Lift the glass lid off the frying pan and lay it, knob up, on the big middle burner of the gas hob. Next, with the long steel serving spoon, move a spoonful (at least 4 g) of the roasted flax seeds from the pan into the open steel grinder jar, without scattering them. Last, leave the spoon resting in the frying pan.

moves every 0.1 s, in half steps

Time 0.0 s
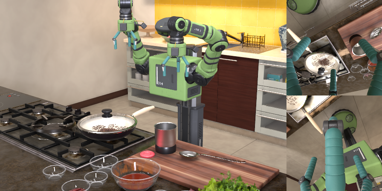C517 R481592777500600500426500567102e483571838 L539612710500600500574500433102e591580749

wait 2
L502500496498502501500
L505500488494502502500
L510500478491506505500
L517500467485508507500e525500505
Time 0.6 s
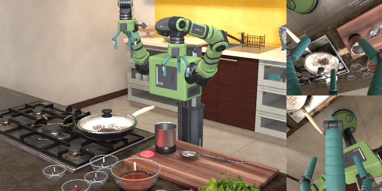C517 R481592778500600500426500567102e483571838 L540612708499600498573499432102e592581749

L522500458479510510500e535500507
L527500448475514511500e543502511
L533500440471518512500e550506510
L538500431466522513500e556510510
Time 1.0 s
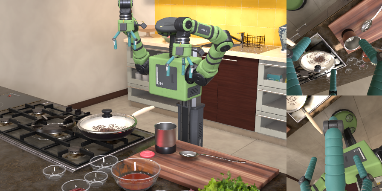C517 R481592778500600500426500567102e483571838 L544612701493599486568495427102e599581750

L542498423461526512500e563512512
L545498417454530510500e570518511
L547496413450534509500e574524513
L547496413446540507500e577530513
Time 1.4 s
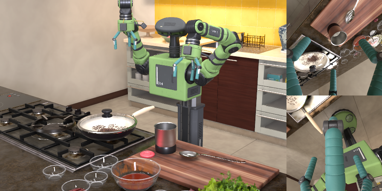C517 R481592777500600500426500567102e483571838 L551612688483592465557481420102e609584752

L545496414440544504500e580538514
L539494417435548500500e581546512
L534492419429550497500e580554511
L526486423424552494500e576562509
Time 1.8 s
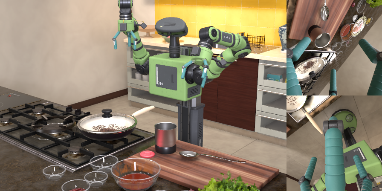C517 R481592778500600500426500567102e483571838 L558611674470576442536453419102e622590754

L523480425416552490500e575572507
L523470428410548487500e569582504
L525460431403542485500e561588501
L533452430401532482500e550590497
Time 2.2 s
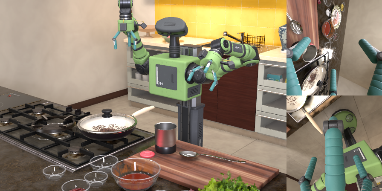C517 R481592778500600500426500567102e483571838 L562607662455545423512418444102e633602755

L541448431401522479500
L551448430403512475500
L552454435403506469500e516588481
L546462443406502464500e506584479
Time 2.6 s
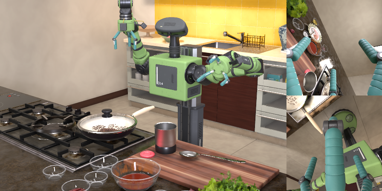C517 R481592778500600500426500567102e483571838 L569599651449506414496400495102e638616753

L526474454407502458500e494586468
L498486467409502451500
L463498481409506446500
L426508500411510439500
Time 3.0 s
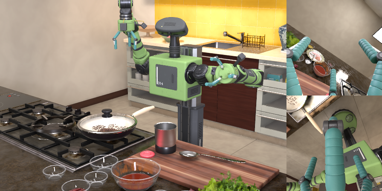C517 R481592777500600500426500567102e483571838 L571596645445476420472415544102e637629748

L395518516412516433500
Re502500499 L370530532411520429500e446538452
L351542548411526423500e442526450
L340554562410532419500e437508454
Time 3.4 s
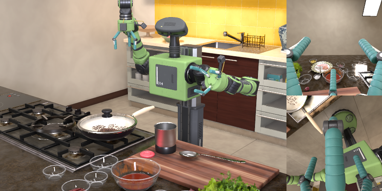C517 R481592777500600500426500568102e483571838 L553600648427466441454460580102e629636741

Re499500498 L337566573409536415500e433496455
L345580577411538413500e435488458
Re499504498 L360590577412540412500e435476463
L384596570416540411500e434466469
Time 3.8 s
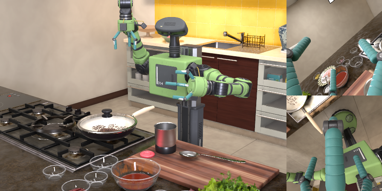C517 R481592777500600500426500567102e483571838 L527611660405485472469525592102e618635734

Re502502499 L409602559419540411500e438456474
L438602547424538410500e442452478
L466596531429536411500e445444484
L495588515434532409500e448440489
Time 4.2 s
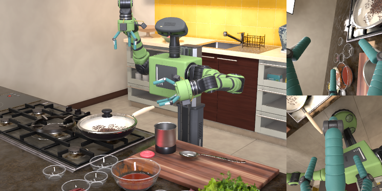C517 R481592777500600500426500567102e483571838 L515627669404526491512568572102e609628730

L520574499439528413500e454438495
L544558487443524414500
L561540477451518418500
L576524469455514423500
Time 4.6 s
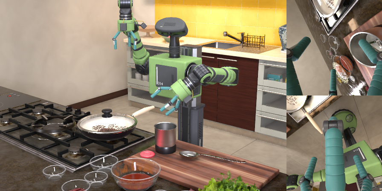C517 R481592777500600500426500567102e483571838 L518637669421561490550573547102e602619730

L584508466462508427500e472444508
L588494465467506433500e476444512
L586482466472502440500
L585474470476500447500
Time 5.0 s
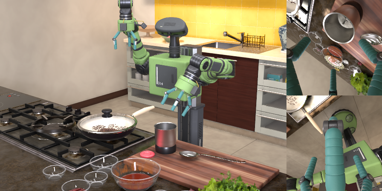C517 R481592777500600500426500567102e483571838 L533638662453585477581552528102e598610731

L579472475478496453500
L568472479483496462500
L555474485487496469500
L542478488491496477500
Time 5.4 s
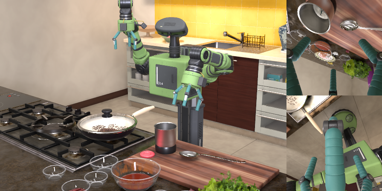C517 R481592778500600500426500567102e483571838 L545634659474591467590535524102e597605733

L529484494494496484500
L516492497
hold
hold
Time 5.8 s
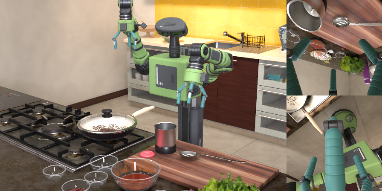C517 R481592778500600500426500567102e483571838 L549632658481591464592529525102e596604733

hold
R498504494496504498500 L500504497500500500497
R495508488492506494493 L499508496500500500487
R492514478482514489500 L498516488
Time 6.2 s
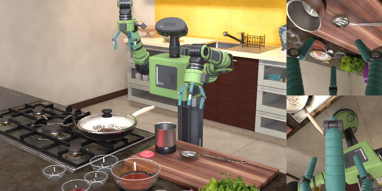C517 R481593777501600498427502568102e483571838 L549632658481591464592529525089e596604733

R488520468474520482487 L496524485500500500489
R485526460468524478500 L494530481
R484528456464526476494 L496534480500500500488
R483528452464528476500 L496534480
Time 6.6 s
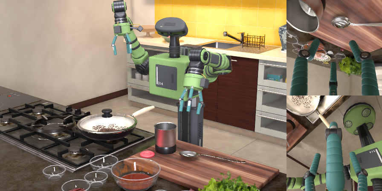C517 R479597770511597480438523575082e475571844 L548637655481591464592529525068e594606732

R483528452464528476494e436512549 L496536480500500500488
R483528452464528476500 L497534479
R481528453462528474495 L497536479499500498488
R481528453462528474500 L496534480
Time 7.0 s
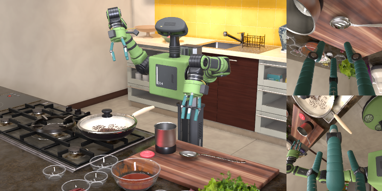C517 R476602762519589459455546577071e466573852 L548643651481591464592529525046e592608731

R481530453461528476497 L496536480500500500489
R480536452461528478500 L496534480
R480548452459528482500 L497536479500500500489
R478562453457528487500 L496536477
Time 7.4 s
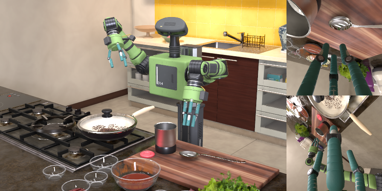C517 R473608755521575437474566570068e459576859 L547649648481591464592529525026e589611729

R478576453458528491500e472518532 L496536477500500500488
R478582453455528494500 L496536477
R481584456458528494500 L496534480498500501492
R486568465465522496500 L497526484
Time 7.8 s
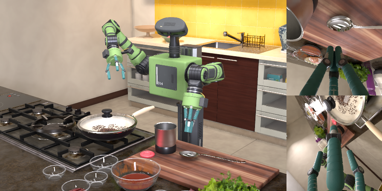C517 R469621747512557419487582556068e456577862 L546654645481591464592529525005e585614728

R491548477475514498500 L499518490
R494530487483510499500 L500512494
R494524490487508500500 L499510496
R494524490489508499500 L499510496
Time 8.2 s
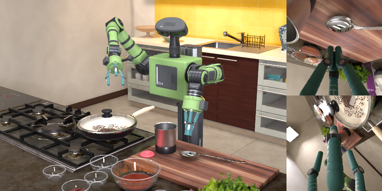C517 R468627744508549413491587548068e461574860 L546657643481591464592529525005e584616728

R498522486487506498500e520492478 L499508496
R497522487487506498500e502504480 L500510494
R490532482483510499500e485516476 L499514496
R479554476476518499500e474532454 L499522496
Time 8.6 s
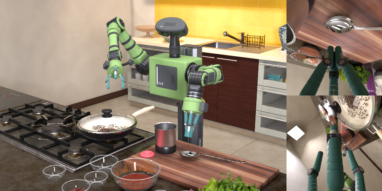C517 R467630742505541409494591541068e463574856 L546658643481591464592529525005e583617727

R476574465467524499500e459556433 L499530496
R475584455462528495500e440584420 L500536497
R477578448463526497500e433606418 L500540497
R479566439471520496500e435614424 L500540500
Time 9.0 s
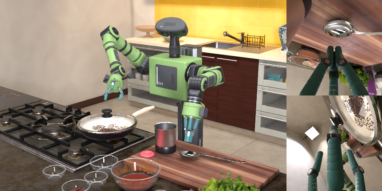C517 R464643735492523403500597523068e455585845 L546664642481591464592529525005e584619727

R480548430477514498500e449610433 L500538500
R482532421e464600442 L500536500
R488520421e480580452 L500532500
R491512434e495554463 L500526500
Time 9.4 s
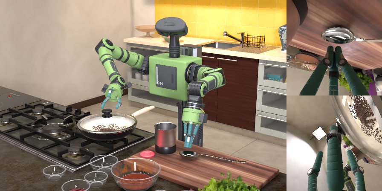C517 R461649722488516402502599516068e448601835 L546670642481591464592529525005e586621727

R495506454e504528473 L500516500
R499502477500500500500e504512486
hold
hold
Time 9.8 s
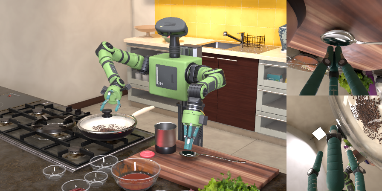C517 R461650718487516402502599516068e448605831 L546671642481591464592529525005e586622726

hold
hold
R498502486500500500497 L500510500
R496502474500500500496 L500522500
R497504456 L500538500
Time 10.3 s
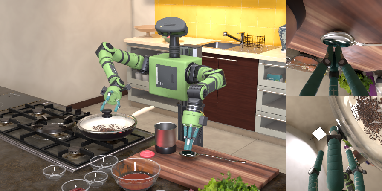C517 R460650716488516402502599516064e449605830 L546673642481591464592529525005e587622726

R495506444 L500548497
R495508444 L500544497
R494508450 L500534500
R495506463 L502520509500504500500e513498500
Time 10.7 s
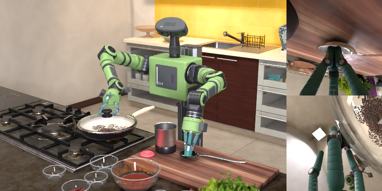C517 R459651707487516402502599516064e452609824 L546679642481591463592530525005e587625726

R495504473500500500460 L504516520502510499500
R497502481500500500460 L512514532502518499500
R499502490500500500460 L516514544503526497500
R500502494500500500460 L522514557503532497497
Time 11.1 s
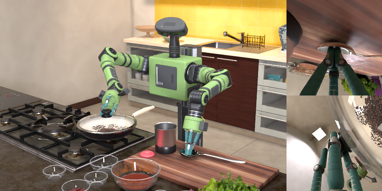C517 R459651705488516402502599515040e453611822 L547679647477591465594529515003e594623727

R500500497500500500460 L524514569503536497500
L525514579504540499500
L522514581503542500505
L514514585504540499500
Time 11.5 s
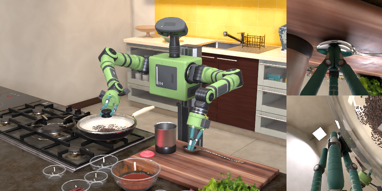C517 R459651705488515402502599515040e453612822 L550679658470591470595529495002e608624730

L506514587503538497500
R499498498 L492512586503532497500
R499494498 L479510581503526500500
R499486498 L465508577503518500500
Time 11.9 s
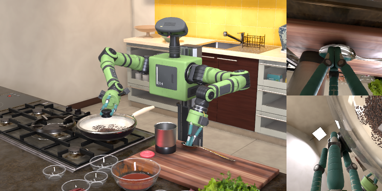C517 R459651705488515402502599515040e453611822 L549680671466591475593529479002e617626734

R499476498 L456506572503512500500
R500464500 L448506568
R500458500 L442506565e488488495
R500452500 L440506562
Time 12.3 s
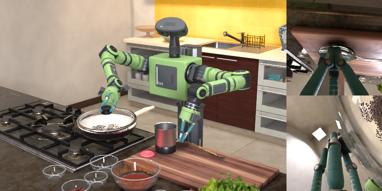C517 R459646704488516402502599516039e454608822 L541680682466591477593529476002e618626735

R500456500 L440506559
R500462500 L448506550
R500472500 L459506538
L475506524
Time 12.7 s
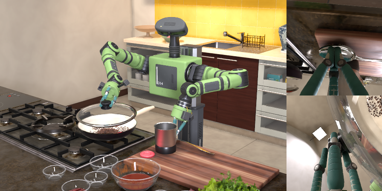C517 R459641704488516402502599516038e455604823 L533680689466591477593529476002e615624734

L488506513
hold
hold
hold
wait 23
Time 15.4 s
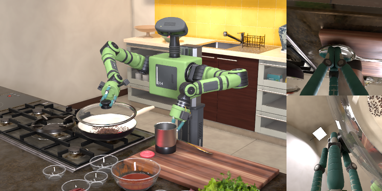C517 R459640704488516402502599516038e456603824 L532680690465591477593529476002e615623733

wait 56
R488498505498502501500 L497506505502498499500
R472498513498504501500 L494506508502492499500
R443498525498508501500 L488506513502486499500
R417500539497512500500 L483506517502480499500
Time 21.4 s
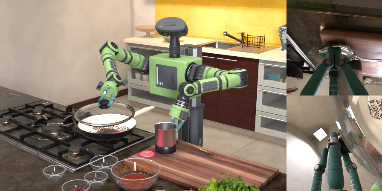C517 R456641706486516402502599515038e454603825 L531680691466591476593529479002e614623733

R395500547496514501500 L481504518502480499500
R387502552496516501500 L483502514502484499500
R379502553494518502500 L490500503500490500500
R381502554494518502500 L495498494
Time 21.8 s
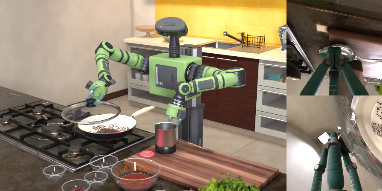C517 R441641712479514403503599514038e447605833 L529680693469591474595529487002e612622732

R381502554494518502500 L498498486500498500500
R381500554496518501500 L499500480
R381500554496518501500 L499504483
R381500554496518501500
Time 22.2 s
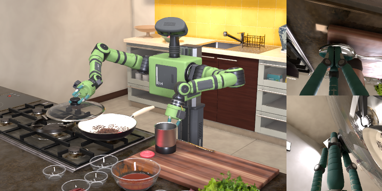C517 R421642721469511406503599511038e441608840 L528679690469591473595529489004e610622732

R383504554494516502500e465540545 L502502496
R389508552496516501500e465550545 L502498499e500494500
R401522544497514503500e467556538 L504484499e501492504
R417538539e474558528 L507468499500500500506e507486505
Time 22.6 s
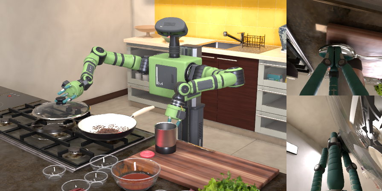C517 R400643730460509409503600508038e435615848 L528679690469591474595528489004e610621732

R437554530498506501500 L516446497501500502500
R453564525 L527438495504500499511
R467562517 L540446482516502497500
R479554512 L551466470526504494507
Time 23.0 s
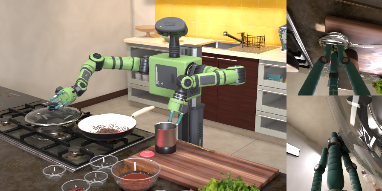C517 R392652734458508410503600507038e432625850 L530672689469592475595529489016e612619733

R490540506 L560486457538506492500
R497528503 L565498450543508492506
R500518500 L567502446546508492500
R501510502 L565502447544508494503
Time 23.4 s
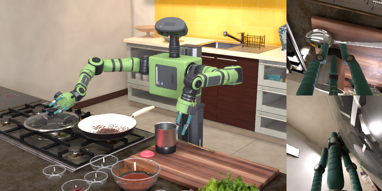C517 R390659735457508410503600507038e432630850 L541669681474596498596526492029e607619731

L555502456537506495500
R500506503501500502511 L544502465529504494500
L527500480517502496500
hold
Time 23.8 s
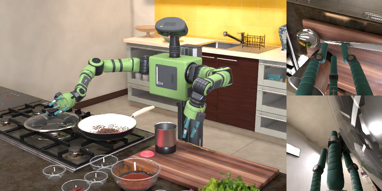C517 R389659735457507410503600506049e432631850 L549669675477596517597525494032e594620727

hold
R500506500501500502515
R500504500
R502500499 L499500498500500500500
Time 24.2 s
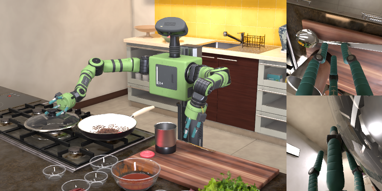C517 R389659735457507410502600507064e432631850 L550669674477596518597524494032e592620727

R502498499502498499500
hold
R502498506
R505496512
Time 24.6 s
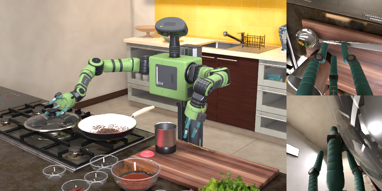C517 R390659735458508410503600507064e432631850 L549669674477596518597525494032e592620727

R512494527
R519488541
R526480562
R531468576502496499500
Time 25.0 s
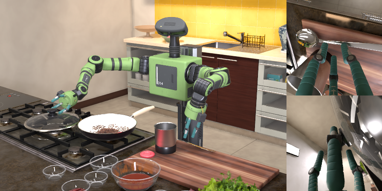C517 R392657741458508410503600507064e430627856 L549669674477596518597525494032e592620727

R530456590506490498500
R526444596507482496500
R522436600510478497500
R518436598512474495500
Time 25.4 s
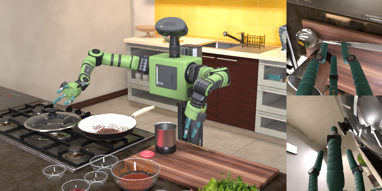C517 R396650756464511407504599511064e429621874 L550669674477596518597525494032e592620727

R513444583512478495500
R509458563509482495500
R505474537506488498500
R504488517
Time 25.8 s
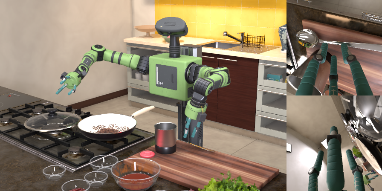C517 R398642767474517405504599516064e432617887 L550669674477596518597525494032e592620727

hold
hold
hold
L506506500494498502500
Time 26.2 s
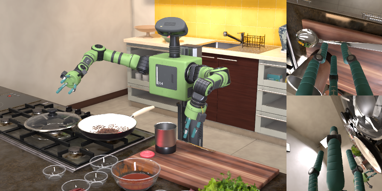C517 R399641768476517405504598517064e432617888 L549669674477596518597525494032e592620727

L508510501487496506500
L517518501478490511500
L518524503470488515500
L515530503472488516500
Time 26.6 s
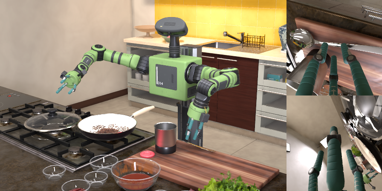C517 R399641768476517405504598517064e432617888 L552672674471596505596529495032e604621729

L508534501479492512500
L502536499488496508500
L499534496e511506504
L496528495
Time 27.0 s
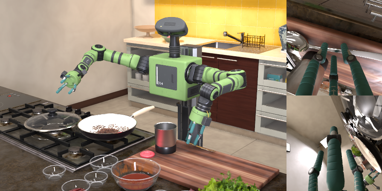C517 R399641768476517405504598517064e432617888 L552677674467594497594533495032e613624732

L499520496
hold
hold
hold
L499510498502500499468
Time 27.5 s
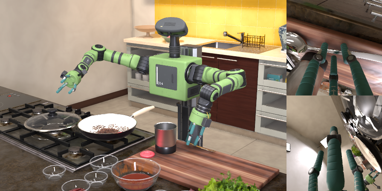C517 R399641769476517405504599517064e432617888 L552678674467594497594533495032e612624732

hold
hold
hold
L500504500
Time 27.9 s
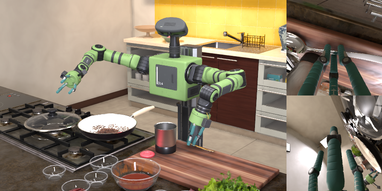C517 R399641768476517405504598517064e432617888 L552679674467594497594533495018e612624732

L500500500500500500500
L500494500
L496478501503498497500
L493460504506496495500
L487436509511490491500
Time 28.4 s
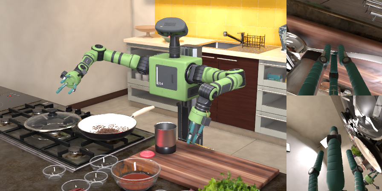C517 R399641768476517405504598517064e432617888 L552676674469595499595531497019e611623732

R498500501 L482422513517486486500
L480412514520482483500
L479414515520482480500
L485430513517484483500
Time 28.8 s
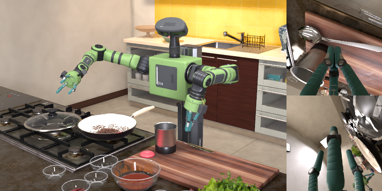C517 R398641768476517405504598517064e432617888 L549662676477597506597522509002e603617730

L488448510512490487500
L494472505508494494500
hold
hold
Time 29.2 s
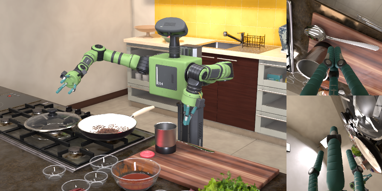C517 R398641768476517405504598517064e432617888 L547657677481598509597518513002e596614730

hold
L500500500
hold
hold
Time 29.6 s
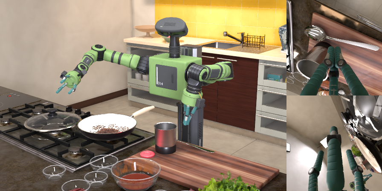C517 R398641768476517405504598517064e432617888 L547657677481598509597518513002e596614730

hold
hold
L502506496501502502532
L504516492503506503500
L508530485504512505500
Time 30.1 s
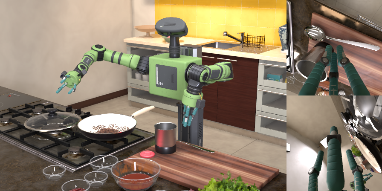C517 R398641768476517405504598517064e432617888 L548658677480597510598519512023e596614729

L512544480504516507500
L512552477504516507500
L512558480504514507500
L508562485
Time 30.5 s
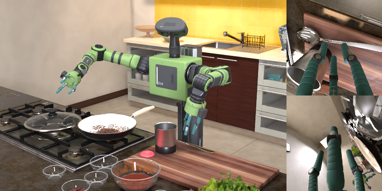C517 R398641768476517405504598517064e432617888 L550667673478596514597522504034e593618728

L505564493
L502558496501502502500
L502552499
L500540500
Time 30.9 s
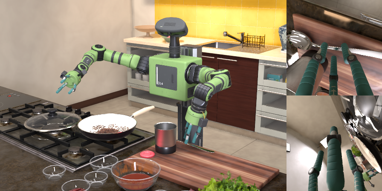C517 R399641768476517405504598517064e432617888 L550676672477596516597523503034e593623727

L500534500
L500524500
L500516500
L500508500
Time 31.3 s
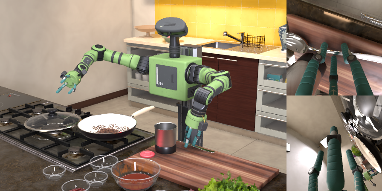C517 R399641768476517405504598517064e432617888 L550679673477596515597523503034e593625727

hold
hold
L500506500500500500500
L500504500500500500466
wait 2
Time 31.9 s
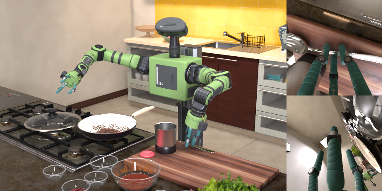C517 R399641768476517405504598517064e432617888 L550679673477596515597523502018e594625727

hold
hold
L499496498
L500490500
L498476501
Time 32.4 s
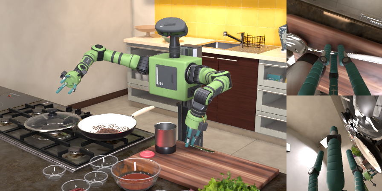C517 R398641768476517405504598517064e432617888 L550679672477596515597523503017e594625727

L497460503500498500500
L494442508500494497500
L490428513502490496500
L487418516503488495500
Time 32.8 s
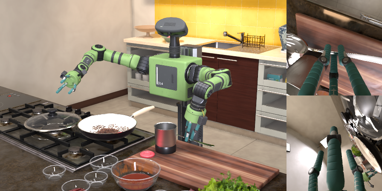C517 R398641768476517405504598517064e432617888 L549672673478596515597522505017e594621727

L486418517503486495500
L489430515503488495500
L492448512502490496500
L496470508
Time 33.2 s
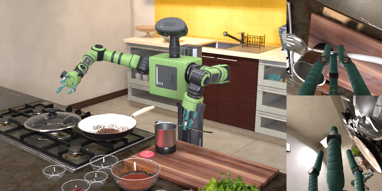C517 R398641768476517405504598517064e432617888 L547660676480597514597519512017e592616728

hold
hold
hold
L488496510500496500500e504490502
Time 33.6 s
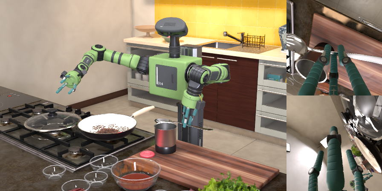C517 R398641768476517405504598517064e432617888 L547658676480597514597518513017e592615728

L473494523502490499500e505486503
L445488547506480498500
L421484567507472496500
L402480583510464497500
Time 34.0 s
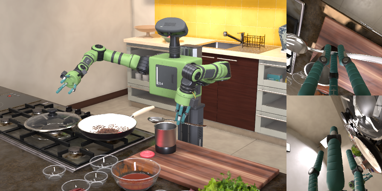C517 R399641768476517405504598517064e432617888 L538656684480597515596516525017e593613729

L393478591510460497500
L395478589515458496500
L400480583519458494500e457474505
L408482571523458493500
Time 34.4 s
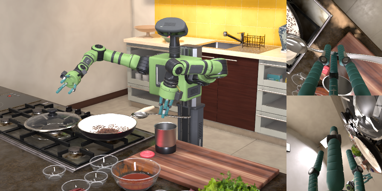C517 R398641768476517405504598517064e432617888 L522653697479596517588510547017e589610730

L414484560528458492500
L420486555530458493500
L422488553530458493500
L422488553530458493500
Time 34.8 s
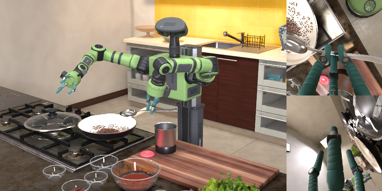C517 R398641768476517405504598517064e432617888 L510651705479594526576499565017e579607730

L422486553530458493500
L422486553530458493500
L422486550529458494500
L425488548530458495500
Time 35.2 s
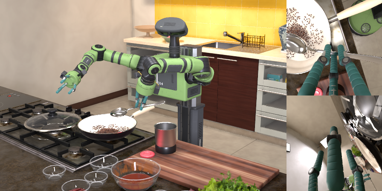C517 R398641768476517405504598517064e432617888 L496649715475589537556482581017e569608732

L428488545530458498500e465500509
L433488541529458504500
L436488539529458507500
L439488536529458509500
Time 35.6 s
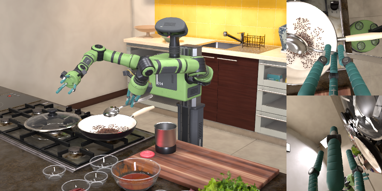C517 R398641768476517405504598517064e432617888 L485647722465582545537468587017e565608733

L438488535532458510500
L438488535532458510500
L438488535532458510500
L439488536529460509500
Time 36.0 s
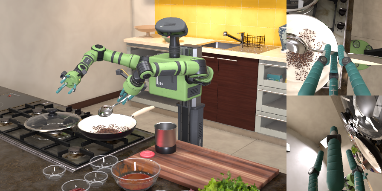C517 R398641768476517405504598517064e432617888 L476646727452573548520456588017e565610732

L439488536529460509500
L439488536529460509500
L439490536529460509500
L445502534526462509500
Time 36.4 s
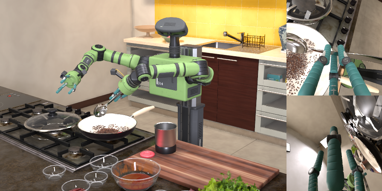C517 R398641768476517405504598517064e432617888 L465644733436562546501441581017e567611731

L454516529523466509500e507502496
L467542520516476507500e505514493
L481564511511486504500
L493574504
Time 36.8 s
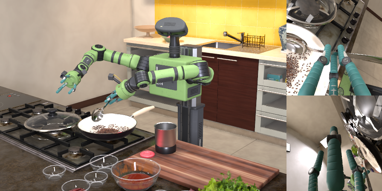C517 R398641768476517405504598517064e432617888 L459650737428555543493434574017e568612730

L497572500
L500552500
L500532500
L501514502
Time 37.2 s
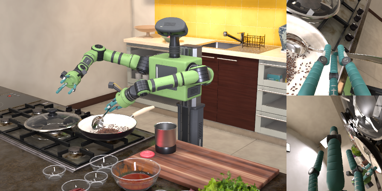C517 R398641768476517405504598517064e432617888 L459658737428555543493433574017e568618729

hold
hold
hold
hold
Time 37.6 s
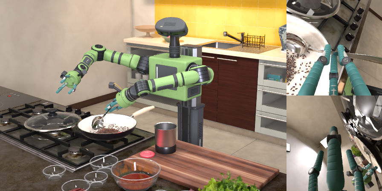C517 R399641768476517405504598517064e432617888 L459659737428555542494434575017e568618729

hold
hold
hold
hold
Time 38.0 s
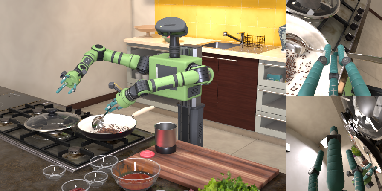C517 R398641768476517405504598517064e432617888 L459659737428555542494434575017e568618729

hold
hold
hold
hold
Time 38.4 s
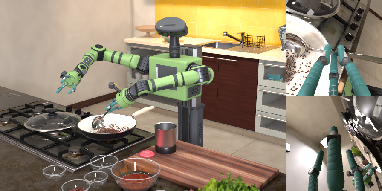C517 R398641768476517405504598517064e432617888 L459659737428555542494434575017e568618729

hold
hold
hold
hold
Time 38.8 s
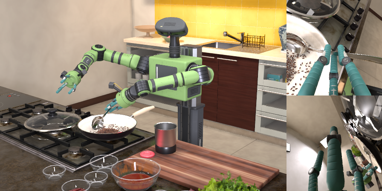C517 R399641768476517405504598517064e432617888 L459659737428555542494434575017e568618729

hold
hold
hold
hold
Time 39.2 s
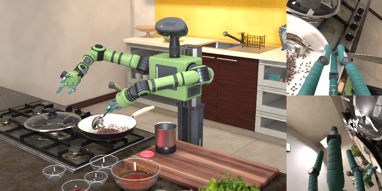C517 R399641768476517405504598517064e432617888 L459659737428555542494434575017e568618729

hold
hold
hold
hold
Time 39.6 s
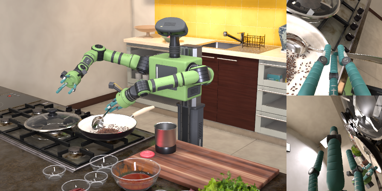C517 R399641768476517405504598517064e432617888 L459659737428555542494434575017e568618729

hold
hold
hold
hold
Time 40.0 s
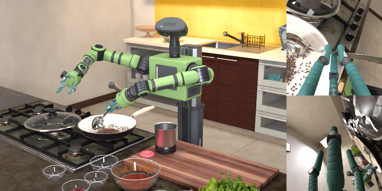C517 R399641768476517405504598517064e432617888 L459659737428555542494434575017e568618729

hold
hold
hold
hold
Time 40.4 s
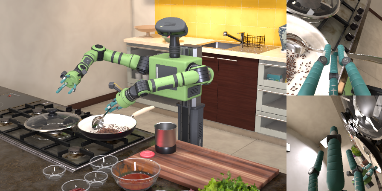C517 R399641768476517405504598517064e432617888 L459659737428555542494434575017e568618729

hold
hold
hold
hold
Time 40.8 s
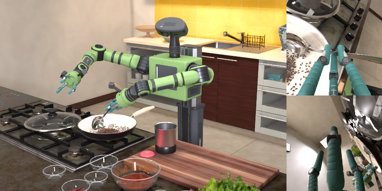C517 R399641768476517405504598517064e432617888 L459659737428555542494434575017e568618729

hold
hold
hold
hold
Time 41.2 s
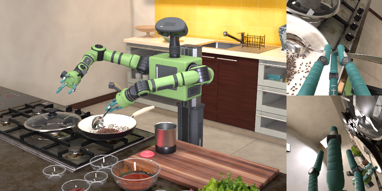C517 R399641768476517405504598517064e432617888 L459659737428555542494434575017e568618729

hold
hold
L519506479496498501500
L542510457491498505500
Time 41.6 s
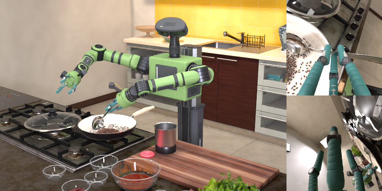C517 R398641768476517405504598517064e432617888 L460659736428555541494435576017e568618729

L570516428487498509500
L589518414483500511500
L597518402485502510500
L597514402488502508500
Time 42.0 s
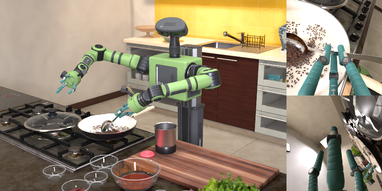C517 R399641768476517405504598517064e432617888 L474662722424554537497441581017e580622726

L583506409494502502500e546516498
L567498422500504497500
L544496444499504493500
L529496463494506490500
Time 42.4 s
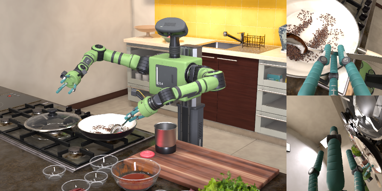C517 R399641768476517405504598517064e432617888 L485662710425555537498442582017e586624726

L514500483482508481500
L508502494471512475500
L505502496467512468500
L503504497466512466500
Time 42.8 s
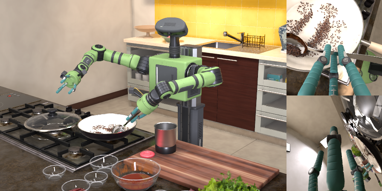C517 R398641768476517405504598517064e432617888 L486662708436570533497455589017e582619727

L503504497467512465500
L503506497467512465500
L503504497469512463500
L503502497470512462500
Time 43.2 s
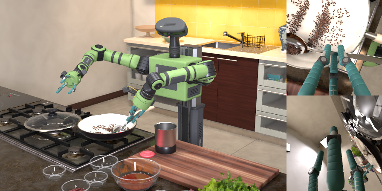C517 R398641768476517405504598517064e432617888 L487663708454586523496472596017e575612729

L502498496473512460500
L502496496475512458500
L502492496478512456500
L500490497478514456500
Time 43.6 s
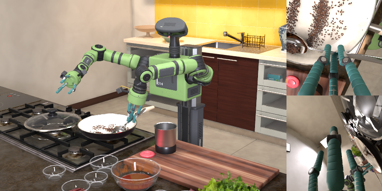C517 R398641768476517405504598517064e432617888 L487662707477596513498486599017e563607733

L500490497480514454500
L500492500479514457500
L500494503483510467500
L498494504483508480500
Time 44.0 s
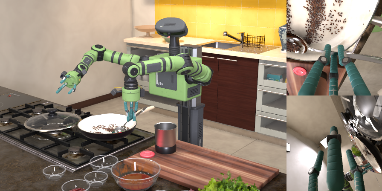C517 R398641768476517405504598517064e432617888 L487661707499600503503497600017e549606740

L496492508478506490500e499484508
L499486511471506493500e515474503
L508478509469504497500e531466500
L523468502472504501500
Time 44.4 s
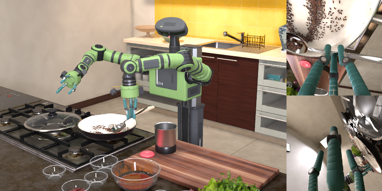C517 R398641768476517405504598517064e432617888 L487659709503599488506512599017e550603741

L545456488480502504500
L567448474489500509500
L585444464496498511500
L596446458502496514500
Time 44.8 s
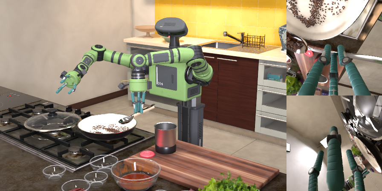C517 R398641768476517405504598517064e432617888 L498651705499598481505519598017e562596739

L603456457502496514500e618500476
L608470458503494516500e624514476
L614484458503494516500
L618494457504494515500
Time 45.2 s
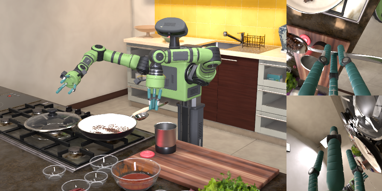C517 R398641768476517405504598517064e432617888 L515646698490598482501518598017e582597735

L617498458504494515500
L609500462503496513500
L586500469502496512500
L561500477
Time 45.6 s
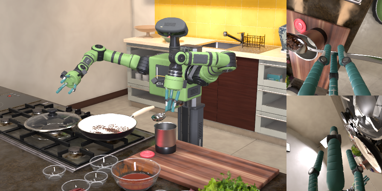C517 R399641768476517405504598517064e432617888 L532646692483597484497516599017e600603735

L534500487501498504500
hold
hold
hold
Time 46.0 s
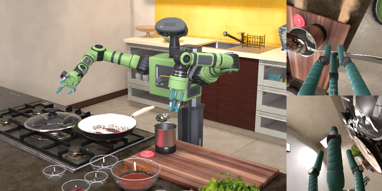C517 R398641768476517405504598517064e432617888 L535646691482597484496515599017e604605735

hold
hold
hold
hold
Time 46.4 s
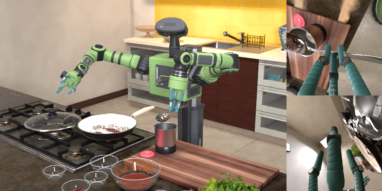C517 R398641768476517405504598517064e432617888 L535646691482597484496515599017e604605735

hold
hold
hold
hold
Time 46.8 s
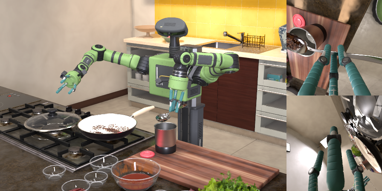C517 R398641768476517405504598517064e432617888 L535646691482597484496515599017e604605735

hold
L498500501501498504500
L498500501505496512500
L496500501511492522500
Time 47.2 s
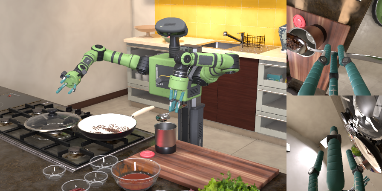C517 R398641768476517405504598517064e432617888 L535646691479597485495514599017e604605735

L494500502517490533500
L491502502521486540500
L490502503522486542500
L490502503521486543500
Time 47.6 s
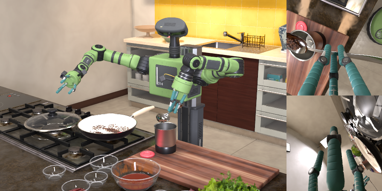C517 R398641768476517405504598517064e432617888 L533647691460592494486500599017e610610735

L490500503521486543500
L490500503520486546500
L491502502520486546500
L491502502520486546500
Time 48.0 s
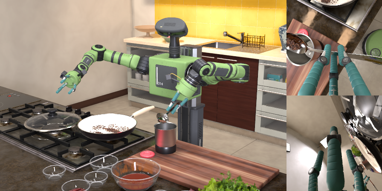C517 R398641768476517405504598517064e432617888 L532647692439580500480485597017e617617736

L493502501519486544500
L491500502518486545500
L493500501518484545500
L493502501516484547500
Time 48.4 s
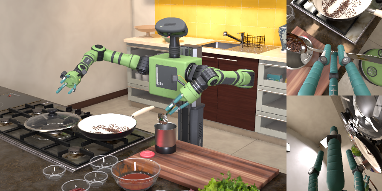C517 R398641768476517405504598517064e432617888 L530647692424564502478472593017e624625738

L496502501516484547500
L496502501513486546500
L497500500513486546500
L496500501512486548500
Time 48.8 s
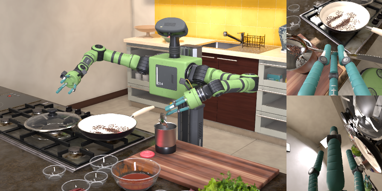C517 R398641768476517405504598517064e432617888 L529648692409543499480458589017e630631742

L496500501512486548500
L497502500511486543500
L499502498510488539500
L499500498506492526500
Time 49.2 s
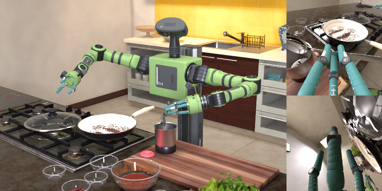C517 R398641768476517405504598517064e432617888 L529648692402517494486448584017e634636745

L499492498503496513500
L500476500499502493500
L503462503496508480500
L492450512495512470500
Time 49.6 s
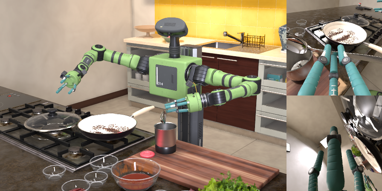C517 R398641768476517405504598517064e432617888 L529644692402519495485448584017e634635745

L478450524497514466500
L448458547500516469500
L424466568505516475500e457454471
L405472586509518479500e449446467
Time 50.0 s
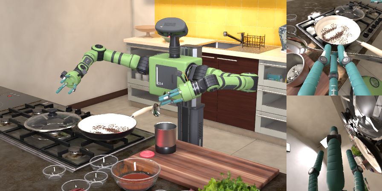C517 R399641768476517405504598517064e432617888 L521638700407535504484450585017e629630741

L397476592510520484500e440440467
L394478595510520484500
L394480595510520484500
L392484595513520484500
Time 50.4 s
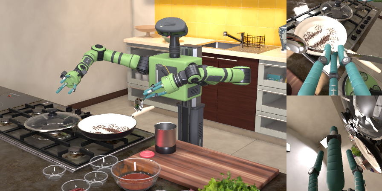C517 R398641768476517405504598517064e432617888 L504634715412544516489446584017e618621736

L393490593513520484500
L392508592513520484500
L394524588511518485500e394458480
L394538585511518485500
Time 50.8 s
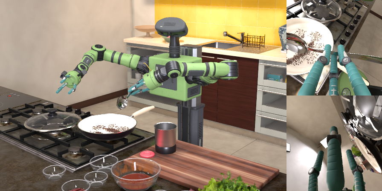C517 R398641768476517405504598517064e432617888 L486635729418550529492441581017e602612731

L395546584511518485500
L403552577510516487500
L414560568508514488500
L439574549506510492500
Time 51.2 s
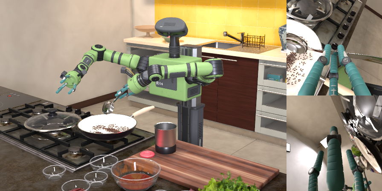C517 R398641768476517405504598517064e432617888 L471644742426555539495438578017e584610729

L464586528
L485586513
L497576503
L501554502
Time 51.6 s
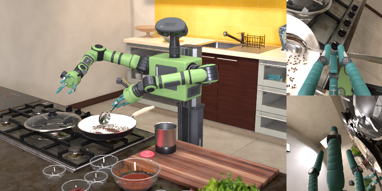C517 R398641768476517405504598517064e432617888 L467657744427555541496436577017e578616728

L500534500
hold
L500506500
hold
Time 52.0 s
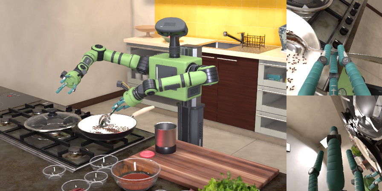C517 R398641768476517405504598517064e432617888 L467660744427555540496437578017e578618727

hold
hold
hold
hold
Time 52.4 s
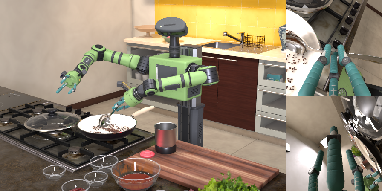C517 R398641768476517405504598517064e432617888 L467660744427555540496437578017e578618727

hold
hold
hold
hold
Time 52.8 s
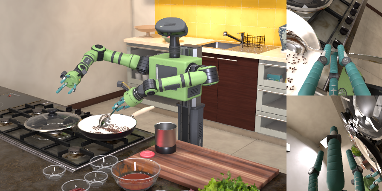C517 R398641768476517405504598517064e432617888 L467660744427555540496437578017e578618727

hold
hold
hold
hold
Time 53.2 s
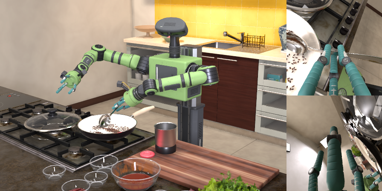C517 R398641768476517405504598517064e432617888 L467660744427555540496437578017e578618727

hold
hold
hold
hold
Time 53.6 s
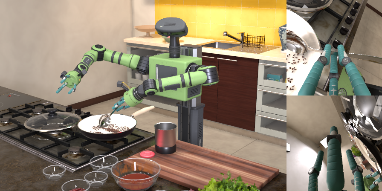C517 R398641768476517405504598517064e432617888 L467660744427555540496437578017e578618727

hold
hold
hold
hold
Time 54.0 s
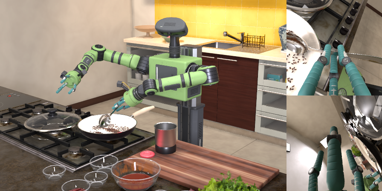C517 R398641768476517405504598517064e432617888 L467660744427555540496437578017e578618727

hold
hold
hold
hold
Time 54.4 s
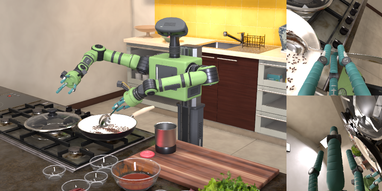C517 R399641768476517405504598517064e432617888 L467660744427555540496437578017e578618727

hold
hold
hold
hold
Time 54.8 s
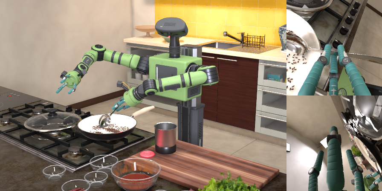C517 R399641768476517405504598517064e432617888 L467660744427555540496437578017e578618727

hold
hold
hold
L515494471506500495500
L532490442509500492500e513508497
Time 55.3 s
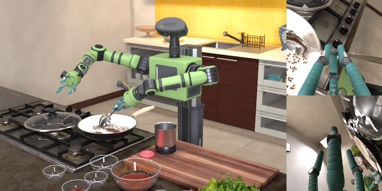C517 R398641768476517405504598517064e432617888 L468660743427555541495436577017e578618727

L554490407e533514496
L570498394503498497500e546520495
L576506391495490504500e564518498
L568512401490480506500
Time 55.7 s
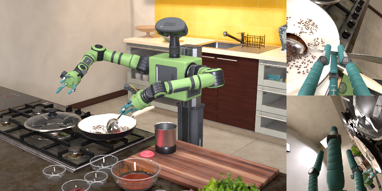C517 R398641768476517405504598517064e432617888 L479659726427555540493435576017e585621727

L546512424490474506500
L524510448491472505500
L507508468494472502500
L503506476493474501500
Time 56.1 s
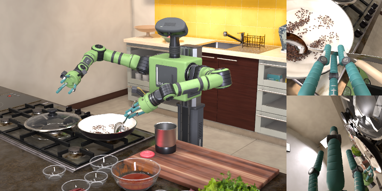C517 R398641768476517405504598517064e432617888 L483661717420555525483439578017e593621727

L503506482492480496500
L505506488487488490500
L505506493482498481500
L503504497477506470500
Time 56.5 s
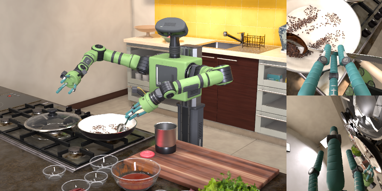C517 R399641768476517405504598517064e432617888 L484662716422561516475446580017e594618728

L504504499476510463500
L503502497475512458500
L504504499477512457500
L504504499478514456500e435458513
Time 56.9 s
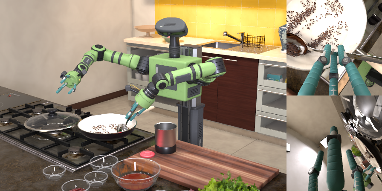C517 R398641768476517405504598517064e432617888 L485663715439578512470464588017e586609730

L504504499480512454500
L503504497481512456500
L503500497485512455500
L503496497490512454500
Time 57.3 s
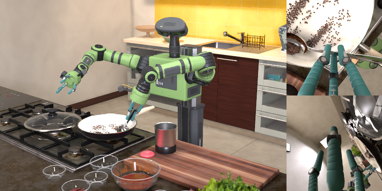C517 R398641768476517405504598517064e432617888 L485663715461592507470480593017e575603733

L502492496491512452500e407496521
L500490497493514451500
L500492497493514451500
L500490500492514454500
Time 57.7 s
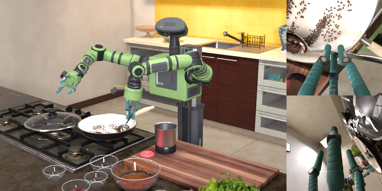C517 R398641768476517405504598517064e432617888 L485662714488599505473492596017e559603737

L500492503490510464500
L497492505488508476500
L496490508480506483500
L496484511471506485500e483484520
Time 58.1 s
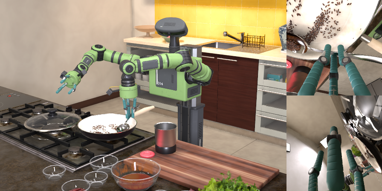C517 R398641768476517405504598517064e432617888 L485661715502600500477501597017e549603741

L510476505470508486500e502474514
L525466495472508492500
L552452477482510500500
L575444462491510508500
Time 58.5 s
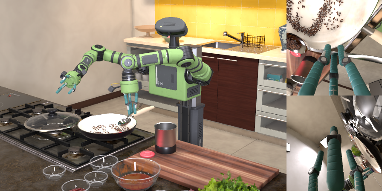C517 R398642768476517405504598517064e432617888 L489655714507598483482518597017e551598743

L593442452495510512500
L602446447499510514500
L608460445499512514500
L612472444502512514500
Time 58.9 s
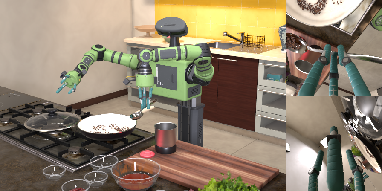C517 R398641768476517405504598517064e432617888 L505647706498598481487518597017e571594738

L618486442502514514500e635532474
L621494439502514514500
L620500440502514514500
L611500442502512514500
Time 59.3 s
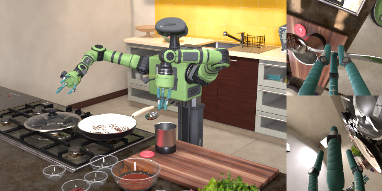C517 R399641768476517405504598517064e432617888 L525646696488598483493516598017e592599735

L590502455502510512500
L564500467499506508500
L537500482
hold
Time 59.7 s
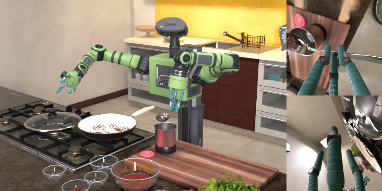C517 R399641768476517405504598517064e432617888 L535646691482597484496515599017e604605735

L504500499500500500500
hold
hold
hold
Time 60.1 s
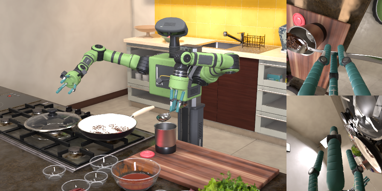C517 R398641768476517405504598517064e432617888 L536646690482597484496515599017e604605735

hold
L497498500502498506500
L496498501505496512500
L494500502512492524500
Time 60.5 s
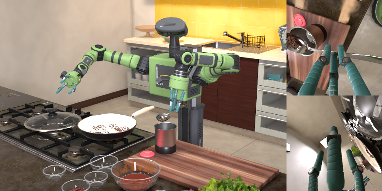C517 R398641768476517405504598517064e432617888 L535646691479597485494514599017e605606735

L493502504517490533500
L490504503521488540500
L487504503523486543500
L487504503522486544500
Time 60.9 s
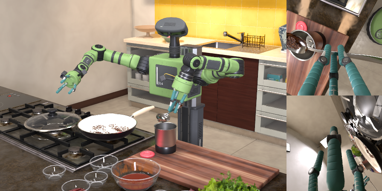C517 R399641768476517405504598517064e432617888 L533646691460591494486500599017e610611735

L487504503522484544500
L490502503520484546500
L491500502520484546500
L491500502519486547500
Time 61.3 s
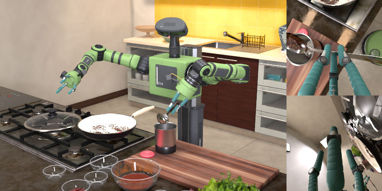C517 R398641768476517405504598517064e432617888 L532647692439579500479484597017e617618736

L491500502519486547500
L491502502516486547500
L493502501516486547500
L496500501516486547500
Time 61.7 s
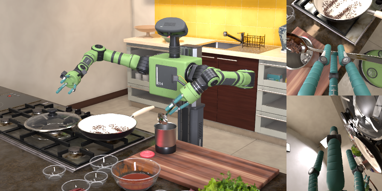C517 R398641768476517405504598517064e432617888 L530647692422563501478471593017e624625738

L496502501516486547500
L496502501515486548500
L494502500513484549500
L496500498513484549500
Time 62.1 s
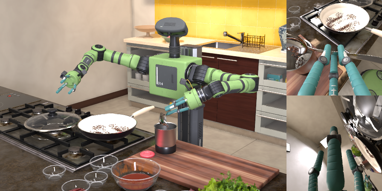C517 R398641768476517405504598517064e432617888 L529648692407537499481456588017e630632742

L497500500513484546500
L497500500512486542500
L497502500509490535500
L499496498
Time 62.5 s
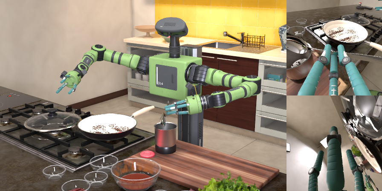C517 R398641768476517405504598517064e432617888 L529648692401515493486447584017e634635745

L500488500502498506500
L501470502497504487500
L500454506494508474500
L482448513493512467500
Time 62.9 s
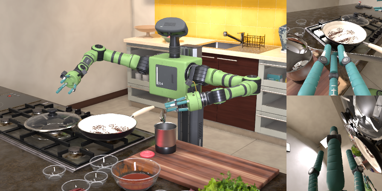C517 R399641768476517405504598517064e432617888 L529643692402521495485449585017e634635745

L455454525496512467500
L420466542501510473500e449452465
L393476557504510480500
L378482567505508485500
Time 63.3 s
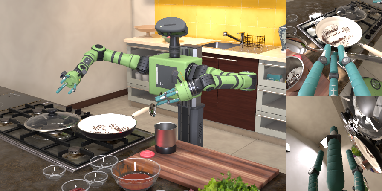C517 R398641768476517405504598517064e432617888 L516637699407536502483451585017e627628740

L374484571507508486500
L372484572508508488500
L369486572508510488500e402434468
L370492569508510488500e393434473
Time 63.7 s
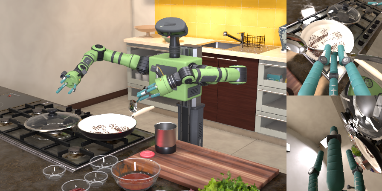C517 R399641768476517405504598517064e432617888 L498635709409542507483449584017e613619734

L370500569508510488500
L372514569508508488500
L375530566507508489500
L377540565507508489500
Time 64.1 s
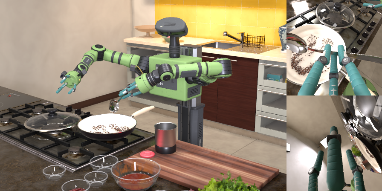C517 R398641768476517405504598517064e432617888 L475638721414548514483446582017e594610730

L377548562507508489500
L383552560507508489500
L396560554505508490500
L426574539505506493500
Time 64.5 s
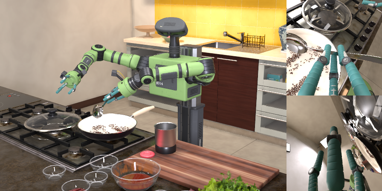C517 R398641768476517405504598517064e432617888 L456646731418553520484444581017e574609730

L454586523
L481588508502500499500
L494578502
L500556500
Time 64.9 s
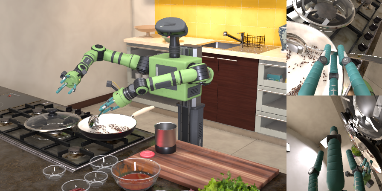C517 R398641768476517405504598517064e432617888 L452660733419554521484443581017e567615729

L500536500
hold
hold
hold
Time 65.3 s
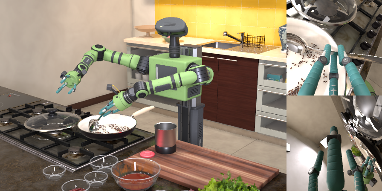C517 R398641768476517405504598517064e432617888 L452663733418554521484444581017e567618729

hold
hold
L500502500
hold
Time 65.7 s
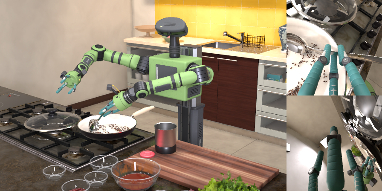C517 R398641768476517405504598517064e432617888 L452663733418554521484444581017e567618729

hold
hold
hold
hold
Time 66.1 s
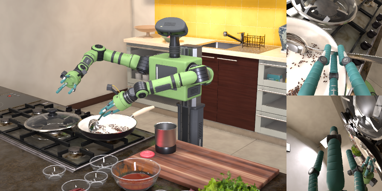C517 R398641768476517405504598517064e432617888 L452663733418554521484444581017e567618729

hold
hold
hold
hold
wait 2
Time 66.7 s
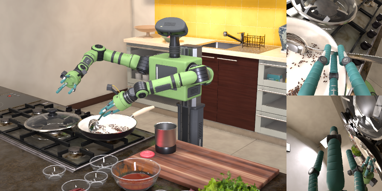C517 R398641768476517405504598517064e432617888 L452663733418554521484444581017e567618729

hold
hold
hold
hold
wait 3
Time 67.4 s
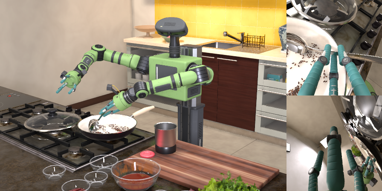C517 R398641768476517405504598517064e432617888 L452663733418554521484444581017e567618729

hold
hold
hold
hold
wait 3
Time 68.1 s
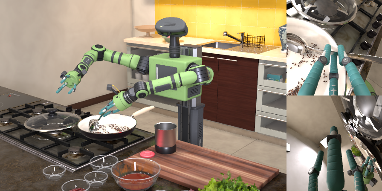C517 R398641768476517405504598517064e432617888 L452663733418554521484444581017e567618729

hold
hold
hold
hold
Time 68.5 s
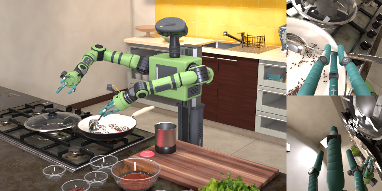C517 R398641768476517405504598517064e432617888 L452663733418554521484444581017e567618729

L526502481500500500500
L550502463e548504491
L574502445498500501500
L579502441
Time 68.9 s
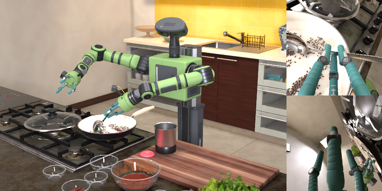C517 R398641768476517405504598517064e432617888 L460663727418554520484445582017e573618728

L578502444500504500500
L572502449500508500500
L571500450500510500500
L571500448502512499500
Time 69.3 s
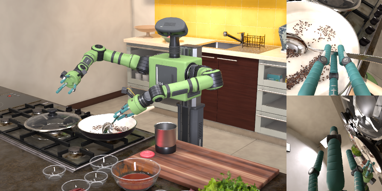C517 R398641768476517405504598517064e432617888 L472663719419554523488445583017e583623726

L580496443505518496500
L583494440506526495500
L568492447504526492500
L547494463497522487500
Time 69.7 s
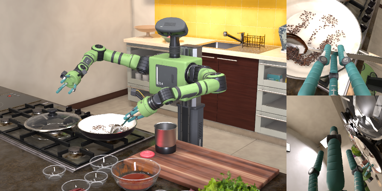C517 R399641768476517405504598517064e432617888 L484662710424555535496443582017e588627726

L524496479486518480500
L511500491474516472500
L505502496467514468500
L503504497466512466500
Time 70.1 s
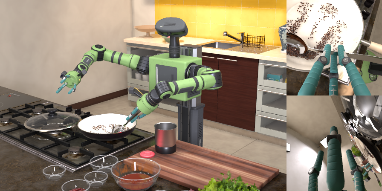C517 R398641768476517405504598517064e432617888 L486662708436570533497455589017e583623726

L503504497467512465500e456446513
L505506496467512465500
L505506496466512463500
L505506496468512462500
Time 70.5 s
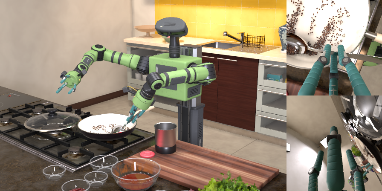C517 R398641768476517405504598517064e432617888 L487663708452584524496470595017e575615728

L503500495472512461500
L502496496475510458500
L502492496479510457500
L500492497478512456500
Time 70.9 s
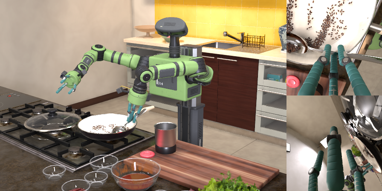C517 R398641768476517405504598517064e432617888 L487663707473596513497486599017e564609732

L500492497479514457500
L502494499478514458500
L498494501481510469500
L498494504482506479500
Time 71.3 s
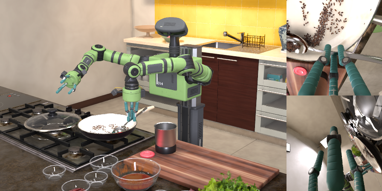C517 R398641768476517405504598517064e432617888 L487662707498600502503498600017e551607738

L496490508477504488500
L499484511472506492500
L511474509471506496500
L525464502475504498500
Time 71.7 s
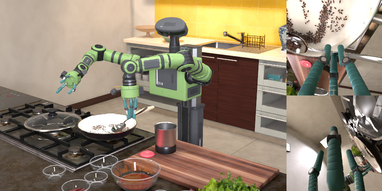C517 R398641768476517405504598517064e432617888 L488659708503599487506513599017e551603740

L549452487483500504500e569466489
L569444473491498508500e585472483
L587442463498498513500
L596444458500498513500
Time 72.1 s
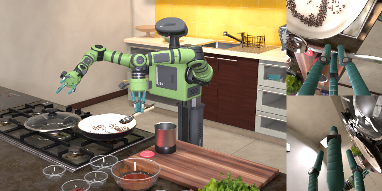C517 R398641768476517405504598517064e432617888 L498651704499598481505519598017e563597738

L601458459502496514500
L607470459502494514500
L614484458503494516500
L618494457503494516500
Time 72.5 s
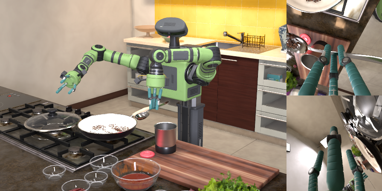C517 R398641768476517405504598517064e432617888 L516646698491598482501518598017e582597735

L617500458504494515500
L609502462504496515500
L586500469503496510500
L560500478502498509500
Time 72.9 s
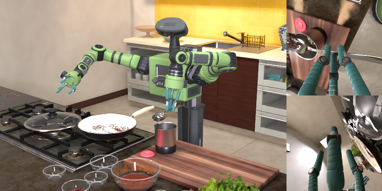C517 R399641768476517405504598517064e432617888 L533646692483597484497515599017e601603735

L534498487
hold
L504498499
hold
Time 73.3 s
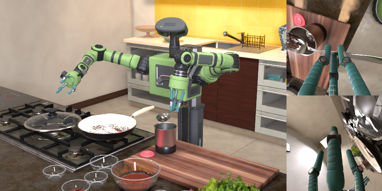C517 R398641768476517405504598517064e432617888 L535646690482597484496515599017e604605735

hold
hold
L498500501501498504500
L496500501505496512500
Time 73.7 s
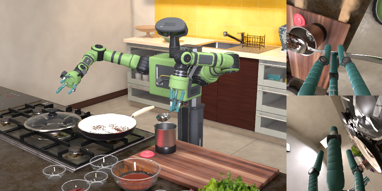C517 R398641768476517405504598517064e432617888 L535646690481597485496515599017e604605735

L494502502511492522500
L491502502516490531500
L490504503520486538500
L488504505522486542500
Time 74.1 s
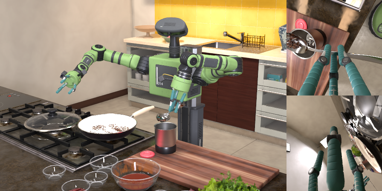C517 R398641768476517405504598517064e432617888 L534646691466594491488505599017e608608735

L488504505523486543500
L488502505522486544500
L490502503522486544500
L491502502519486544500
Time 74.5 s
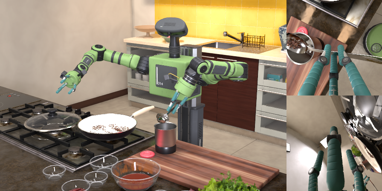C517 R398641768476517405504598517064e432617888 L532647692445583499481489598017e615615735

L491502502519486544500
L493502501518486545500
L493502501518486545500
L493500501518486545500
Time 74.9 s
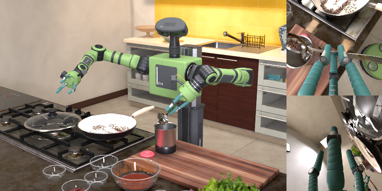C517 R398641768476517405504598517064e432617888 L531647692426567502478474594017e622623737

L493500501516484547500
L493500501515484545500
L496502501513486546500
L496500501513486546500
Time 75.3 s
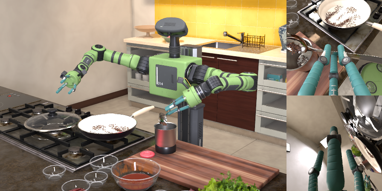C517 R398641768476517405504598517064e432617888 L529647692411546500479460590017e628630741

L497500500513486546500
L497500500513486546500
L497502500512486545500
L497502500510488539500
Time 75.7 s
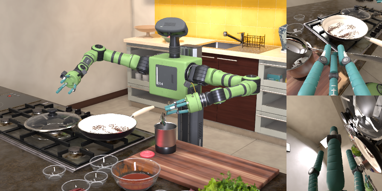C517 R398641768476517405504598517064e432617888 L529648692403522495484449585017e633635744

L499500498506490529500
L499496498
L500482500499500498500
L501468502497506484500
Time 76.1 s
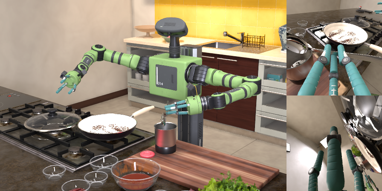C517 R398641768476517405504598517064e432617888 L529647692401515493486447583017e634636746

L495452510497510471500
L484448521497512466500
L458452543500514469500
L434462564504514473500
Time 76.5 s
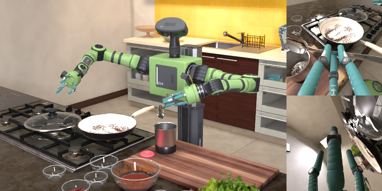C517 R399641768476517405504598517064e432617888 L525639696405531499483450585017e632633743

L412470582509514479500e457458471
L402474591511514482500e450450469
L398478597513514484500
L397478598513514484500
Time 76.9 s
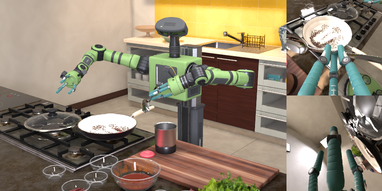C517 R398641768476517405504598517064e432617888 L510635710409541509484447583017e624625738

L397484598513514484500
L396490597513514484500
L396506594511512485500e411444476
L397524592511512485500e407448480
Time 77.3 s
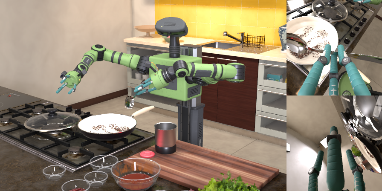C517 R398641768476517405504598517064e432617888 L493634726414548519485442580017e611616733

L399538588511512485500e402454484
L401546587512512487500
L407554579512512487500
L419562569511510488500
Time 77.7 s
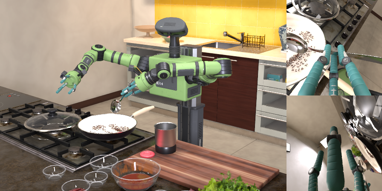C517 R398641768476517405504598517064e432617888 L477641739420554528486438577017e594610731

L442574549
L468584530505504496500
L488586513
L498576504
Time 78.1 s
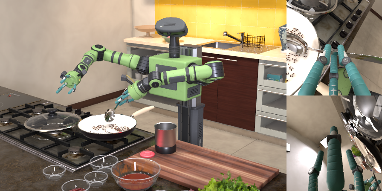C517 R398641768476517405504598517064e432617888 L471654745423555531486436576017e585612729

L502554499
L502534499
L500516500
hold
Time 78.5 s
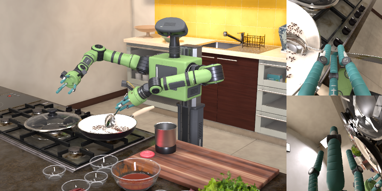C517 R398641768476517405504598517064e432617888 L471660745422555531486437576017e584616728

hold
hold
hold
hold
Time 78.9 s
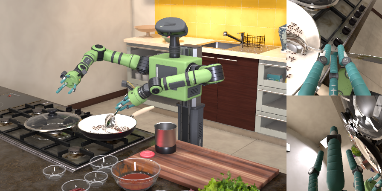C517 R398641768476517405504598517064e432617888 L471660745422555531486437576017e584616728

hold
hold
hold
hold
hold
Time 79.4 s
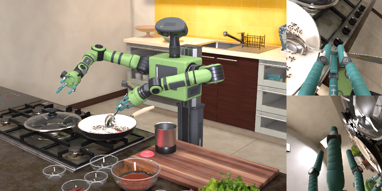C517 R398641768476517405504598517064e432617888 L471660745422555531486437576017e584616728

hold
hold
hold
hold
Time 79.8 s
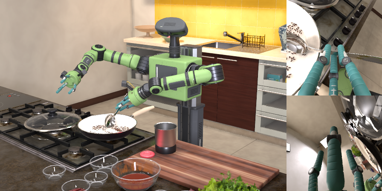C517 R398641768476517405504598517064e432617888 L471660745422555531486437576017e584616728

hold
hold
hold
hold
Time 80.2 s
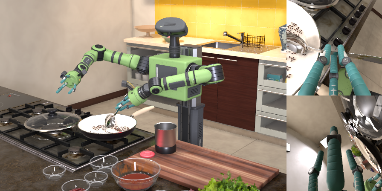C517 R398641768476517405504598517064e432617888 L471660745422555531486437576017e584616728

hold
hold
hold
hold
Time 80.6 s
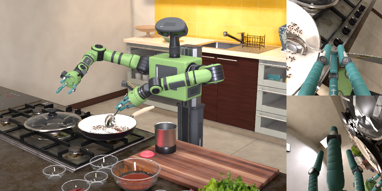C517 R398641768476517405504598517064e432617888 L471660745422555531486437576017e584616728

hold
hold
hold
hold
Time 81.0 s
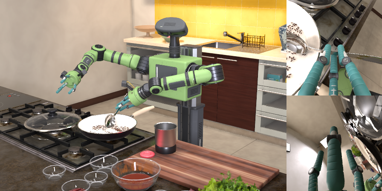C517 R398641768476517405504598517064e432617888 L471660745422555531486437576017e584616728

hold
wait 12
L525500468
L549500440502498499500
L556496421504490499500
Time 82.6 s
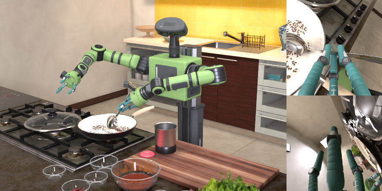C517 R398641768476517405504598517064e432617888 L475660740422555531486437576017e587617727

L546494424507482496500
L531492434509474495500e532488507
L520494441509470495500e526478509
L510498450503464497500
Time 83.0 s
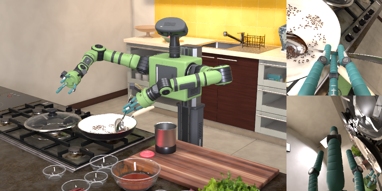C517 R398641768476517405504598517064e432617888 L481659729420555523475434571017e594618728

L501502457500460500500
L494506465496456501500
L491506471494456500500e472410529
L493504480493464495500e460402536
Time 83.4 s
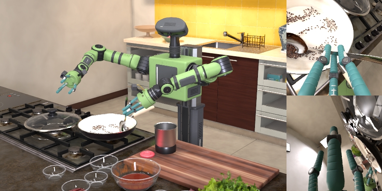C517 R399641768476517405504598517064e432617888 L480659723417555504461436566017e594608731

L496502485492476488500e460418534
L499502493491492477500e470462515
L503502497487504466500e479502497
L504504499488512458500e477524485
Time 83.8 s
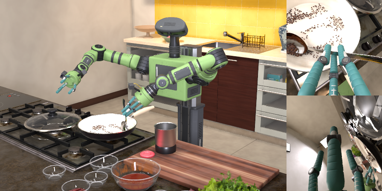C517 R398641768476517405504598517064e432617888 L480660722425566494448446566017e589599734

L505506503488516455500e467526486
L505510503488516452500e455516491
L505512506488516452500
L504512505488514452500
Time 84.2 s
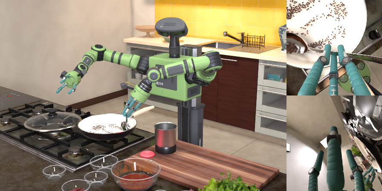C517 R398641768476517405504598517064e432617888 L480662722444583495442465574017e582602733

L505512503488512452500
L504508502493512451500
L504504499498512452500
L504498499504512452500
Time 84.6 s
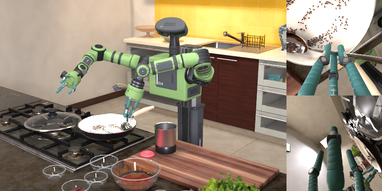C517 R398641768476517405504598517064e432617888 L481663723465593494441482579017e570599735

L503494497507512452500
L503494500507512452500
L501492502506512455500
L498494504501510465500
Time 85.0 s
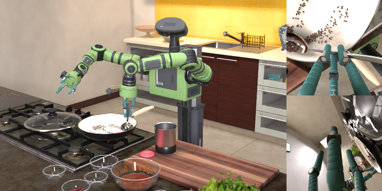C517 R398641768476517405504598517064e432617888 L481662722493600500444496583017e555601739

L497492505496508474500
L492488506486506478500
L494484505481508477500
L504476499479510478500
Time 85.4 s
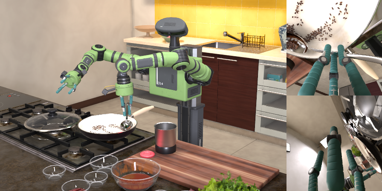C517 R399641768476517405504598517064e432617888 L481660723507600494448509585017e545601744

L521468490480514483500
L547456475484516493500
L573450462487520500500
L590446452492522506500
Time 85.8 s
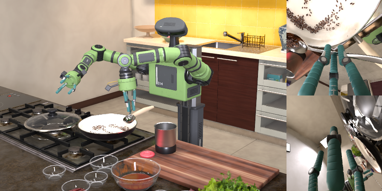C517 R398642768476517405504598517064e432617888 L486655720511598485455518587017e548597746

L598446448495524510500
L599454447496526511500e626474472
L601466443498526513500
L606480436499528511500e632514467
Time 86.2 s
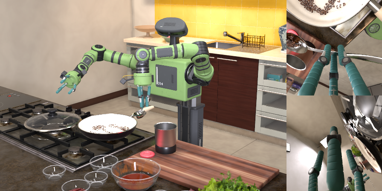C517 R398641768476517405504598517064e432617888 L504646711501598481468518593017e568592740

L610490432500530513500e632534464
L612496428500532513500
L612500428500532513500
L608500432500530513500
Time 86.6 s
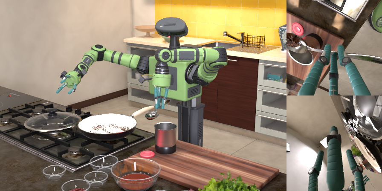C517 R399641768476517405504598517064e432617888 L522646699490598483484516597017e589598735

L599500437499528511500
L581500450498522510500
L557500462498516507500
L532500478
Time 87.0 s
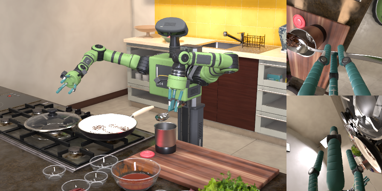C517 R399641768476517405504598517064e432617888 L535646691482597484495515599017e603605735

L513500491
hold
hold
hold
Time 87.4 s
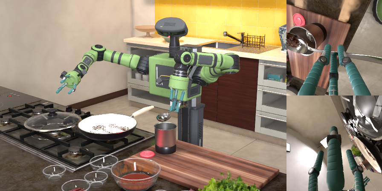C517 R398641768476517405504598517064e432617888 L535646690482597484496516599017e604606735

hold
hold
hold
L497500500502498506500
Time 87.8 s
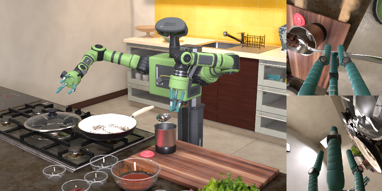C517 R398641768476517405504598517064e432617888 L536646690482597484496516599017e604605735

L496500501506496513500
L494500502512492524500
L493502504517490533500
L490504503520486538500
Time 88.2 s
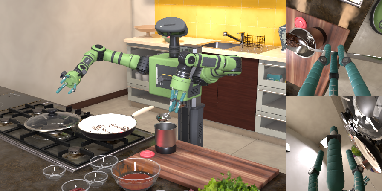C517 R398641768476517405504598517064e432617888 L534646691471595490490508599017e607608735

L487504503522486542500
L485504504522486544500e541534505
L488502505523486546500
L490500503522486547500
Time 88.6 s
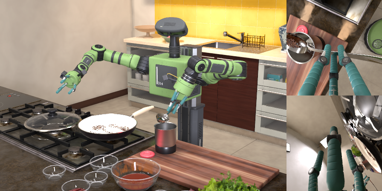C517 R398641768476517405504598517064e432617888 L532647691449586498482492598017e613614735

L491500502520484546500
L493502501519484547500
L491502502518484545500
L491502502518486545500
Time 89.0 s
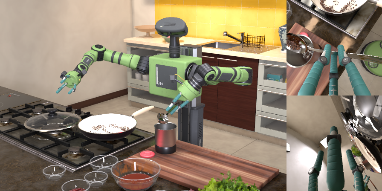C517 R398641768476517405504598517064e432617888 L531647692429570501478476595017e621621737

L493502501518486545500
L494500500516486547500
L494500500515486548500
L496502501513486549500
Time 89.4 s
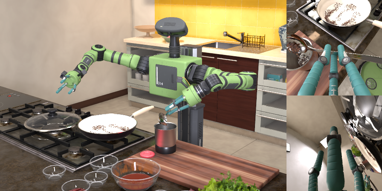C517 R398641768476517405504598517064e432617888 L530647692413550500479462590017e627628740

L496502501513486549500
L497502500513484549500
L497500500513486546500
L497502500512486542500
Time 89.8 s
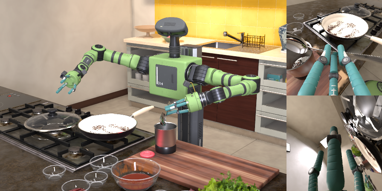C517 R398641768476517405504598517064e432617888 L529648692403525496484451585017e633634744

L497500500509488535500
L499496498
L500488500502498506500
L503470500497506487500
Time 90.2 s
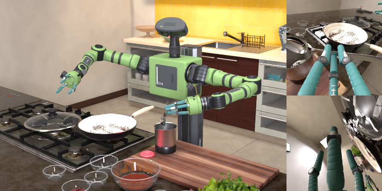C517 R398641768476517405504598517064e432617888 L529647692401514493486446583017e634636746

L503456503492510472500
L495452504489514462500
L484460509485518458500
L469474516481522459500
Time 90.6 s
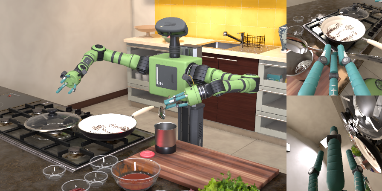C517 R399641768476517405504598517064e432617888 L528640693406533499484454588017e631632743

L456488522479526460500e441446461
L448498526479528463500
L444500527479530463500
L445500528477530464500
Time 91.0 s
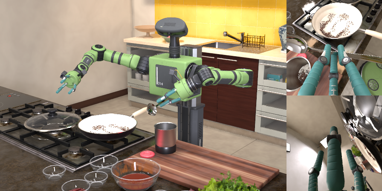C517 R398641768476517405504598517064e432617888 L520639697415553509490468594017e622624737

L444502529477530464500
L444502529477528464500
L444502529477528464500
L444500529477528464500
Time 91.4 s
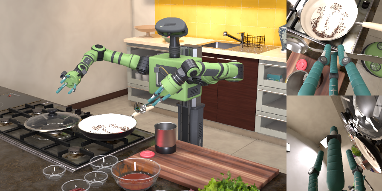C517 R398641768476517405504598517064e432617888 L511640701430570514500481598017e609615733

L442502528477530464500
L441504529477530464500
L440508528477530464500e395448503
L437512527477530464500
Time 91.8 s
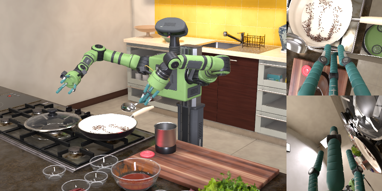C517 R398641768476517405504598517064e432617888 L501641706448584515514492599017e593607731

L434518524477528464500
L433524523477528464500
L430530520477528464500
L429530521477530464500
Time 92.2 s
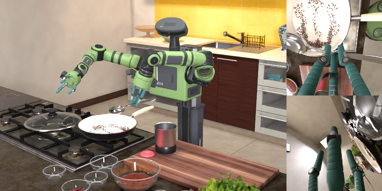C517 R398641768476517405504598517064e432617888 L490644709469594510529499596017e573601734

L427532520477530464500
L429530521477530464500
L432530519479528466500
L443526517481522471500
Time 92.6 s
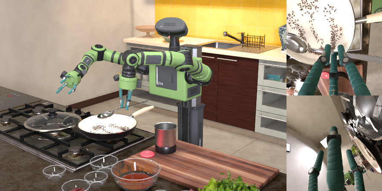C517 R398641768476517405504598517064e432617888 L479649713489599503545502589017e550602741

L458520512486516480500
L477510507491510489500
hold
L498500501
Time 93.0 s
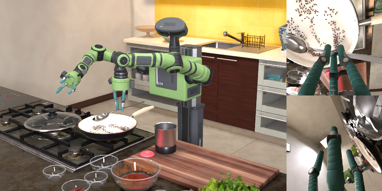C517 R398641768476517405504598517064e432617888 L475651714496600498550504586017e538606747

hold
hold
hold
L500512500
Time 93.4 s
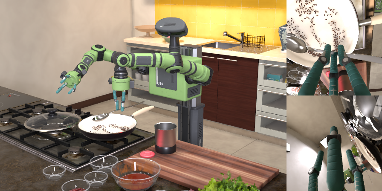C517 R398641768476517405504598517064e432617888 L475651714496600498550504586017e538606747

L500526500
L502550499
L500566500
L502568499
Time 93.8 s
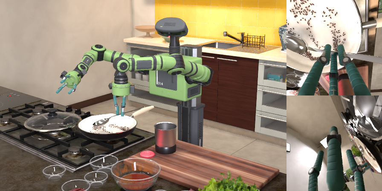C517 R398641768476517405504598517064e432617888 L475659714496600498550504586017e540607745

L500556500
L500538500
L500522500
hold
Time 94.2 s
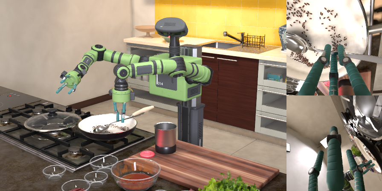C517 R398641768476517405504598517064e432617888 L475665714496600498550504586017e541610743

L500504500500500500517
hold
hold
hold
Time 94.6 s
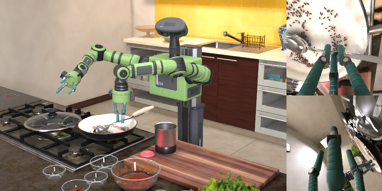C517 R398641768476517405504598517064e432617888 L475666714496600498550503586018e541610743

hold
hold
hold
L500496500
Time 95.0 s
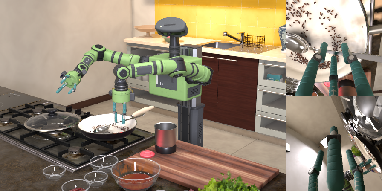C517 R398641768476517405504598517064e432617888 L475666714496600498550504586034e541610743

L500488500
L501474502
L501458502500500500511
L504436502
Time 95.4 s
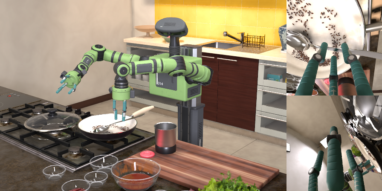C517 R398641768476517405504598517064e432617888 L475662714496600498550504586039e541609743

L510418502500500500526
L526406506
L545402509502500499517e535442507
L567404511
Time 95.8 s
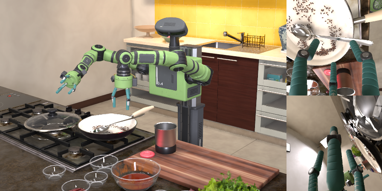C517 R398641768476517405504598517064e432617888 L479647715496600498550504586075e543603745

L584410513502500499516
L591418514500500500500
L587428513500500500507
L570442511
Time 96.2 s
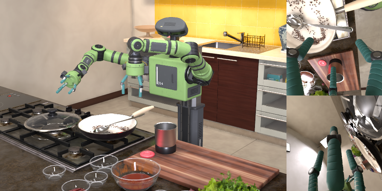C517 R399641768476517405504598517064e432617888 L493634717496600498550504586092e557593743

L549460508
L528478505
L513490502
hold
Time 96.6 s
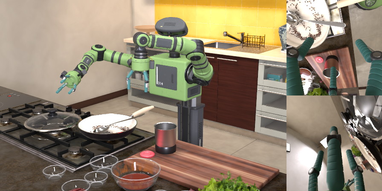C517 R398641768476517405504598517064e432617888 L498630718496600498550504586092e564590743

hold
hold
hold
hold
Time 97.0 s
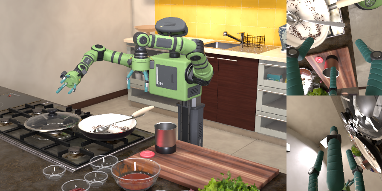C517 R398641768476517405504598517064e432617888 L498630718496600498550503586092e564590743

hold
hold
hold
hold
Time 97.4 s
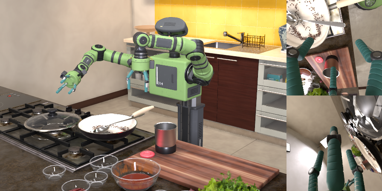C517 R398641768476517405504598517064e432617888 L498630718496600498550503586092e563590743

done
